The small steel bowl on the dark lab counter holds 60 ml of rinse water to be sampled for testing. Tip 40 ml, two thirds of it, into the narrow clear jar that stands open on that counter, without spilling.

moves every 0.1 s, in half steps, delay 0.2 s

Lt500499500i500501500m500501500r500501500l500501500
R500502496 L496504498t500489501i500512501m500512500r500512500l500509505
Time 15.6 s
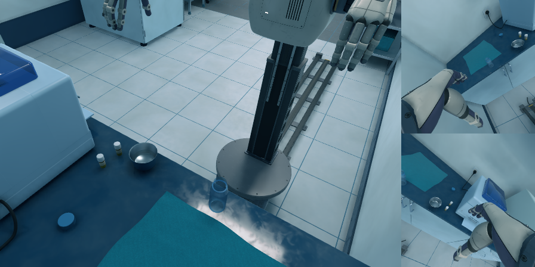C545 R456576435500600500446500416096t515488623i521606624m504606625r487607622l472604602e448575520 L580571388500600500554500584096t515512623i521394624m504394625r487393622l472396602e665563395

R501508490 L491510492501498502500t500491501i500510501r500512500l500508504
R501516481499500498500 L480520481501496506500t500493501m500510500r500510500
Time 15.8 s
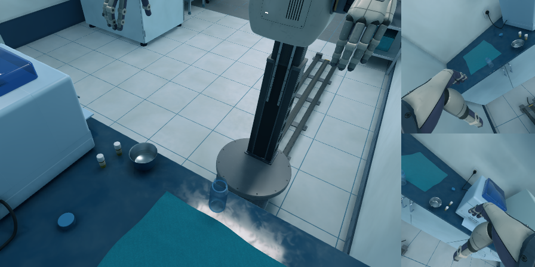C545 R456576435500600500446500416096t515488623i521606624m504606625r487607622l472604602e448575520 L580571388500600500554500584096t515511623i521396625m504395625r487394622l472397603e665563395

R501520474498500497500 L471530470501496511500t500497500m500499500l501503501
R501526465498500497500 L461544460504492516500t500487501i500506501m500502500
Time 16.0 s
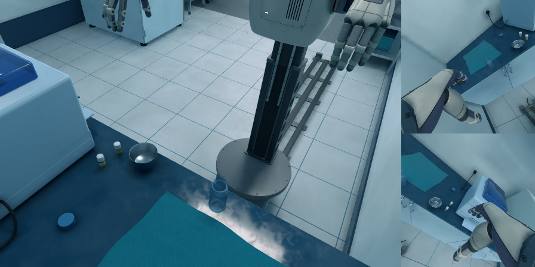C545 R456577433500600500446500416096t515488623i521606624m504606625r487607622l472604602e448576519 L578572387499600500553501585083t515503624i521405625m504405625r487404622l472404607e665563395

R501532458497500495500 L452556452506488522500t500498500i500501500m500501500
R502538451496500493500 L450564448506486527500t500487501i500507501m500506500
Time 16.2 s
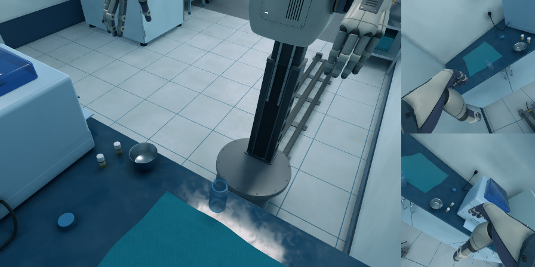C545 R456579430502600499446500416096t515488623i521606624m504606625r487607622l472604602e448577518 L575576383494600501551502586081t515501624i521405625m504405625r488407622l473408608e664565395

R501544444495498491500 L451566447505486529500t500504499i500499499m500501500l499497499
R503546441492498491500 L458562450506484531500
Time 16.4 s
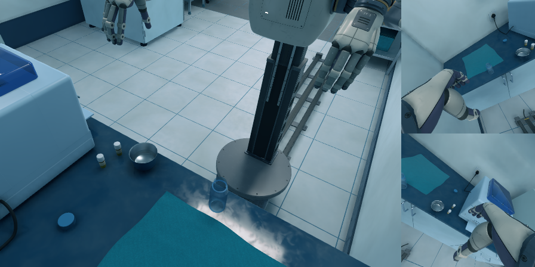C545 R456583426504600498446500416096t515488623i521606624m504606625r487607622l472604602e449578516 L569582378486599503547504588074t515496625i521408626m504407625r488407622l473409608e664569394

R501546442492500491500 L462560453506484531500
R501550444491500489500 L464558456506484531500i500499500
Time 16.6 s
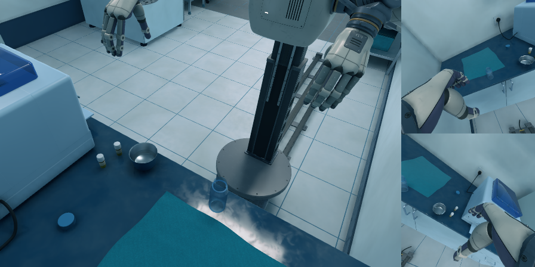C545 R457589417508600496447501415096t515488623i521606624m504606625r487607622l472604602e450582511 L562591371472596505540507591073t515496625i521408625m504408625r488407622l473407608e664575395

R500550443491500489500 L466558460507482533500
R500552443492498486500 L468556463507482533500e507530508
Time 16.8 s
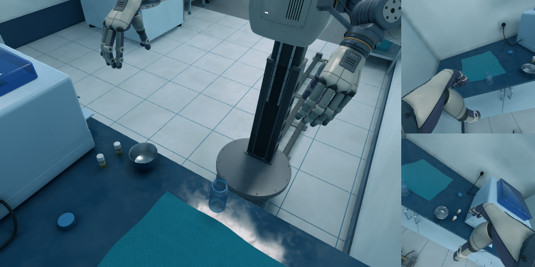C545 R457593413511599494447501415096t515488623i521606624m504606625r487607622l472604602e451583510 L559595368465593505535508593076t515499624i521407625m504408625r488407622l472406608e664577395

R500552443492498486500 L469554465507484533500e502532508
R501552444490500487500 L470552464506484531500e497538506
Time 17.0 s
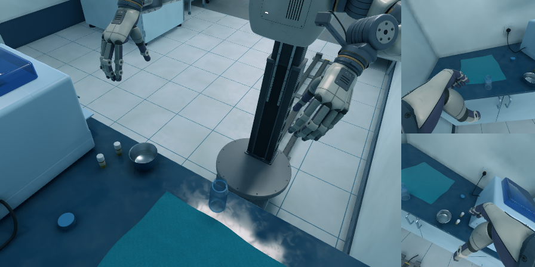C545 R457600405517598490448501415096t515488623i521606624m504606625r487607622l472604602e453588506 L554603363451587505526510596077t515499624i521407625m504408625r488407622l472406607e665583396

R500552447490500487500 L472552467506484531500
R500554452489500485500 L473552469506482531500
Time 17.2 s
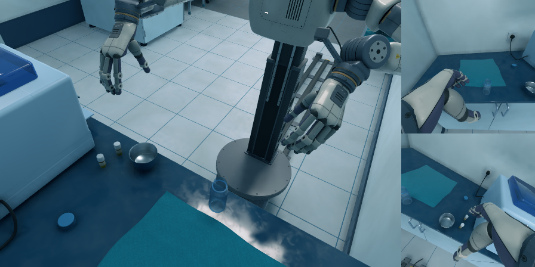C545 R457605399522597487448501415096t515488623i521606624m504606625r487607622l472604602e455591503 L550608359441580504520510598077t515499624i521407625m504408625r488407622l472406607e665587397

R500558452489498485500 L471552470509482532500
R501560453489498485500 L470554471509484532500
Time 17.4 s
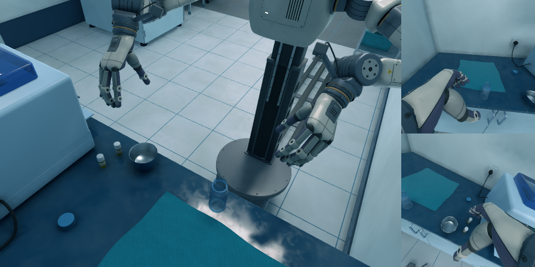C545 R458611393528595484448501414096t515488623i521606624m504606625r487607622l472604602e457594500 L547613355432573502513509599077t515499624i521407625m504408625r488407622l472406607e664592398

R503562457490500487500 L470554471506484531500
R504560463491500489500 L467556475506482531500
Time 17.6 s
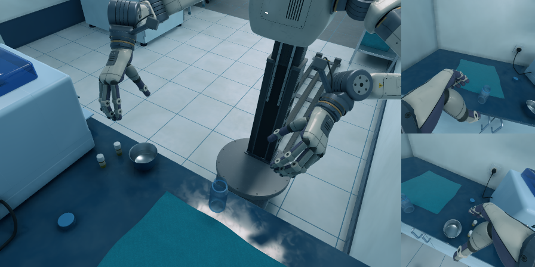C545 R458616389532593482449501414096t515488623i521606624m504606625r487607622l472604602e458596499 L544617353426567501507507599077t515499624i521407625m504408625r488407622l472406607e663595398

R505556472494500490500 L466556476506482531500
R504548479496500493500e520526486 L463554480506486527500
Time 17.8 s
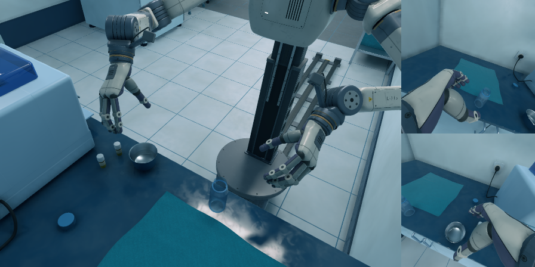C545 R459624384537590478449500414096t515488623i521606624m504606625r487607622l472604602e461600496 L540624349417555497499505600077t515499624i521407625m504408625r488407622l472406607e658605401

R504540484497500495500 L463550484505488520500
R506532490 L470538487502492512500
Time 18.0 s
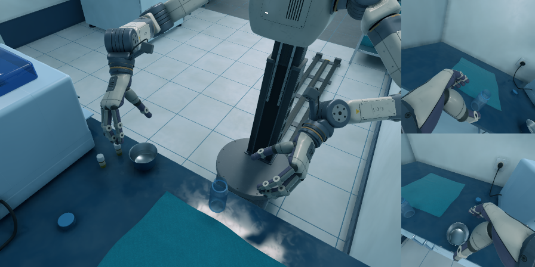C545 R459628382540589477449501414096t515488623i521606624m504606625r487607622l472604602e462602495 L537629347413549494494503600077t515499624i521407625m504408625r488407622l472406607e656610402

R504524495 L476526495501496506500
R503514498 L486512496
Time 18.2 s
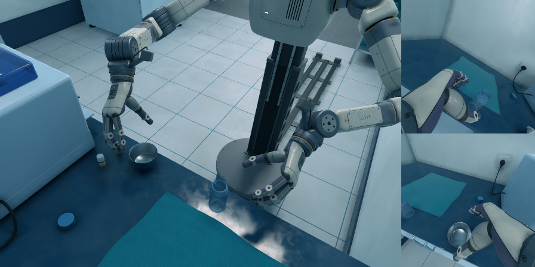C545 R459632380541588477450501414096t515488623i521606624m504606625r487607622l472604602e464604494 L533634345410543492491500600077t515499624i521407625m504408625r488407622l472406607e651617405

hold
L500500500
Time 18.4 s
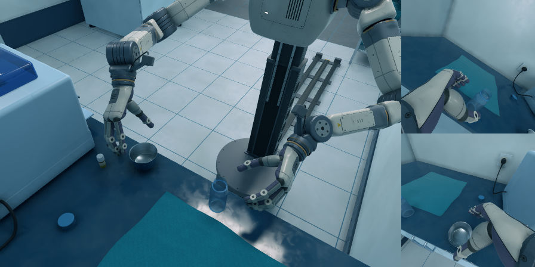C545 R460634380541588477450501414096t515488623i521606624m504606625r487607622l472604602e465605493 L530636345409541491490500599077t515499624i521407625m504408625r488407622l472406607e648620406

hold
hold
R502506499 L493502500e497494495
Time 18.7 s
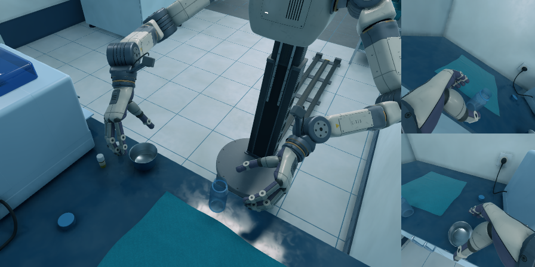C545 R460635380541588477450500414096t515488623i521606624m504606625r487607622l472604602e465605493 L530636345409541491490500599077t515499624i521407625m504408625r488407622l472406607e647621406

R503516498 L486508499e488498495
R508532493 L471516498
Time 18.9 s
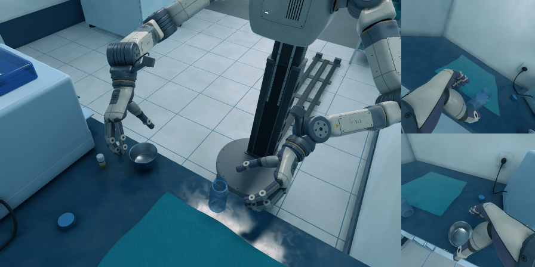C545 R460635380541588477449500414096t515488623i521606624m504606625r487607622l472604602e465605493 L530636345409541491490500599077t515499624i521407625m504408625r488407622l472406607e647620406

R511546491498500501500 L457524497
R515552489 L450526494
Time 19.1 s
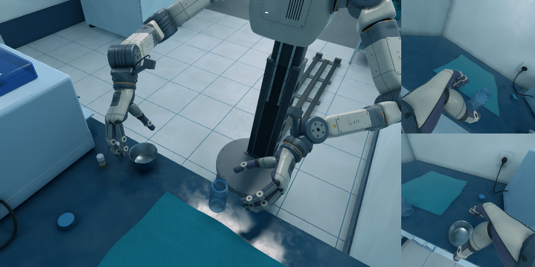C545 R461637379541588477449500414096t515488623i521606624m504606625r487607622l472604602e465606493 L528637344409541491490500599077t515499624i521407625m504408625r488407622l472406607e646620406

R513550490 L453524495
R510538494 L464518498
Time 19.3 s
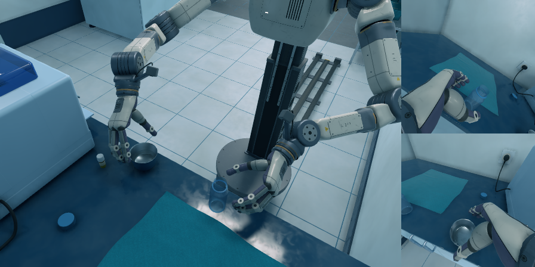C545 R462642378540588476450500414096t515488623i521606624m504606625r487607622l472604602e467608493 L523640344409541491490500599077t515499624i521407625m504408625r488407622l472406607e641622406

R509528495 L474512499
R506516499 L486506499
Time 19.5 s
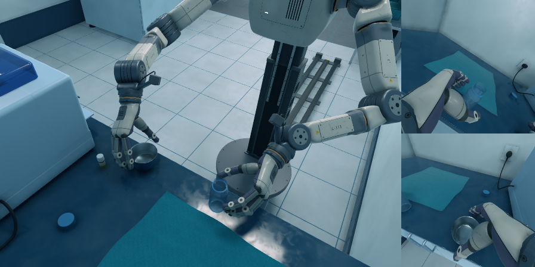C545 R463647377541588476450500414096t515488623i521606624m504606625r487607622l472604602e468610492 L518642344409541491490500599077t515499624i521407625m504408625r488407622l472406607e636624406

L493504500
R500500500
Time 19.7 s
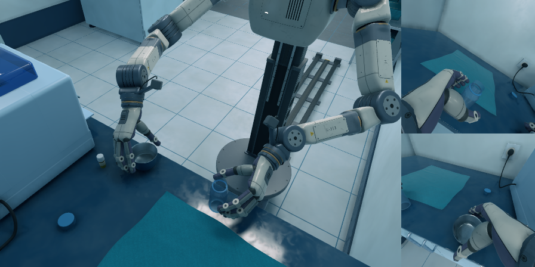C545 R464650377541588476450500414096t515488623i521606624m504606625r487607622l472604602e469611492 L516643343409541491490500599077t515499624i521407625m504408625r488407622l472406607e632625407

hold
Rt500501500i500499500m500499500r500499500l500499500 Lt500497500i500501500m500501500r500501500l500501501
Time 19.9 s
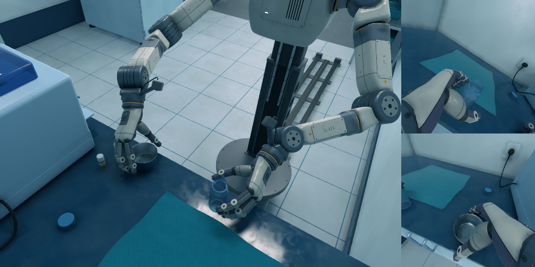C545 R464650377540588476449500414096t515488623i521606624m504606625r487607622l472604602e469611492 L515644343409541491490500599077t515499624i521407625m504408625r488407622l472406607e631625407

Rt500512501i500488501m500488500r500488500l500491505 Lt500486500i500512500m500512500r500512500l500512502
Rt500512501i500486501l500492504 Li500512500l500511502
Rt500514501i500487500m500488500r500489500 Lt500488500i500512500m500512500r500511500l500513500
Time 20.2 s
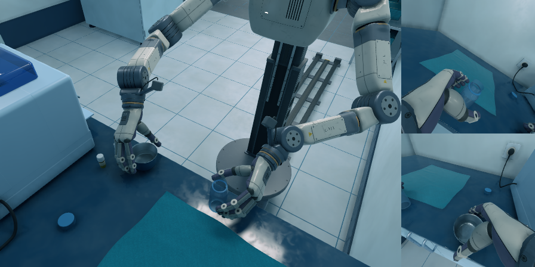C545 R464650377540588476449500414096t515488623i521605624m504606625r487606622l472604602e469611492 L515644343409541491490500599076t515498624i521408625m504408625r488407622l472406608e631625407

Rt500513500i500488500m500488500r500488500l501489503 Lt500490500i500512500m500512500r500512500l500511500
Rt500513500i500488500m500488500r500488500l500488502 Lt500491500i500512500m500512500r500512500l500510500
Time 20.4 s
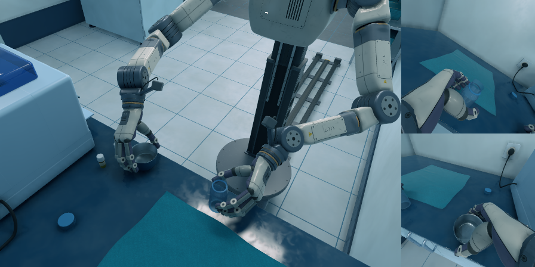C545 R464650377540588476449500414083t515498624i521594625m504597625r488597622l472598606e469611492 L515644343409541491490500599056t515488624i521417625m504417625r488416622l473416610e631625407

Rt500501500i500499500m500497500r500493500l500495501 Lt500492500i500505500m500505500r500505500l500505500
Rt501508500i500496500m500501499 Lt500501500m500501500r500505500l500504500
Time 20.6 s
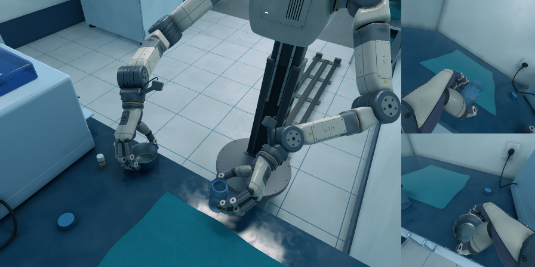C545 R464650377540588476449500414070t515504625i521588625m504590625r488591622l473591609e469611492 L515644343409541491490500599044t515483624i521424626m504423626r488422622l472423609e631625407

Rt501517499i500493500m500500499 Lt500492499i500503499m500502499
Rt501522499i500489500m500497500 Lt501484496i500508498m500504498
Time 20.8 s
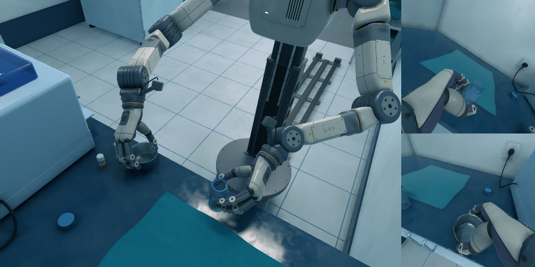C545 R464650377540588476449499414068t515504624i521587625m504588626r488584622l473584610e469611492 L515644343409541491490500599040t515482625i521428626m504427626r487428622l472429609e631625407

Rm500495500r500497500 Lt501479495i500509498m500505498r500503499
R500498500t501521498i499485499m500492499l500498500 L500496500r500504499
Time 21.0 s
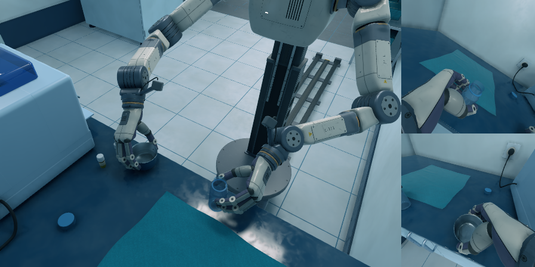C545 R464650377540588476449500414066t515507624i521588625m504589625r488584622l473586610e469611492 L515644343409541491490500599039t515482625i521428625m504427626r487430622l472430609e631625407

R500492500m500492499 L500488500t500480496i499512498m500508499l500502500
R498486501 L497476502m500508498
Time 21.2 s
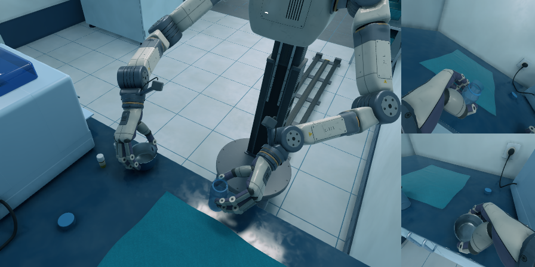C545 R464650377540588476449500414065t515508624i521588625m504589625r487584622l473586610e469611492 L515644343409541491490500599038t516480624i521428625m504427625r487430622l472430609e631625407

R498482501 L491466505496500498500
R499476503 L483458510490498494500e487488489
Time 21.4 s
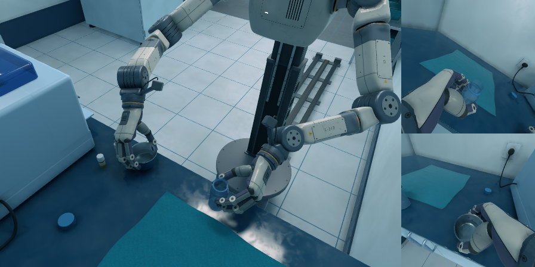C545 R464650377540588476450500414065t515508624i521587625m504588625r487584622l473584610e469611492 L515643343409541491490500599037t516480624i521428625m504427626r487430622l472431609e631625407

R499470503501502502500 L474458515481494490500e476494495
R499464503502504503500 L469458518474492487500e466502501
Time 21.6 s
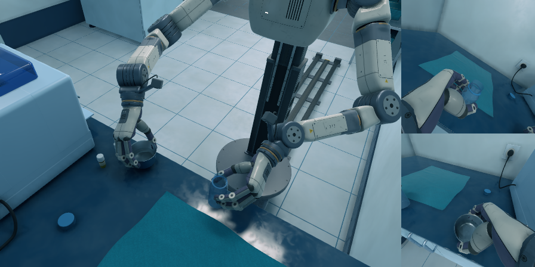C545 R464647377540588476450499414065t515508624i521587625m504588625r487583622l473584610e468610492 L514638344410542490489502599037t516481624i521429626m504428626r487430622l472432609e630623405

R501460502505506504500 L466462517470492485500
R500454504507508508500 L466468517469492483500
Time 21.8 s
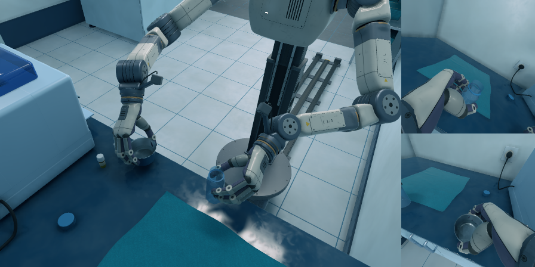C545 R464645377540589476449500414065t515508624i521587625m504588625r487583622l473584610e468609492 L512635345412544486488508599037t516481624i521429626m504428626r487430622l472432609e629623405

R499450505508508509500 L467472519470490485500
R500448507508510509500e493480492 L467474519469490486500
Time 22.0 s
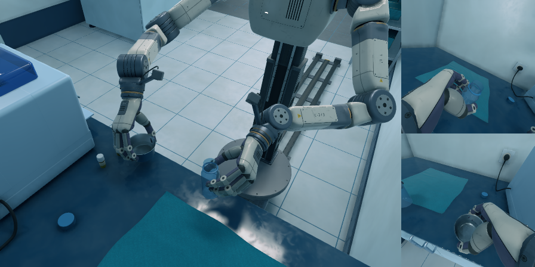C545 R464640378537590477446500416065t515508624i521587625m504588625r487583622l473584610e466606492 L508630347416548476485522596037t516481624i521429626m504428626r487430622l472432609e622624406

R500446507510512510500 L467476519469490486500t499479495m501506498
R501444506511514512500 L467478519469490483500
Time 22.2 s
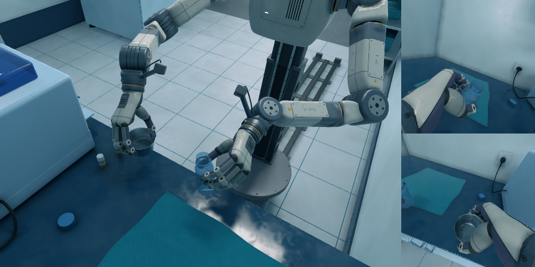C545 R464636378534591478444500417065t515508624i521587625m504588625r487583622l473584610e466605492 L505628348419550470484531594037t516481624i521429626m504428626r487430622l472432609e620624406

R501444506512516514500 L467480519469492483500
R502446508512514514500 L467480519469492486500e456492504
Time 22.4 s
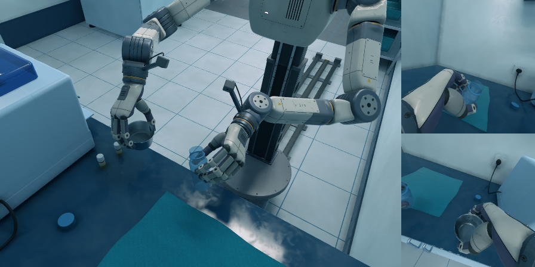C545 R463629379528594480440501420065t515508624i521587625m504588625r487583622l473584610e465601490 L501625350424550459482545588037t515481624i521429626m504428626r487430622l472432609e613624408

R501444506511514512500 L465480520469490486500e456490504
R501448506511514512500 L465480520469490483500
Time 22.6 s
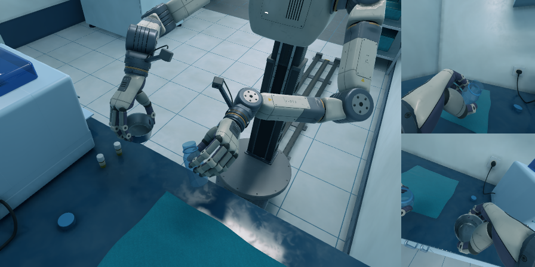C545 R463625380524595482436501423065t515508624i521587625m504588625r487583622l473584610e465599489 L499623351427550453483553583037t515481624i521429626m504428626r487430622l472432609e611624408

R502452503511514512500 L464482521469490483500
R502456503509512511500 L466482522469490486500
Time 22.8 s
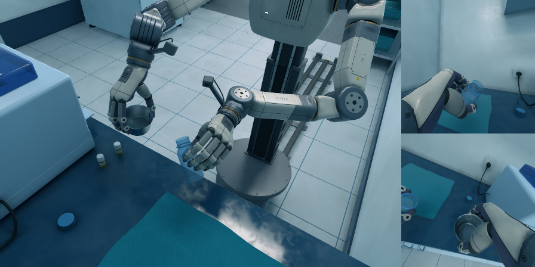C545 R463617381517597485431501428065t515508624i521587625m504588625r487583622l473584610e465593485 L494620354433547443484566574037t515481624i521429626m504428626r487430622l472432609e603623409

R502460503508510509500t499521499r501497499 L466482522469492486500
R504464500508508509500 L463480524470492485500
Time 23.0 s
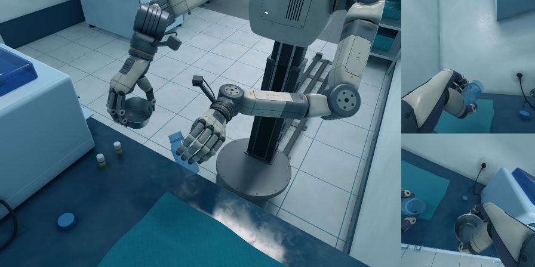C545 R463612381512599488427501431065t515508624i521587625m504588625r487583622l473584610e465590483 L491618355438544435486575565037t515481624i521429626m504428626r487430622l472432609e598622410

R505470497507508508500 L463480524472492484500
R507478496506506506500 L466480522477492488500
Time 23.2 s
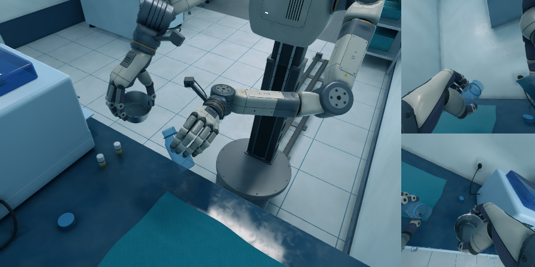C545 R463608382509599491425500434065t515508624i521587625m504588625r488583621l473584610e466587480 L487616357443540428488582555037t515481624i521429626m504428626r487430622l472432609e593620412

R509486495504504502500 L472484520481494490500
R508494493 L480486518487496494500
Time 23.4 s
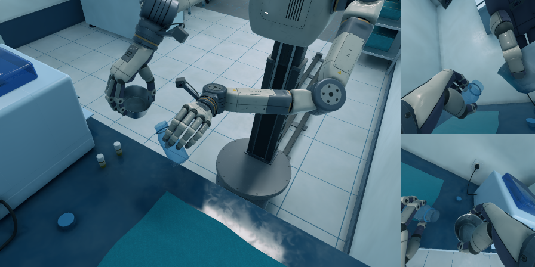C545 R464606381506600493423500436065t514508624i521587625m504588625r488583621l473584610e467584478 L483614360447536423491588547037t515481624i521429626m504428626r487430622l472432609e589619413

R505500493501502502500 L486488512e487488501
R506500494 L492492507
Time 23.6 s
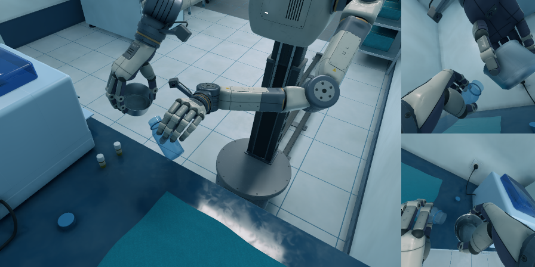C545 R464604381505600494422500437065t514508624i521587625m504588625r488583621l473584610e468584478 L481612361449533420493591542037t515481624i521429626m504428625r487430622l472432609e587618414

hold
hold
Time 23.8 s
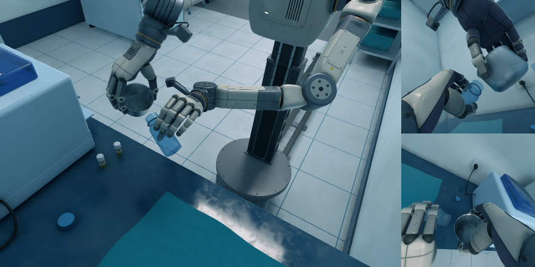C545 R465605380504600494422500438065t514508624i521587625m504588625r488583621l473584610e468583477 L479611363450531419494592540037t515481624i521429626m504428625r487430622l472432609e585617414

Rt501521498i500487500r500497500
Lt498479495i500510497r501504499
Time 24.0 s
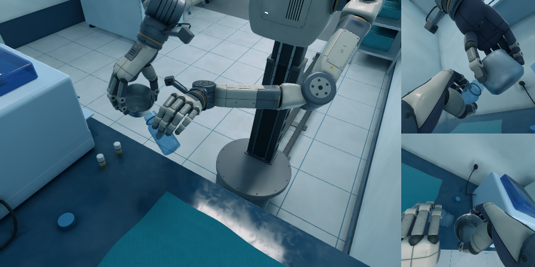C545 R465605380504600494422500438065t514508624i521587625m504588625r488583621l473584610e469583476 L479611363450532419494592540037t515481624i521429626m504428625r487430622l472432609e585617414

hold
hold
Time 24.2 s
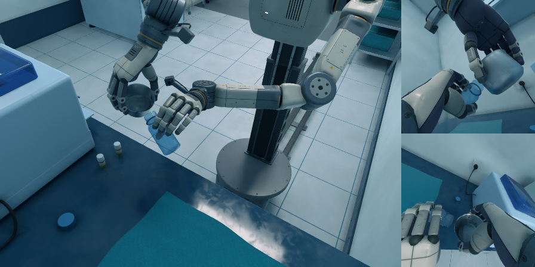C545 R465605380504600494422500438065t515508624i521587625m504588625r488583621l473584610e469583476 L479611363450532419494592540037t515481624i521429626m504428625r487430622l472432609e585617414

hold
hold
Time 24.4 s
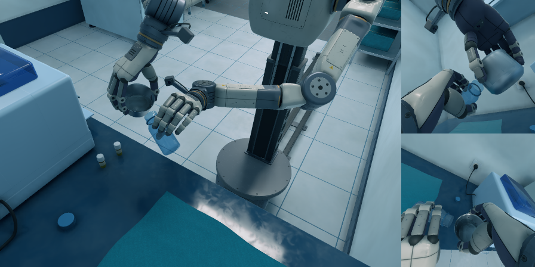C545 R465605380504600494422500438064t515508624i521587625m504588625r488583621l473584610e469583476 L479611363450532419494592540037t514481624i521429625m504428625r487430622l472432609e585617414

Lt500480495i500510498
hold
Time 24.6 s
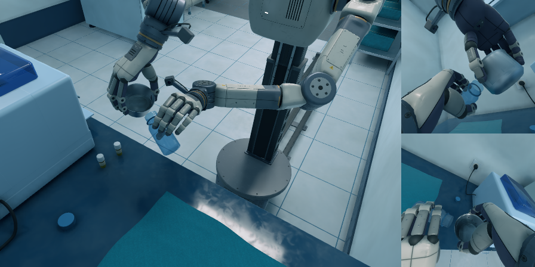C545 R465605380504600494422500438064t515508624i521587625m504588625r488583621l473584610e469583476 L479611363450532419494592540037t514481624i521429625m504428625r487430622l472432609e585617414

hold
R502498499503500501500 L499500503503500501500
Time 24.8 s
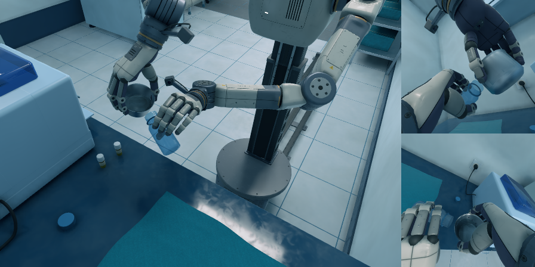C545 R465605380504600494422500438064t515508624i521587625m504588625r488583621l473584610e469583476 L479611363450532419494592540037t514481624i521429625m504428625r487430622l472432609e585617414

R502498496505500504500 L498498504505500504500
R504500495506500506500 L496498505505498504500
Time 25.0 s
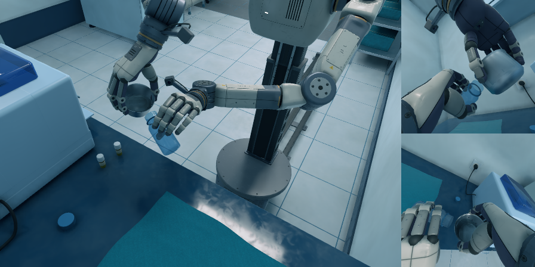C545 R465605380504600494422500438064t515508624i521587625m504588625r488583621l473584610e469583476 L479611363450532419494592540037t514481624i521429625m504428625r488430622l472432609e585617414

R504500495506500506500 L497498502506498503500
R504500495505498504500 L497498502506498503500
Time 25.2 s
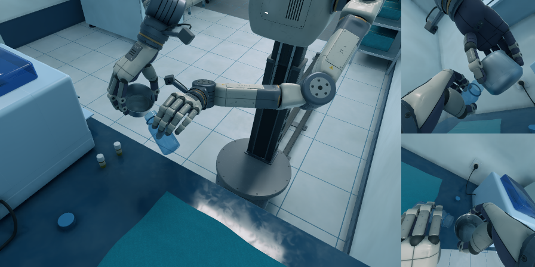C545 R465605379502600496422499438064t515508624i521587625m504588625r488583621l473584610e470582475 L479610364450532420492591542037t514481624i521429625m504428625r488430622l472432609e584617415

R504500495505498504500 L498498504506498506500t501479495e493492500
R503500498506500506500 L498500504505498504500
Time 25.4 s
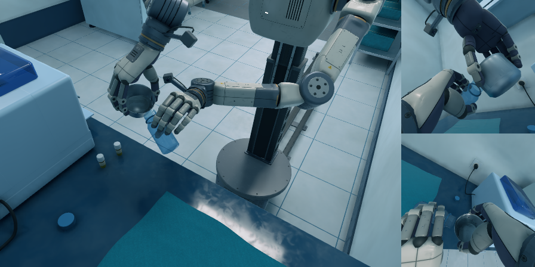C545 R466605379501600498422499438064t515508624i521587625m504588625r488583621l473584610e470582474 L478610364450534420491590543037t514481624i521429625m504428625r488430622l472432609e584617415

R503498498504500507500 L497498502506498503500e493486495
R503496498503500505500 L497498502506498503500
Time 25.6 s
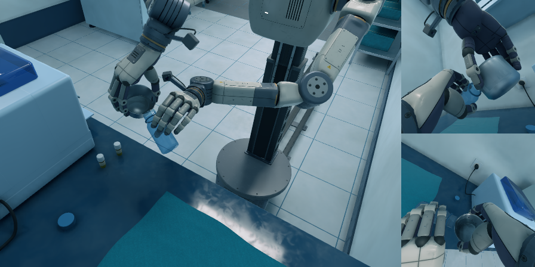C545 R466605379499600500422499437064t515508624i521587625m504588625r488583621l473584610e471581473 L478610364450534420488588545037t514481624i521429625m504428625r488430622l472432609e583616415

R503498498505500504500 L498498501505498504500e493488495
R502498499505500504500e503486494 L499500503505498504500e497488495
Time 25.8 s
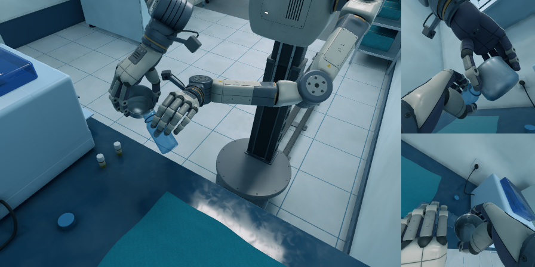C545 R466605379496600502422498437064t515508624i521587625m504588625r488583621l473584610e472580472 L478610364450536421487587547037t515481624i521429625m504428625r488430622l472432609e582614415

R502498499505498504500e501482495 L499500503505500504500e498488492
R502498499505500504500e504486495 L499500503505500504500e499490494
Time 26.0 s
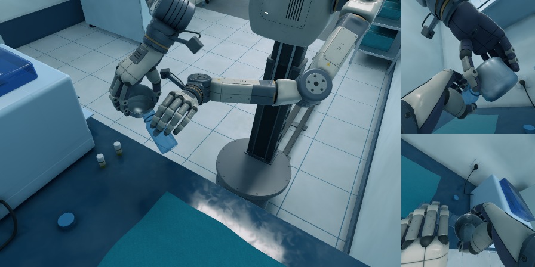C545 R467605379495600504422498437064t515508624i521587625m504588625r487583621l473584610e472579471 L478610364450536421485586549037t514481624i521429625m504428625r488430622l472432609e581613414

R502498499505500504500 L498500501504500502500e499490494
R502498499504500502500 L498500501504500502500e500490496
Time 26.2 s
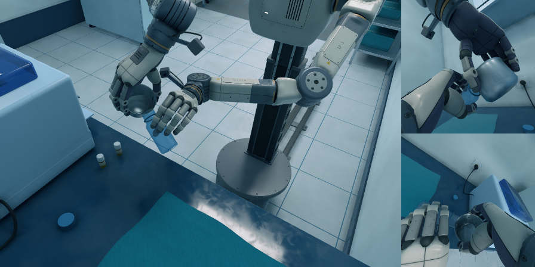C545 R466604378494600505422498437064t515508624i521587625m504588625r487583621l473584610e472578471 L478611364450537422484585550037t515481624i521429625m504428625r488430622l472432609e581613414

Le500490496
R502500499503500501500 L501500502503500501500t502479496m500506499
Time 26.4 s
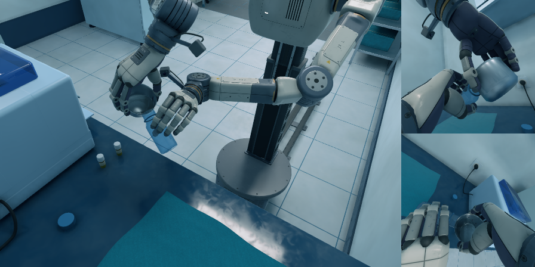C545 R466604378492599506422498437064t515508624i521587625m504588625r487583621l473584610e473577471 L477611364450537422483584551037t514481624i521429625m504428625r488430622l472432609e581612413

L501500502503500501500
R502498499502500503500
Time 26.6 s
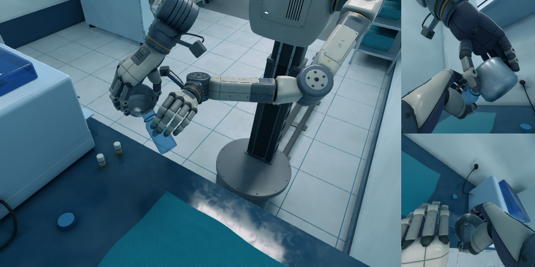C545 R467604378492599507422498437064t515508624i521587625m504588625r487583621l473584610e473577470 L477611364449538422483584552037t515481624i521429625m504428625r488430622l472432609e581611413

L499498503501500502500
L498498501502500503500
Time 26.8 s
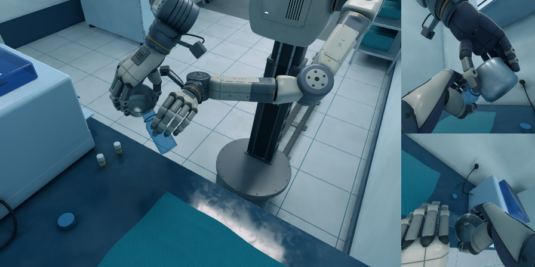C545 R467604378492599508422499437064t515508624i521587625m504588625r487583621l473584610e474576470 L478611364449538423482583553037t515481624i521429625m504428626r488430622l472432609e581610412

R500500500503500501500 L498500501
hold
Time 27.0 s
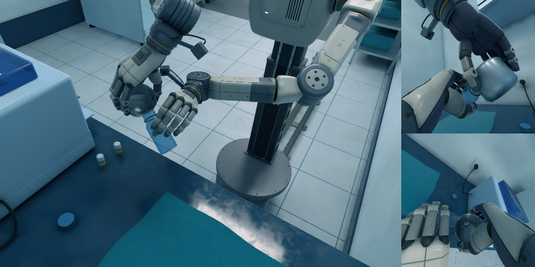C545 R467604378490599509422498437064t515508624i521587625m504588625r487583621l473584610e474576470 L478611364449538423482583553037t515481624i521429625m504428626r488430622l472432609e581611413

L501500502503500501500e500490493
R502500499501500502500t502521499 Le499484489
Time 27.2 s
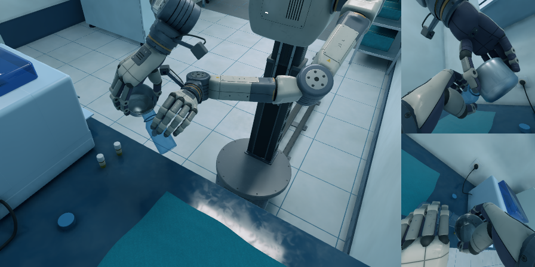C545 R467604378490599509422498437064t515508624i521587625m504588625r487583621l473584610e474576469 L477611364449538423481582554037t515481624i521429625m504428626r488430622l472432609e580611413

hold
hold
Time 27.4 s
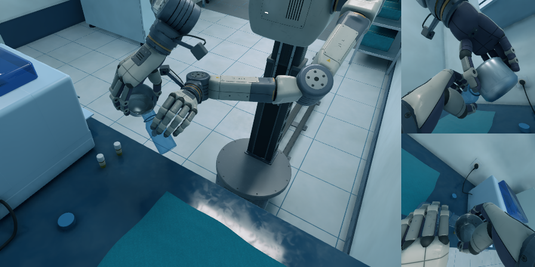C545 R467604378490599510422498437064t515508624i521587625m504588625r487583621l473584610e474576469 L477611365449539424481582554037t515480624i521429625m504428626r488430622l472432609e580610412

R500500500503500501500
L498500501501500502500
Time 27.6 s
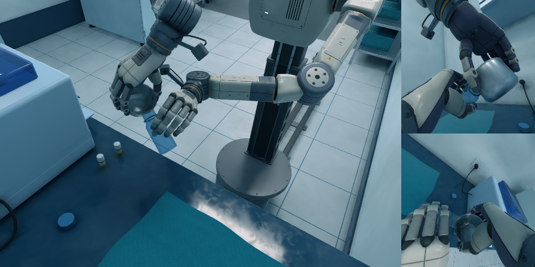C545 R467604378489599510422498437065t515508624i521587625m504588625r487583621l473584610e475576469 L477611364449539424481582555037t515481624i521429625m504428626r488430622l472432609e580609411

R502498499
hold
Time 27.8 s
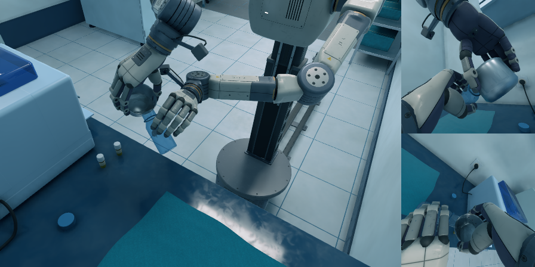C545 R467604378489599511422498437065t515508624i521587625m504588625r487583621l473584610e475576469 L477611365449539424481582555037t515481624i521429625m504428626r488430622l472432609e580609411

R502500499501500502500e499492503 L501498502503500501500
Re498486501
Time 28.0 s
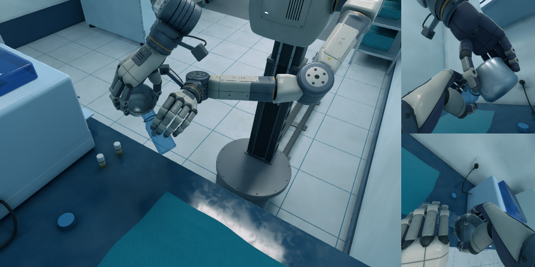C545 R467604378489599511422498437065t515508624i521587625m504588625r487583621l473584610e475575468 L477611364448539424480581555037t515480624i521429625m504428626r488430622l472432609e580609412

hold
R500500500501500502500
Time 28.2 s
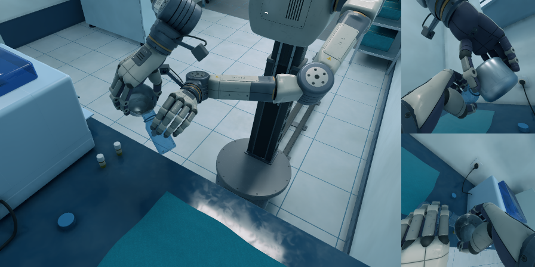C545 R467604378488599511422498437065t515508624i521587625m504588625r487583621l473584610e475574469 L477611364448540424480580556037t515481624i521429625m504428626r488430622l472432609e580609412

R500498500
L499498503501500502500t502478495i499512498m500508498r500504499l500501500
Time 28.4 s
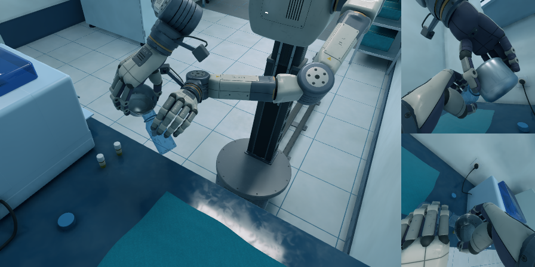C545 R467604378488599511422498437065t515508624i521587625m504588625r487583621l473584610e475573469 L477611365448540424480580556037t515481624i521429625m504428626r488430622l472432609e580609412

R500498500503500501500
hold
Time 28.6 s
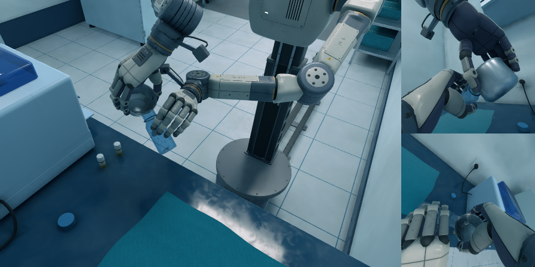C545 R467603378488599512422498437065t515508624i521587625m504588625r487583621l473584610e475573469 L477611365448540424480580556037t515481624i521429625m504428626r488430622l472432609e580609412

L500500500
hold
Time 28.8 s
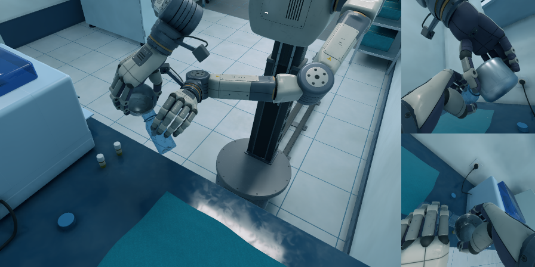C545 R466603378488598513422498437065t515508624i521587625m504588625r487583621l473584610e475573468 L477611365448540424479580556037t515481624i521429626m504428626r487430622l472433609e580609412

L500500500503500501500
R503500501501500502500
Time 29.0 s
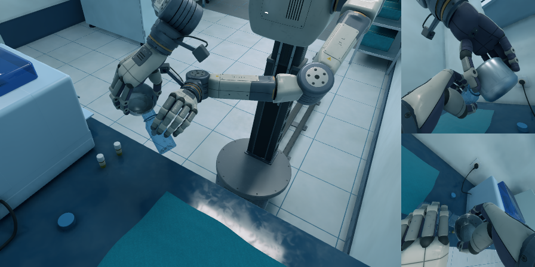C545 R467603378488598513422498437065t515508624i521587625m504588625r487583621l473584610e475573468 L477611365448540424479580556037t515481624i521429626m504428626r487430622l472433609e580609412

hold
Re498490501
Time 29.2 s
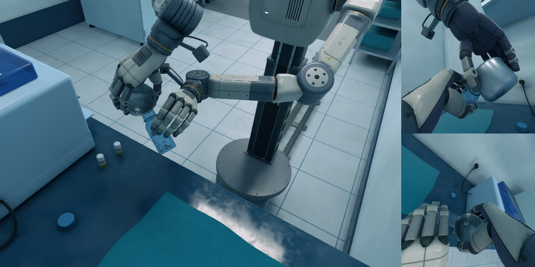C545 R466603378488598513422498437065t515508624i521587625m504588625r487583621l473584610e475573468 L477611365448540425479579557037t515481624i521429626m504428626r487430622l472433609e580609412

R500500500501500502500 L500500500501500502500e499496498
L498498501
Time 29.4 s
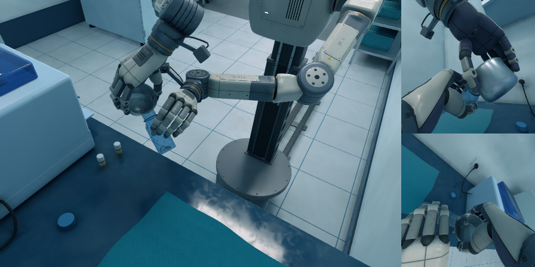C545 R467603378487598513422498437065t516508624i521587625m504588625r487583621l473584610e475572468 L477611365448540425479579557037t515481624i521429626m504428626r487430622l472433609e580609412

R500498500e498486501
Rt500521498i499486499m501494500 Li500513497m500509498l500501500
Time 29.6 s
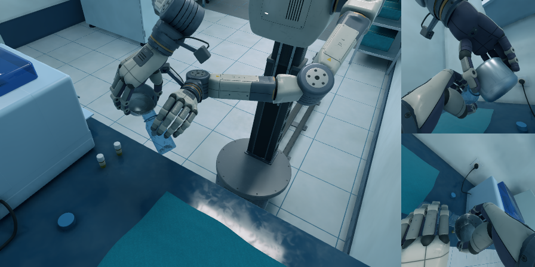C545 R467603378487598513423498437065t516508624i521587625m504588625r487583621l473584610e475572468 L477612365447540425479579558037t515481624i521429626m504428626r487430622l472433609e580609412

hold
hold
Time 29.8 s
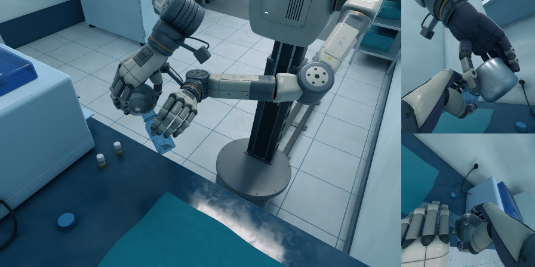C545 R467603378486598514422498437065t516508624i521587625m504588625r487583621l473584610e475570468 L477612365447540425479579558037t515481624i521429626m504428626r487430622l472433609e580608412

hold
hold
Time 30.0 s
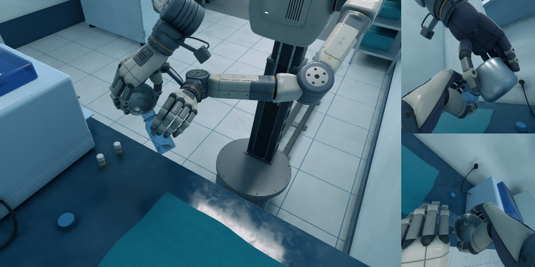C545 R467603378486598514422498437064t515508624i521587625m504588625r487583621l473584610e475570468 L477611365447540425479579558037t515481624i521430626m504428626r487431622l472434609e580608412

hold
R500500500503500501500
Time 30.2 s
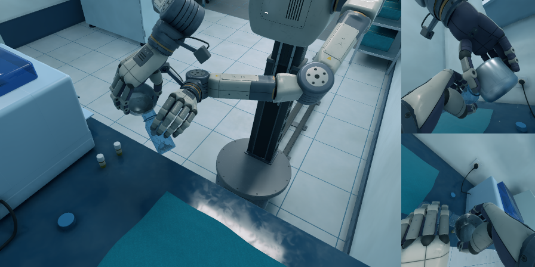C545 R467603378486598514422498437064t515508624i521587625m504588625r487583621l473584610e475570468 L477611365447540425479579558037t515481624i521430626m504428626r487431622l472434609e580608412

L501500502501500502500
R502498499
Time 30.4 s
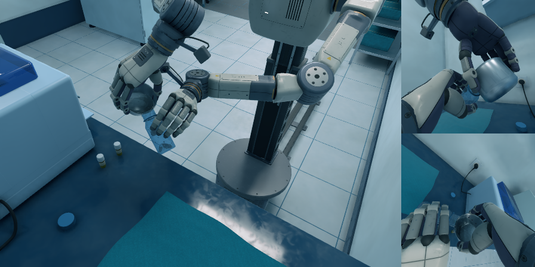C545 R467603378486598514422498437064t515508624i521587625m504588625r487583621l473584610e475570468 L477611365447540425479579558037t515481624i521430626m504428626r487431622l472434609e580608412

L500500500503500501500
R500498500501500502500
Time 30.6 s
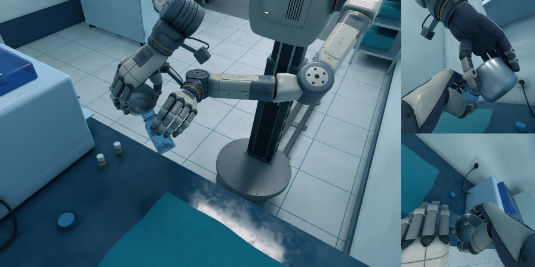C545 R467603378486598515422498437064t515508624i521587625m504588625r487583621l473584610e475570468 L477611365447540425478579558037t515481624i521430626m504429626r487431622l472434609e580608412

R500500500
hold
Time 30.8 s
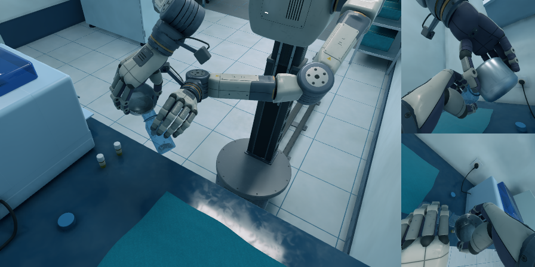C545 R467603378486598515423498437064t515508624i521587625m504588625r487583621l473584610e475569468 L477612365447541426478578558037t516481624i521430626m504429626r487431622l472434609e580609412

L500500500501500502500
R500498500501500502500
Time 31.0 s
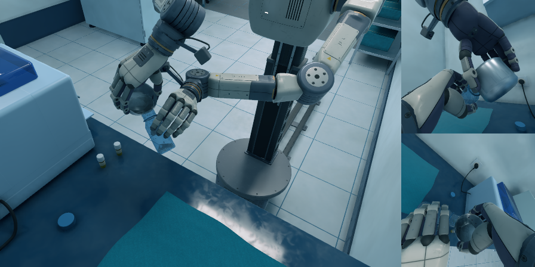C545 R467603378485598515423498437064t515508624i521587625m504588625r487583621l473584610e476569468 L477612365447541426478578559037t516481624i521430626m504429626r487431622l472434609e580609412

hold
R500498500503500501500 L501500502503500501500
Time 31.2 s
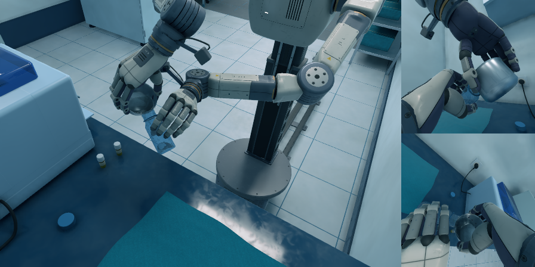C545 R467603378485598515423498437064t515508624i521587625m504588625r487583621l473584610e476569468 L477612365447541426478578559037t516481624i521430626m504429626r487431622l472434609e580609412

Le499490494
hold
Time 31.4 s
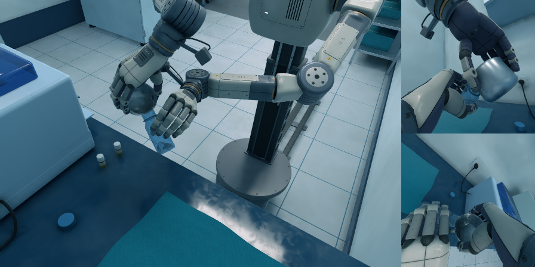C545 R467603378485598516423498437064t515508624i521587625m504588625r487583621l473584610e476569467 L477612365447541426477578559037t516481624i521430626m504429626r487431622l472434609e580609412

R500500500501500502500 Le498486492
L500500500501500502500
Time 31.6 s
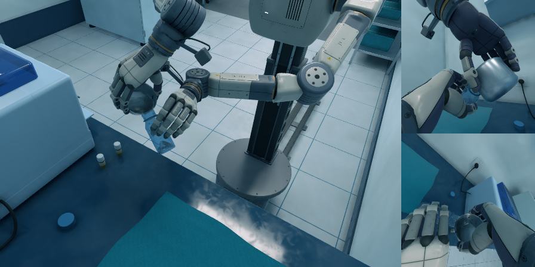C545 R467603378485597516423499437064t515508624i521587625m504588625r487583621l473584610e476569467 L477612365446541426477577560037t516481624i521430626m503429626r487431622l472434609e580607411

hold
hold
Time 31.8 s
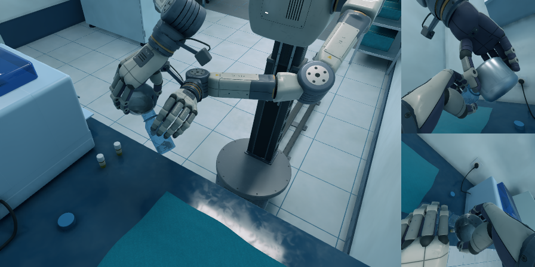C545 R467603378484597517423498437064t515508624i521587625m504588625r487583621l473584610e477569467 L477612365446541426477577560037t516481624i521430626m504429626r487431622l472434609e580606410

R503498501501500502500
L498500501503500501500
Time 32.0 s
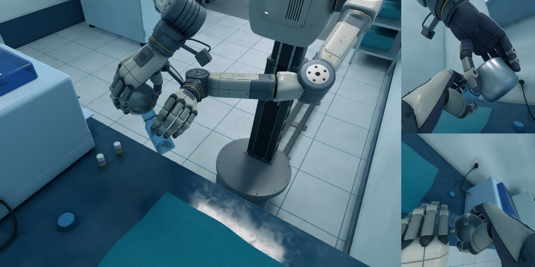C545 R467603378484597517423498437064t515508624i521587625m504588625r487583621l473584610e477569467 L477612365446541426477576560037t516481624i521430626m504429626r487431622l472434609e580606410

R502498499503500501500
Rt499521498i500486500m500494499
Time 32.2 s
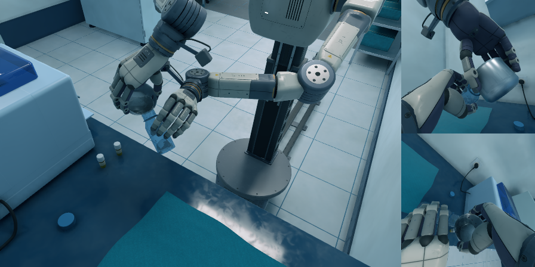C545 R467603378484597517423498437064t515508624i521587625m504588625r487583621l473584610e477569467 L477612365446541426477576560037t516481624i521430626m503429626r487431622l472434609e580606410

L501500502501500502500
R500500500501500502500
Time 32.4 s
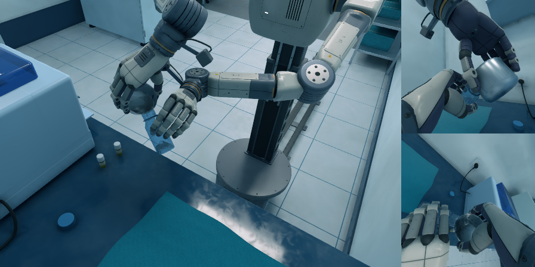C545 R467603378483597518423498437064t515508624i521587625m504588625r487583621l473584610e477569466 L477612365446542427476576561037t516481624i521430626m503429626r487431622l472434609e580606411

L500500500
hold
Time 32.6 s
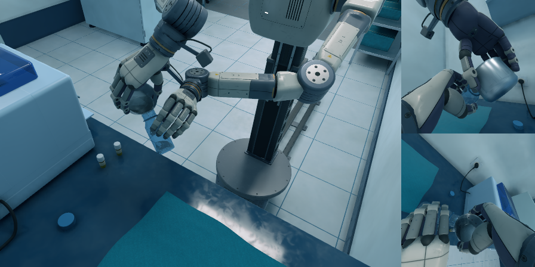C545 R467603378484597518423499437064t515508624i521587625m504588625r487583621l473584610e477568466 L477612365446542427476575561037t516481624i521430626m503429626r487431622l472434609e580606411

R500500500501500502500 L500500500503500501500
hold
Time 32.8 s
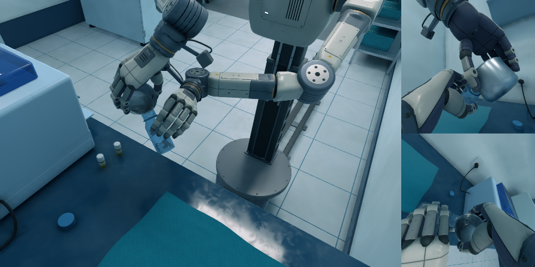C545 R467603378483597519423498437064t514508624i521587625m504588625r487583621l473584610e478568466 L477612365446542427476575561037t516481624i521430626m503429626r487431622l472434609e580607411

R502498499 L500500500501500502500
R502498499503500501500
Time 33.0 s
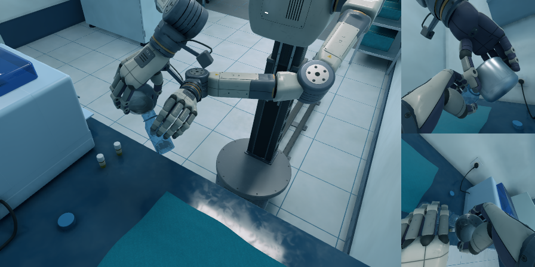C545 R467603378482597519423498437064t514508624i521587625m504588625r487583621l473584610e478568466 L477612365445542428476575562037t516481624i521430626m503429626r487431622l472434609e580607411

L501500502501500502500
hold
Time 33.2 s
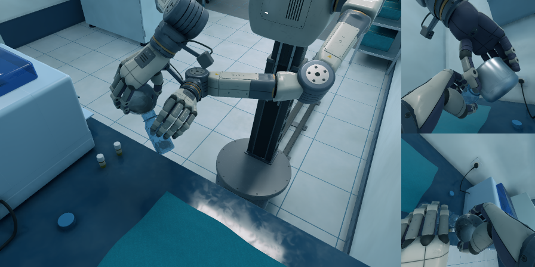C545 R467603378482597519423498437064t514508624i521587625m504588625r487583621l473584610e478568466 L477612365445542428475574562037t516481624i521430626m503429626r487431622l472434609e580607411

R501500502501500502500t501521498
L500500500503500501500
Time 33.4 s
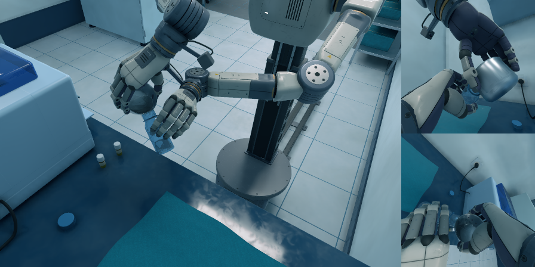C545 R467602378482596520423499437064t514508624i521587625m504588625r487583621l473584610e478568465 L477612365445542428475574562037t516481624i521430626m503429626r487431622l472434609e580607411

R500498500
R500498500501500502500
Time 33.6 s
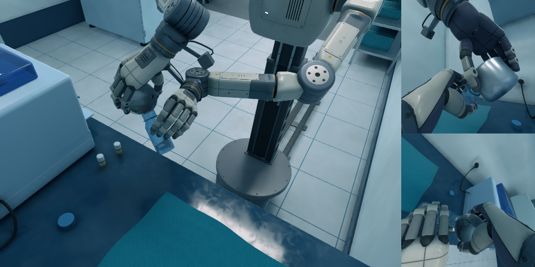C545 R467602378481596521423499437064t514508624i521587625m504588625r487583621l473584610e478568465 L477612365445542428475574562037t516481624i521430626m503429626r487431622l472434609e580607411

R502498499 L500500500501500502500
hold
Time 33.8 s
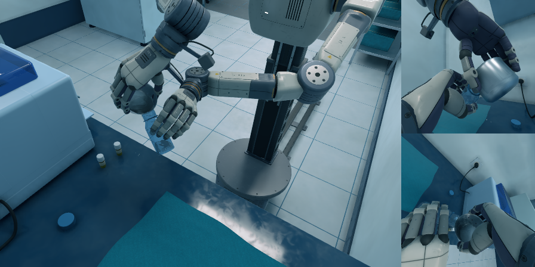C545 R467602378481596521423498437064t515508624i521587625m504588625r487583621l473584610e479568465 L477612365445543428475573563037t516481624i521430626m503429626r487431622l472434609e580607411

R500498500503500501500
L499500503501500502500
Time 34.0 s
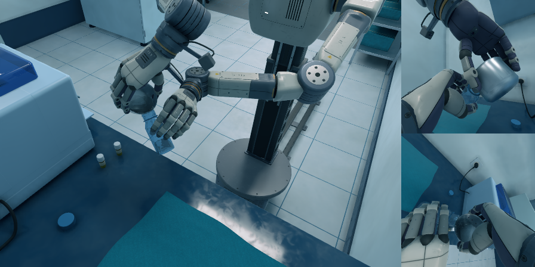C545 R467602378480596521423498437064t515508624i521587625m504588625r487583621l473584610e479568465 L477612365445543429474573564037t516481624i521430626m503429626r487431622l472434609e580607411

hold
R502500499501500502500
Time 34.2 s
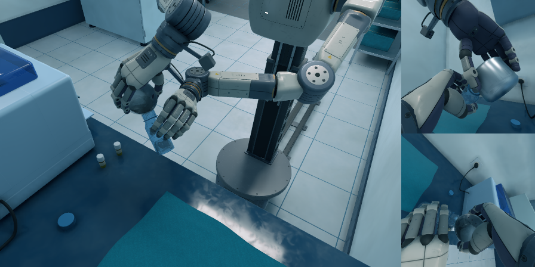C545 R467602378480596522423498437064t515508624i521587625m504588625r487583621l473584610e479568465 L477612365444543429474573564037t516481624i521430626m503429626r487431622l472434609e580607411

L500498500503500501500
R502498499501500502500
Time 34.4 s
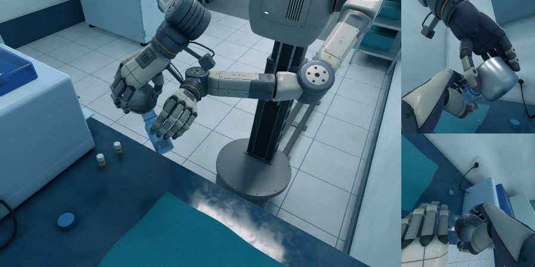C545 R467602378480595522423499437064t515508624i521587625m504588625r487583621l473584610e479567464 L477612365444543429473572564037t516481624i521430626m503429626r487431622l472434609e580607411

hold
R500500500503500501500 L500500500501500502500e499494498
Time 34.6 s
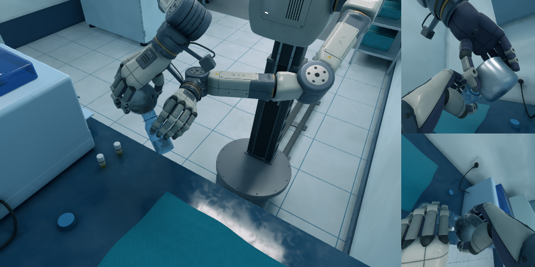C545 R467602378480595523423498437064t515508624i521587625m504588625r487583621l473584610e480567464 L477613365444543429473571565037t516481624i521430626m503429626r487431622l472434609e580607411

R500500500 Le498490497
Rt502521498m499494499
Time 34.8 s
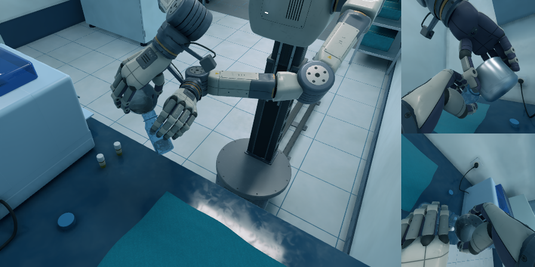C545 R467602378479595523423498437064t515508624i521587625m504588625r487583621l473584610e480567464 L477612365444543429473571565037t516481624i521430626m503429626r487431622l472434609e580607411

L501500502
hold
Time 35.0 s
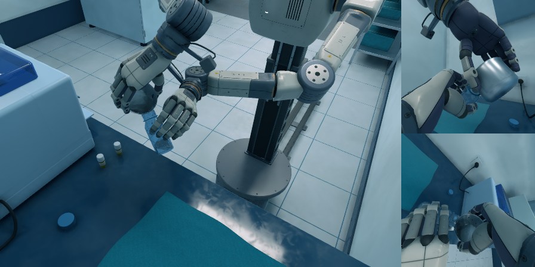C545 R467602378479595524423499437064t515508624i521587625m504588625r487583621l473584610e481567464 L477613365444543430473571565037t516481624i521430626m503429626r487431622l472434609e580606411

hold
hold
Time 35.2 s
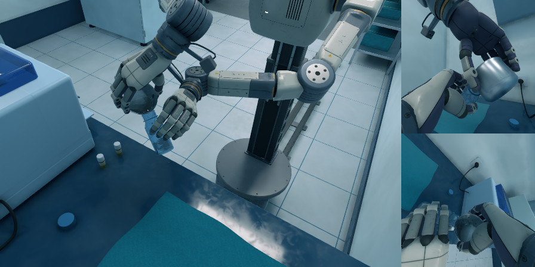C545 R467602378479595524423499437064t515508624i521587625m504588625r487583621l473584610e481567464 L477613365444543430473571565037t516481624i521430626m503429626r487431622l472434609e580606411

hold
hold
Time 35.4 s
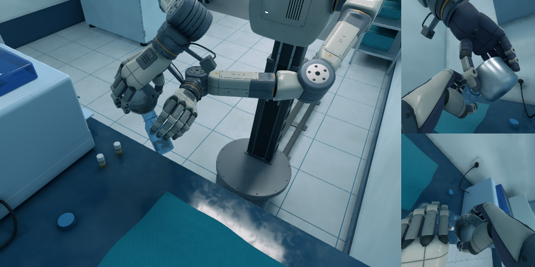C545 R467602378479595524423499437064t516508624i521587625m504588625r487583621l473584610e481567464 L477613365444543430473571565037t516481624i521430626m503429626r487431622l472434609e580606411

hold
R501500502501500502500
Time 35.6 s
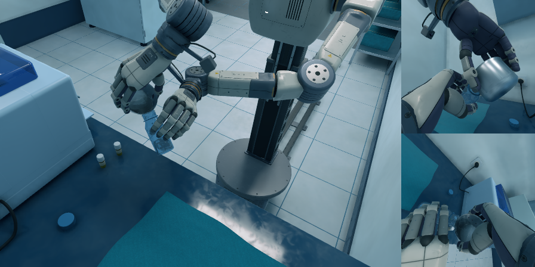C545 R467602378479595524423499437064t516508624i521587625m504588625r487583621l473584610e481567464 L477613365444543430473571565037t516481624i521430626m503429626r487431622l472434609e580606411

L500500500503500501500
R502498499501500502500
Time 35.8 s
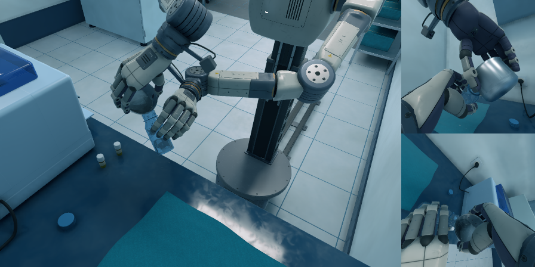C545 R467602378479595524423499437064t516508624i521587625m504588625r487583621l473584610e481567464 L477613365444543430473571565037t516481624i521430626m503429626r487431622l472434609e580606411

Rt499520499 L500498500501500502500
R502498499503500501500 L501500502501500502500
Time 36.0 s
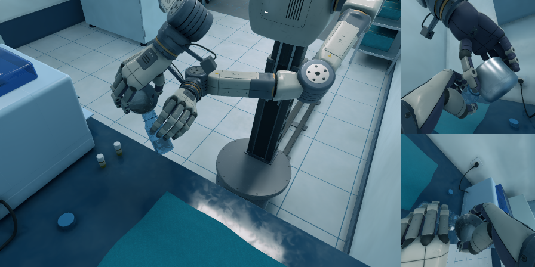C545 R467602378478595524423499437064t516508624i521587625m504588625r487583621l473584610e481567464 L477613365444544430472570566037t516481624i521430626m503429626r487431622l472434609e580606411

L499500503
R500498500502500503500 L500500500503500501500
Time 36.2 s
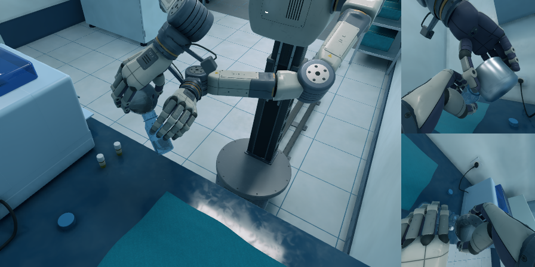C545 R467602378478594525423498437064t515508624i521587625m504588625r487583621l473584610e481567463 L477613365443544430472570566037t516481624i521430626m503429626r487431622l472434609e580606411

hold
L500500500501500502500
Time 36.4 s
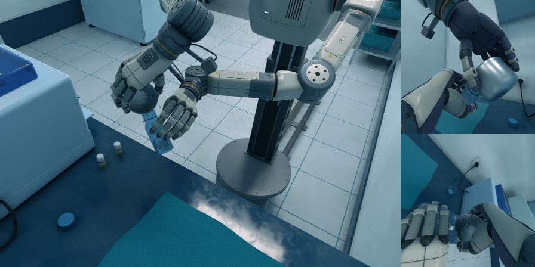C545 R467602378478594526423499437065t515508624i521587625m504588625r487583621l473584610e482566463 L477613365443544430472569566037t516481624i521430626m503429626r487431622l472434609e580606411

R502500499503500501500 L501500502501500502500
L499500503503500501500
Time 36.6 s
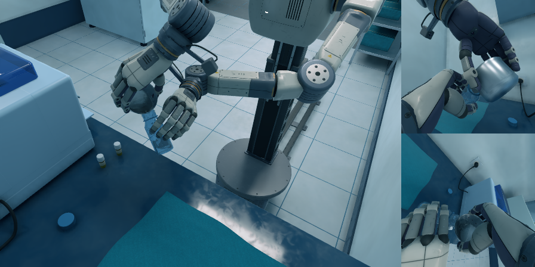C545 R467602378477594526423498437065t515508624i521587625m504588625r487583621l473584610e482566463 L476613365443544431472569567037t516481624i521430626m503429626r487431622l472434609e580606411

R502498499503500501500 L500500500503500501500
L500500500502500503500
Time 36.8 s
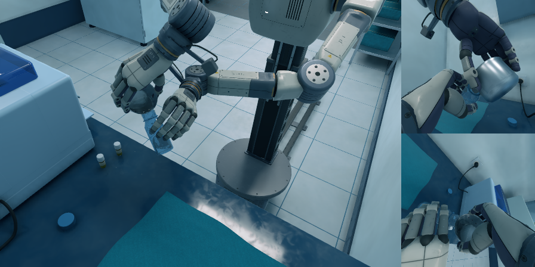C545 R467602378476593527423499437065t515508624i521587625m504588625r487583621l473584610e483566462 L477613366443544431471568567037t516481624i521430626m503429626r487431622l472434609e580606411

R500500500501498502500
R500500500502500503500 L501500502503500501500
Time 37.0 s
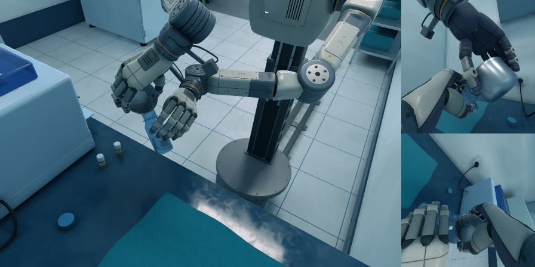C545 R467601378476593528423499437065t515508624i521587625m504588625r487583621l473584610e483566462 L476613365442544431471567568037t516481624i521430626m503429626r487431622l472434609e580607411

L499500503503500501500
R502498499501500502500 Le498492497
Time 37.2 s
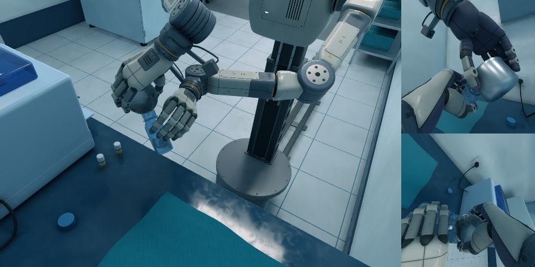C545 R467602378476593528423499436065t515508624i521587625m504588625r487583621l473584610e483566462 L476613365442544432470567568037t516481624i521430626m503429626r487431622l472434609e580607411

R502498499503500501500 L500498500501500502500
R500498500503500501500 L500498500e498486492
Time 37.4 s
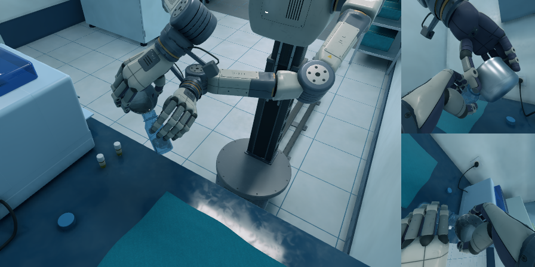C545 R467601378475592529423498437065t515508624i521587625m504588625r487583621l473584610e484566461 L476613366442545432470566569037t516481624i521430626m503429626r487431622l472434609e579606411

L500500500503500501500e496486493
R501500502502500503500 L500500500504500502500e498492497
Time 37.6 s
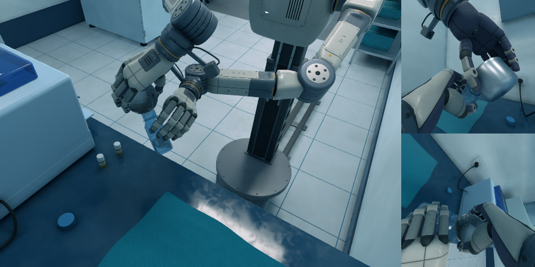C545 R467601378475592530423499437065t515508624i521587625m504588625r487583621l473584610e484566461 L476613366442545432469565569037t516481624i521430626m503429626r487431622l472434609e579605410

hold
R502498499504500502500
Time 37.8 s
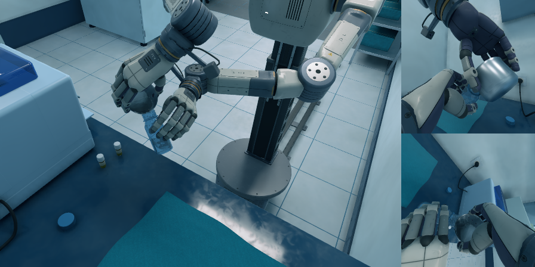C545 R467601378474592530423499437065t515508624i521587625m504588625r487583621l473584610e484566461 L476613366442545432469565570037t516481624i521430626m503429626r487431622l472434609e579604410

Rt501521498 L500500500501500502500
L500500500504500502500
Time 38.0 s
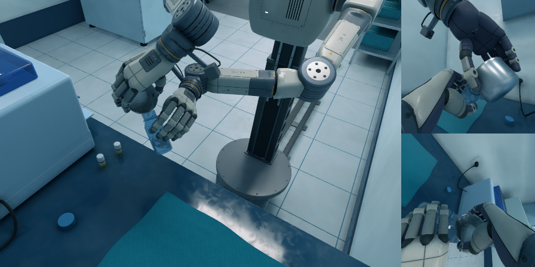C545 R467601378473591531423498437065t515508624i521587625m504588625r487583621l473584610e485565460 L476613366441545433469564570037t516481624i521430626m503429626r487431622l472434609e579604410

R502500499501500502500
R502498499502500503500 L499500503503500501500
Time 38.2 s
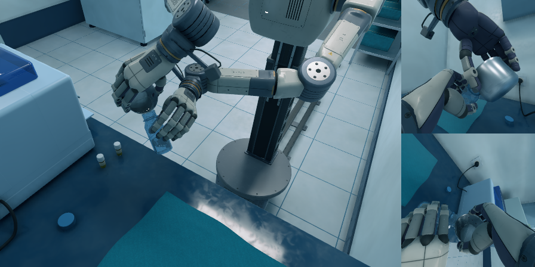C545 R467601378473591532423499437065t515508624i521587625m504588625r487583621l473584610e486565460 L476613366441545433468563571037t516481624i521430626m503429626r487431622l472434609e579604410

R502498499504500502500
L499500503501500502500
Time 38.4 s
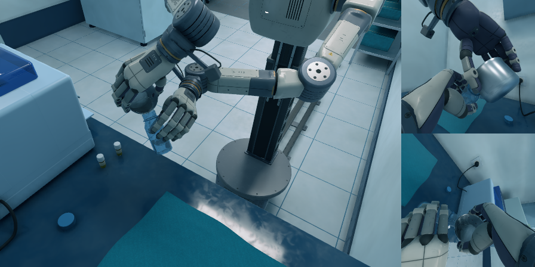C545 R467601378472591532423499437064t515508624i521587625m504588625r487583621l473584610e486565460 L476613366441546434468562572037t516481624i521430626m503429626r487431622l472434609e579604410

R500500500503500501500 L500500500502500503500
R500500500502500503500 L500500500504500502500
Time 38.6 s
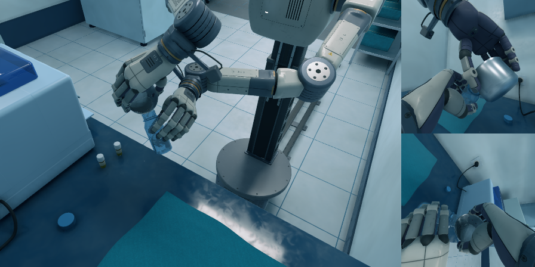C545 R467601378471590533423499437064t515508624i521587625m504588625r487583621l473584610e487565459 L476613366440546434468561572037t516481624i521430626m503429626r487431622l472434609e579604410

R500498500502500503500
R502498499 L498500501501500502500
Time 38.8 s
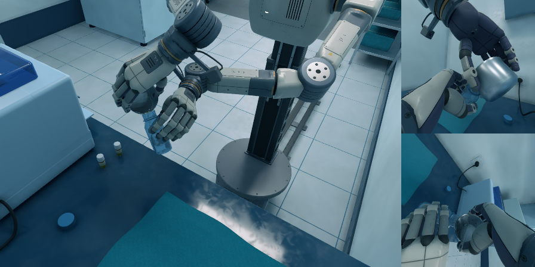C545 R467601378471590534423499437064t515508624i521587625m504588625r487583621l473584610e487565459 L476614366440546434467561572037t516481624i521430626m503429626r487431622l472434609e579604410

R502498499503500501500 L498500501502500503500
R502498499504500502500 L501500502504500502500
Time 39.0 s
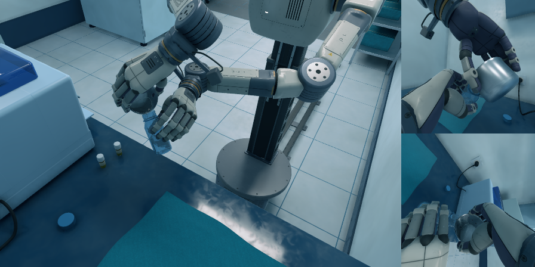C545 R467601378470589535423499437064t515508624i521587625m504588625r487583621l473584610e488565459 L476614366440546435467560573037t516481624i521430626m503429626r487431622l472434609e579605410

R502498499504500502500 L501498502504500502500
R502498499504500502500 L500500500504500502500
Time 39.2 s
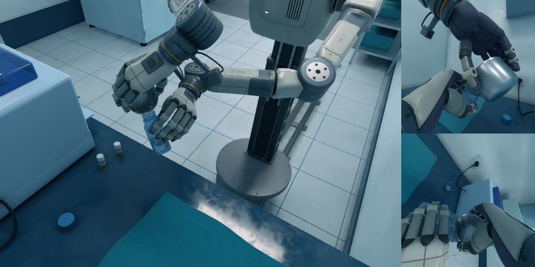C545 R467601378470588536423499437064t515508624i521587625m504588625r487583621l473584610e489564458 L476614366439546435466559574037t516481624i521430626m503429626r487431622l472434609e579605410

hold
R500500500502500503500e504490500 L498500501503500501500
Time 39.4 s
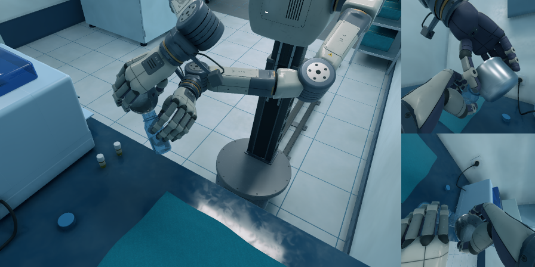C545 R468601377469588536423499437064t515508624i521587625m504588625r487583621l473584610e490564458 L476614366439546436466558574037t516481624i521430626m503429626r487431622l472434609e579605410

hold
R500498500500500500500 L501498502
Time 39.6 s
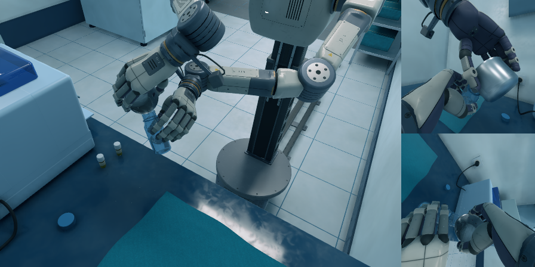C545 R468600377468587537423499437064t515508624i521587625m504588625r487583621l473584610e490564457 L476614366438547436465556575037t516481624i521430626m503429626r487431622l472434609e579605410

R501500502498500497500m501494500 L503498501496500498500
R499502503494500494500 L502498499493500495500
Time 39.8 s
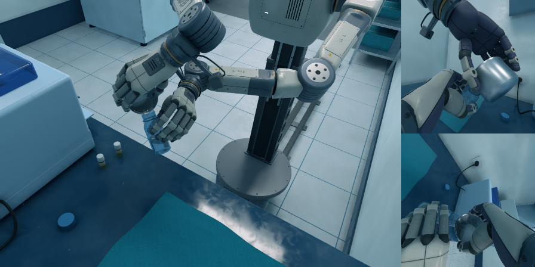C545 R467600377467587538423498437064t515508624i521587625m504588625r487583621l473584610e491563457 L476614366438547437465556575037t516481624i521430626m503429626r487431622l472434609e579605410

R498502504492500493500 L501498497490500494500
R498502504491500492500 L502496499492500493500
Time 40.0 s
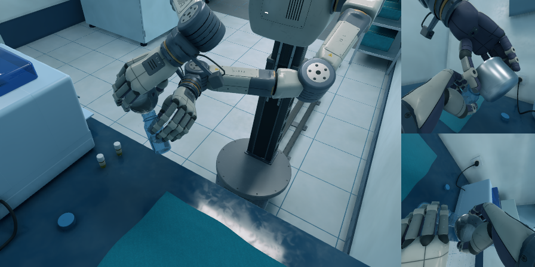C545 R468600377468587537423499437064t515508624i521587625m504588625r487583621l473584610e490563458 L476614366439547436466557575037t516481624i521430626m503429626r487431622l472434609e579605410

R498502504491500492500 L502496499492500493500
R497502502489500493500 L502496499492500493500
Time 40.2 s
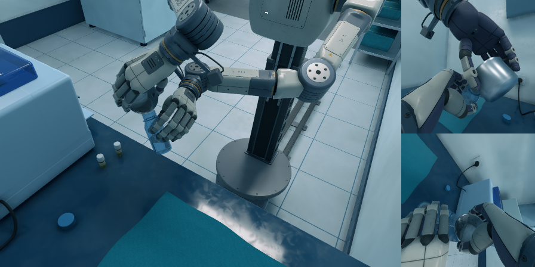C545 R467601378471589534423499437064t515508624i521587625m504588625r487583621l473584610e487563460 L476614366440546434467561572037t516481624i521430626m503429626r487431622l472434609e579605410

R498502501492500493500 L502498499492500493500
R499502503495500496500 L500498500493500495500
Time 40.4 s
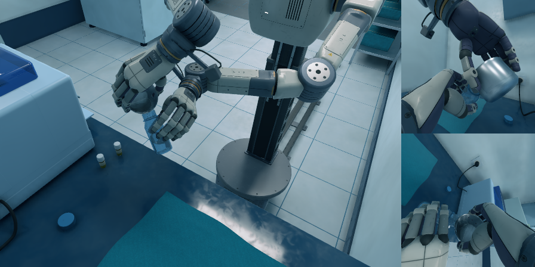C545 R467601378473591531423499437064t515508624i521587625m504588625r487583621l473584610e485563461 L476613366441545433468563571037t516481624i521430626m503429626r487431622l472434609e579605410

hold
L500500500500500500500
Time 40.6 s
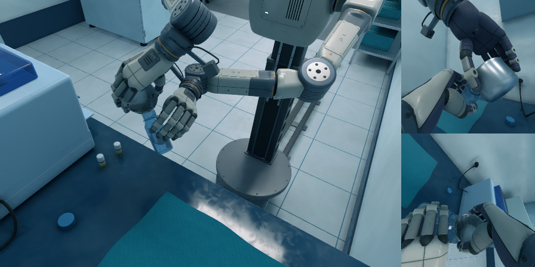C545 R467601378475593528423499437064t515508624i521587625m504588625r487583621l473584610e483564462 L476613366442545432470566569037t516481624i521430626m503429626r487431622l472434609e579604410

hold
hold
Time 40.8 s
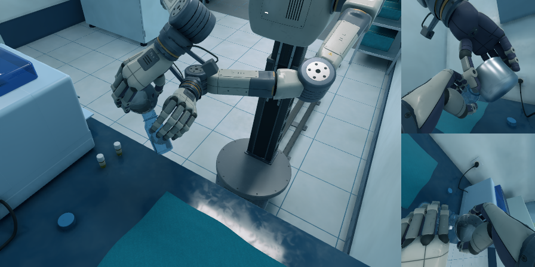C545 R467602378476593527423499437064t515508624i521587625m504588625r487583621l473584610e482564462 L476613366442544431471568568037t516481624i521430626m503429626r487431622l472434609e579604410

hold
hold
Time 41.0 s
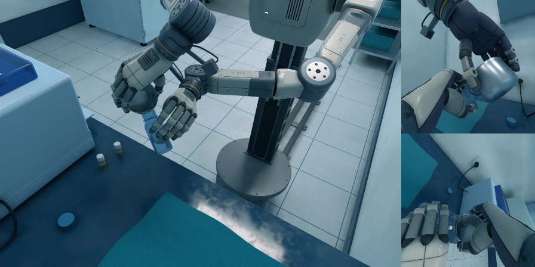C545 R467602378476593527423499437064t515508624i521587625m504588625r487583621l473584610e482564462 L476613366442544431471567568037t516481624i521430626m503429626r487431622l472434609e579604410

hold
hold
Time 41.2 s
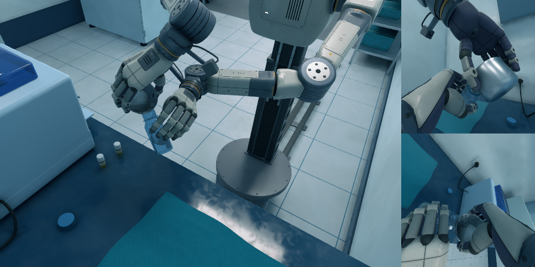C545 R467602378476593527423499437064t515508624i521587625m504588625r487583621l473584610e482564462 L476613366442544431471567568037t516481624i521430626m503429626r487431622l472434609e579604410

hold
hold
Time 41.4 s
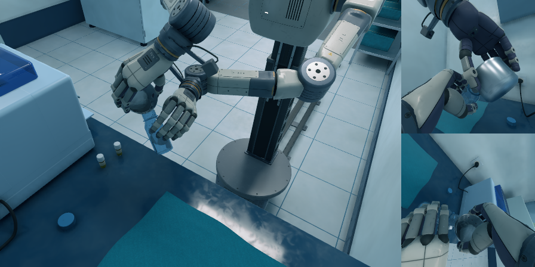C545 R467602378476593527423499437064t515508624i521587625m504588625r487583621l473584610e482564462 L476613366442544431471567568037t516481624i521430626m503429626r487431622l472434609e579604410

hold
hold
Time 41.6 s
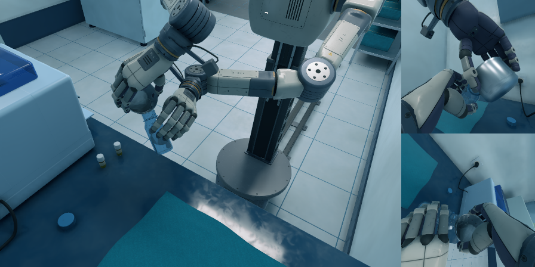C545 R467602378476593527423499437064t515508624i521587625m504588625r487583621l473584610e482564462 L476613366442544431471567568037t516481624i521430626m503429626r487431622l472434609e579604410

hold
hold
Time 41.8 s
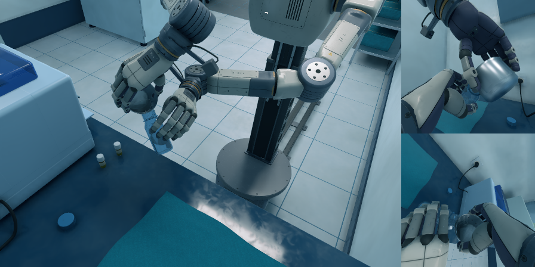C545 R467602378476593527423499437064t515508624i521587625m504588625r487583621l473584610e482564462 L476613366442544431471567568037t516481624i521430626m503429626r487431622l472434609e579604410

hold
hold
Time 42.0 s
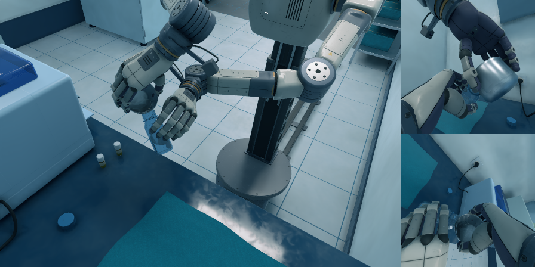C545 R467602378476593527423499437064t515508624i521587625m504588625r487583621l473584610e482564462 L476613366442544431471567568037t516481624i521430626m503429626r487431622l472434609e579604410

R496498505 L504502495
R492500509498498497500 L513508490
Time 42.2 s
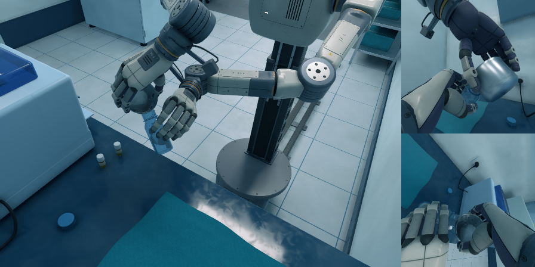C545 R467602378476593527423499437064t515508624i521587625m504588625r487583621l473584610e482564462 L476613366442544431471567568037t516481624i521430626m503429626r487431622l472434609e579604410

R488512511492496491500 L522514483506502503500e527502482
R488528511488492486500 L531518478513506506500e542504473
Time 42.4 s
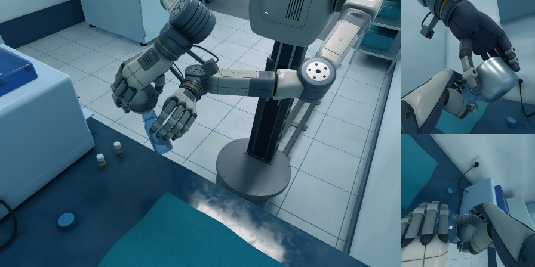C545 R467601379476593527423499436064t515508624i521587625m504588625r487583621l473584610e481564464 L477613365442544431471567568037t516481624i521430626m503429626r487431622l472434609e580605409

R489542509482490480500 L542520469518510511500e562510467
R491550505479488475500 L552526466521512513500e575516466
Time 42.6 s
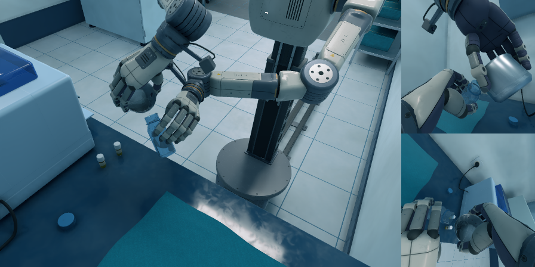C545 R465603380479595523424500435064t515508624i521587625m504588625r487583621l473584610e476566467 L480615363441545434470565570037t516481624i521430626m503429626r487431622l472434609e584605406

R494552501478486473500 L556526466527514515500e582514467
R496554500477486472500 L557526467530516515500e587512471
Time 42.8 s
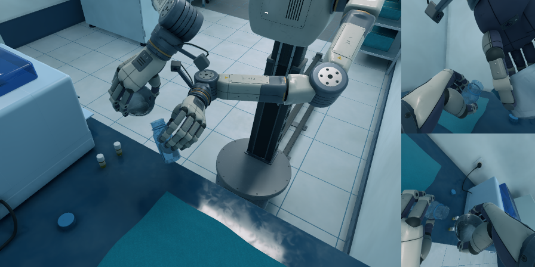C545 R465607380484597518426500433064t515508624i521587625m504588625r487583621l473584610e473569470 L483617361438547438471560574037t516481624i521430626m503429626r487431622l472434609e588606405

R496554500477486472500 L556524468529516518500e586510476
R495556499477486472500 L556526468529516518500e583506480
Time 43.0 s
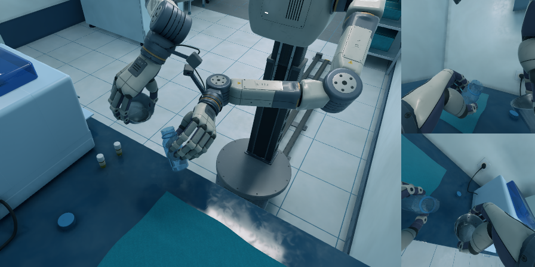C545 R464613380493599510430502429064t515508624i521587625m504588625r487583621l473584610e469573475 L489620357432549445472551581037t516481624i521430626m503429626r487431622l472434609e597608401

R496556498478486473500 L552526470528516516500e579504485
R496558498478488473500 L554530469528516516500e578502488
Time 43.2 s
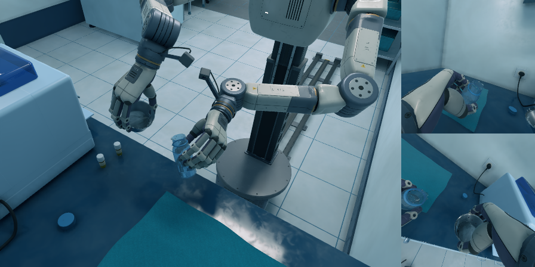C545 R464619380503600501434503425064t515508624i521587625m504588625r487583621l473584610e465579480 L494623354426550455474540588037t516481624i521430626m503429626r487431622l472434609e606609398

R496560498478488473500 L554534469528516516500e574502492
R496564498478486473500 L552536470528516516500e570500497
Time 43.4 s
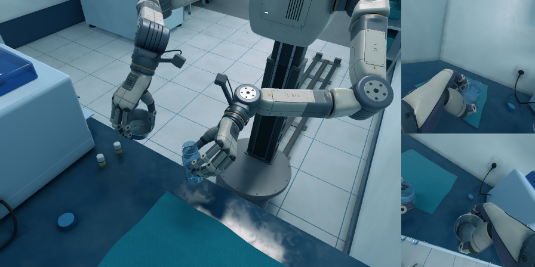C545 R464625379513599493438503421064t515508624i521587625m504588625r487583621l473584610e463584484 L500626351420549465477529593037t516481624i521430626m503429626r487431622l472434609e615609397

R496566498479488475500 L549540472524514514500e560500500
R496564498481490479500 L543542475520512511500
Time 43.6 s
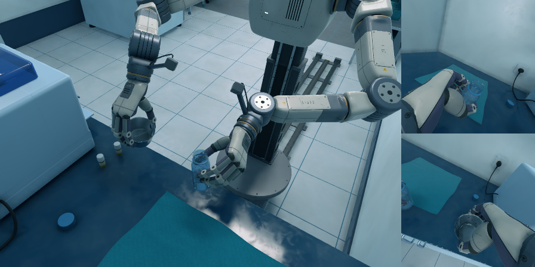C545 R464631378523596486442503418064t515508624i521587625m504588625r487583621l473584610e461590488 L505629349415547475481518597037t516481624i521430626m503429626r487431622l472434609e623609396

R496552498488494486500 L532542484514508508500
R499544498493496492500 L521536488509504504500
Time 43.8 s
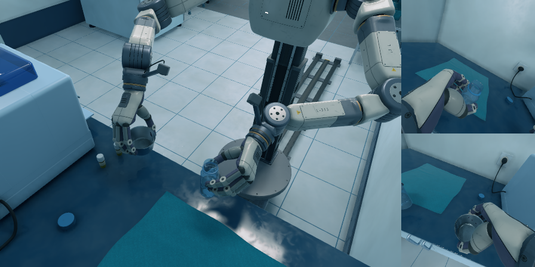C545 R464638378533592480447501415064t515508624i521587625m504588625r487583621l473584610e461595491 L510633346412544484486508599037t516481624i521430626m503429626r487431622l472434609e629609396

R502532499 L511530496
R500526500 L505522497
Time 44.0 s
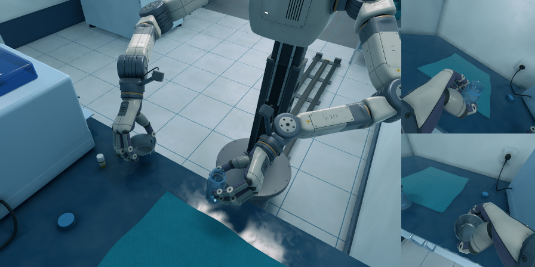C545 R464645377539589476449500414064t515508624i521587625m504588625r487583621l473584610e463601493 L514639344410542490489501599037t516481624i521430626m503429626r487431622l472434609e634611397

R502516499 L502516499
R502510499 L502510499
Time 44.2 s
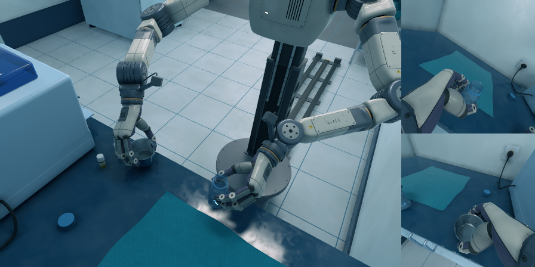C545 R464648377540588476450500414064t515508624i521587625m504588625r487583621l473584610e464602492 L515642343410542491490499599037t516481624i521430626m503429626r487431622l472434609e634612398

R500504500
hold
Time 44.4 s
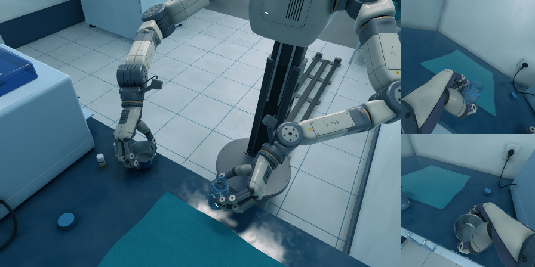C545 R464650377540588476450500414064t515508624i521587625m504588625r487583621l473584610e464602492 L516643343410542491490500599037t516481624i521430626m503429626r487431622l472434609e634613398

hold
hold
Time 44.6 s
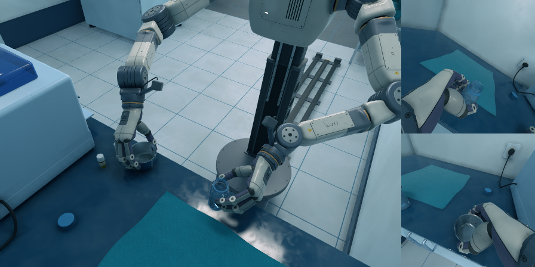C545 R464650377540588476450500414064t515508624i521587625m504588625r487583621l473584610e464602492 L516643343410542491490500599037t516481624i521430626m503429626r487431622l472434609e634613398

hold
Rt500511500i499493500m500497500r501498500 Lt500488498i500507499m500504499r500501500
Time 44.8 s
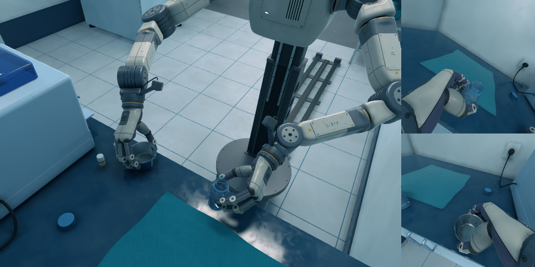C545 R464650377540588476450500414064t515508624i521587625m504588625r487583621l473584610e464602492 L516643343410542491490500599037t516481624i521430626m503429626r487431622l472434609e634613398

Rt499500500i500499500m500499500r500499500 Lt499500500i500501500m500501500r500501500
Rt500498500i500502500m500502500r500502500l500502500 Lt500502500i500498500m500498500r500498500l500498500
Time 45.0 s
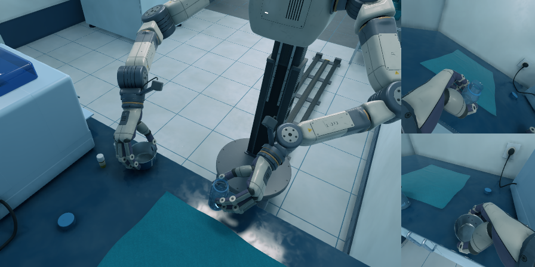C545 R464650377540588476450500414064t515508624i521587625m504588625r487583621l473584610e464602492 L516643343410542491490500599037t516481624i521430626m503429626r487431622l472434609e634613398

Rt500497500i500504500m500504500r500505500l500505500 Lt500504500i500496500m500496500r500495500l500495500
Rt500490500i500510500m500511500r500512500l500509498 Lt500509499i500488499m500488499r500486500l500485500
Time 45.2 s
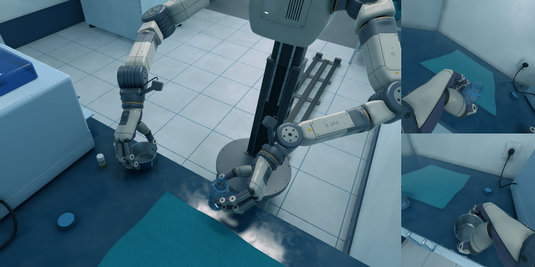C545 R464650377540588476450500414066t515507624i521587625m504588626r488583621l473584610e464602492 L516643343410542491490500599038t516482625i521429626m503428627r487431622l472434609e634613398

Rt501482499i500518499m500516500r500520500l500513495 Lt499519499i500479499m500480499r500479500l500478499
Rt500486499i500512500m500511500r500515500l499513494 Lt499515500i500483500r500484500l500482499
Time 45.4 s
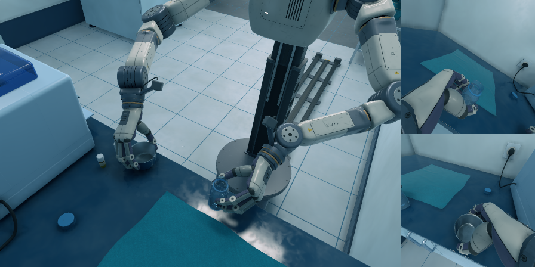C545 R464650377540588476450500414070t515505624i521590625m504590626r488586621l473587610e464602492 L516643343410542491490500599042t516484625i521427626m503427627r487429622l472432609e634613398

Rt500494499l499510495 Lt499506500i500491500m501491499r500490499l501490499
Rr500502500 Lm501498500l501497499
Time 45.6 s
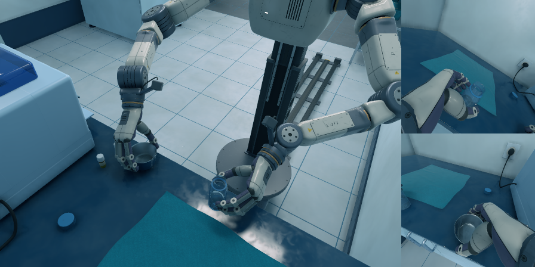C545 R464650377540588476450500414096t515491624i521603624m504602626r487601622l473595607e464602492 L516643343410542491490500599070t516497624i521412625m503412626r487413622l472414609e634613398

Rt500501500 Ll500497499
R498496501l499504498 L504498502
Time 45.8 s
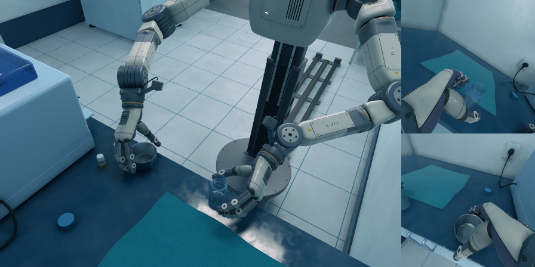C545 R464650377540588476450500414096t515489623i521604625m504604626r488604622l473599605e464602492 L516643343410542491490500599078t515500624i521407626m504407625r487408622l472409609e634613398

R498486504 L513494502
R492466507 L527486503
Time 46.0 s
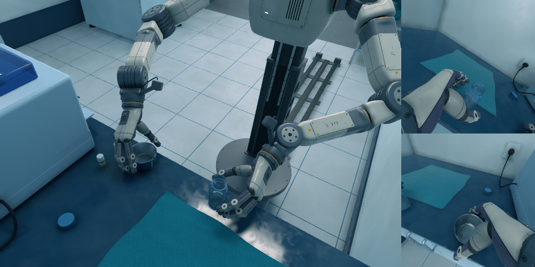C545 R464650377540588476450500414096t515489623i521603625m504604626r487605622l473599605e464602492 L516643343410542491490500599077t515499624i521407626m504407626r487407621l473410609e634613398

R486444508i500501500 L544474505e547478494
R483424510 L557460507e561468493
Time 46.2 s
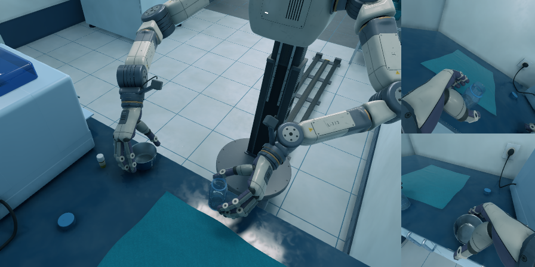C545 R464648377540588476450500414096t515490623i521603625m504604626r487605622l472603603e463601493 L517643343410542491489500599077t515499624i521407626m504407626r487407621l472406608e637612398

R483412510 L566448506e569460495
R484410509 L561442506e565456497
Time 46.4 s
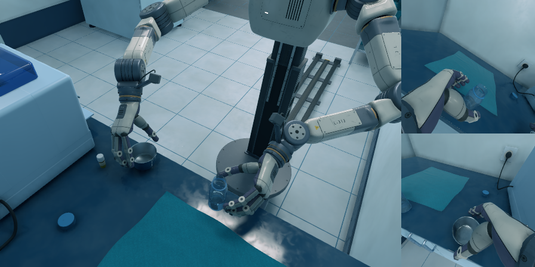C545 R462641378540588476450500414096t515490623i521604625m504604626r487605622l472603603e461598494 L523639344410542490489500599077t515499624i521407626m504407626r487407621l472406607e643609397

R486418508 L549444504e554458497
R490434506 L534454503e538466499
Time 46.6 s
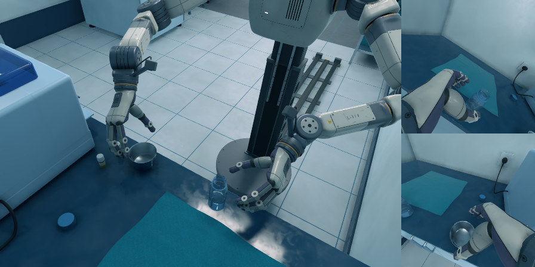C545 R460632379540588476449499414096t515490623i521604625m504604626r487605622l472603603e459594495 L530633345410542490489500599077t515499624i521407626m504407626r487407621l472406607e650604397

R491458505 L520468502e522478499
R497478502 L509482500e512490500
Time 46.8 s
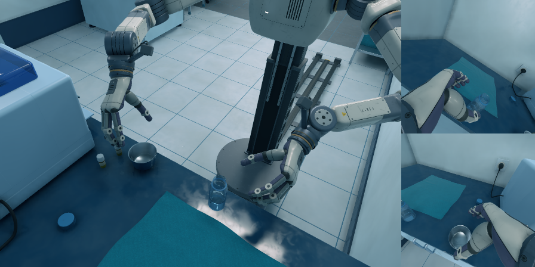C545 R459625380540588476450499414096t515490623i521604625m504604626r487605622l472603603e458592495 L534629345410542490489500599077t515499624i521407626m504407626r487407621l472406607e653602397

L502492499e504496500
L500498500e500498500
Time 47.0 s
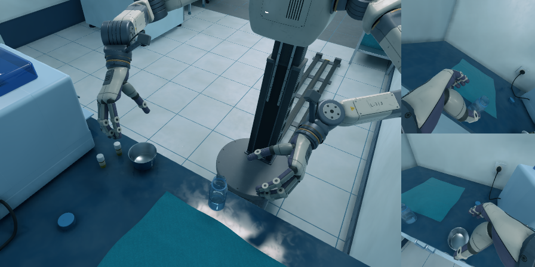C545 R458620381540588476450499414096t515490623i521604625m504604626r487605622l472603603e457589496 L536625346410542490489500599077t515499624i521407626m504407626r487407621l472406607e656599397

Le500500500
R500500500
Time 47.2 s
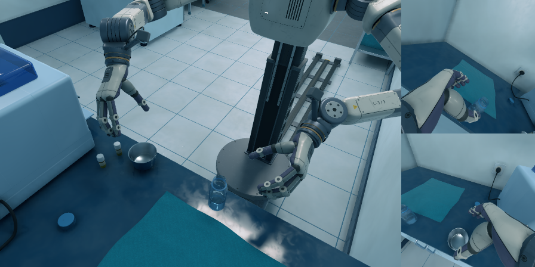C545 R458619381540588476450500414096t515490623i521604625m504604626r487605622l472603603e457589496 L537624345410542491489500599077t515499624i521407626m504407626r487407621l472406607e656599397

hold
hold
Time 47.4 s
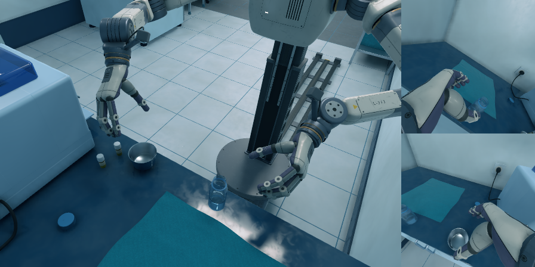C545 R458619381540588476450500414096t515490623i521604625m504604626r487605622l472603603e457589496 L537624345410542491489500599077t515499624i521407626m504407626r487407621l472406607e656599397

hold
hold
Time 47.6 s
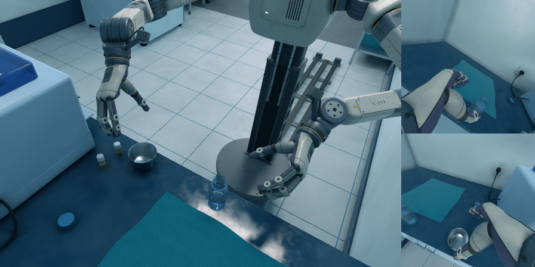C545 R458619381540588476450500414096t515490623i521604625m504604626r487605622l472603603e457589496 L537624346410542491489500599077t515499624i521407626m504407626r487407621l472406607e656599397

hold
hold
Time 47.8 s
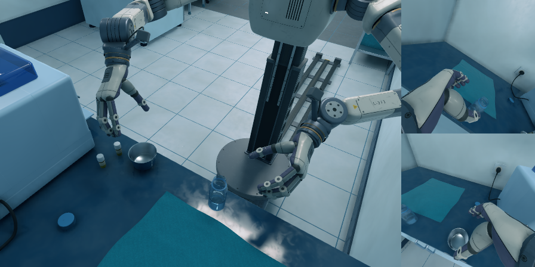C545 R458619381540588476450500414096t515490623i521604625m504604626r487605622l472603603e457589496 L537624345410542491490500599077t515499624i521407626m504407626r487407621l472406607e656599397

hold
hold
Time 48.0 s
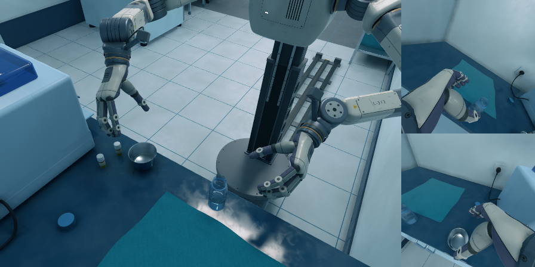C545 R458619381540588476450500414096t515490623i521604625m504604626r487605622l472603603e457589496 L537624345410542491490500599077t515499624i521407626m504407626r487407621l472406607e656599397

hold
hold
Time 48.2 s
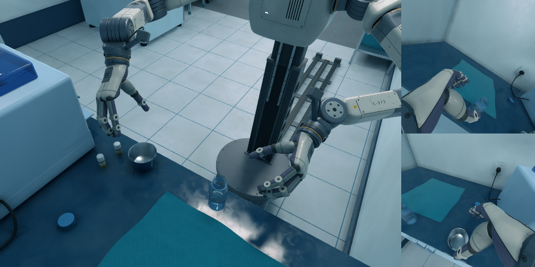C545 R458619381540588476450500414096t515490623i521604625m504604626r487605622l472603603e457589496 L537624345410542491490500599077t515499624i521407626m504407626r487407621l472406607e656599397

hold
hold
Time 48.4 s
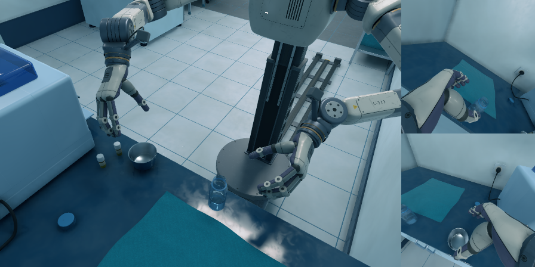C545 R458619381540588476450500414096t515490623i521604625m504604626r487605622l472603603e457589496 L537624345410542491490500599077t515499624i521407626m504407626r487407621l472406607e656599397

hold
hold
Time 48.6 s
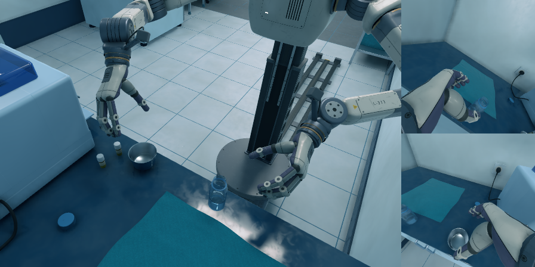C545 R458619381540588476450500414096t515490623i521604625m504604626r487605622l472603603e457589496 L537624345410542491490500599077t515499624i521407626m504407626r487407621l472406607e656599397

done
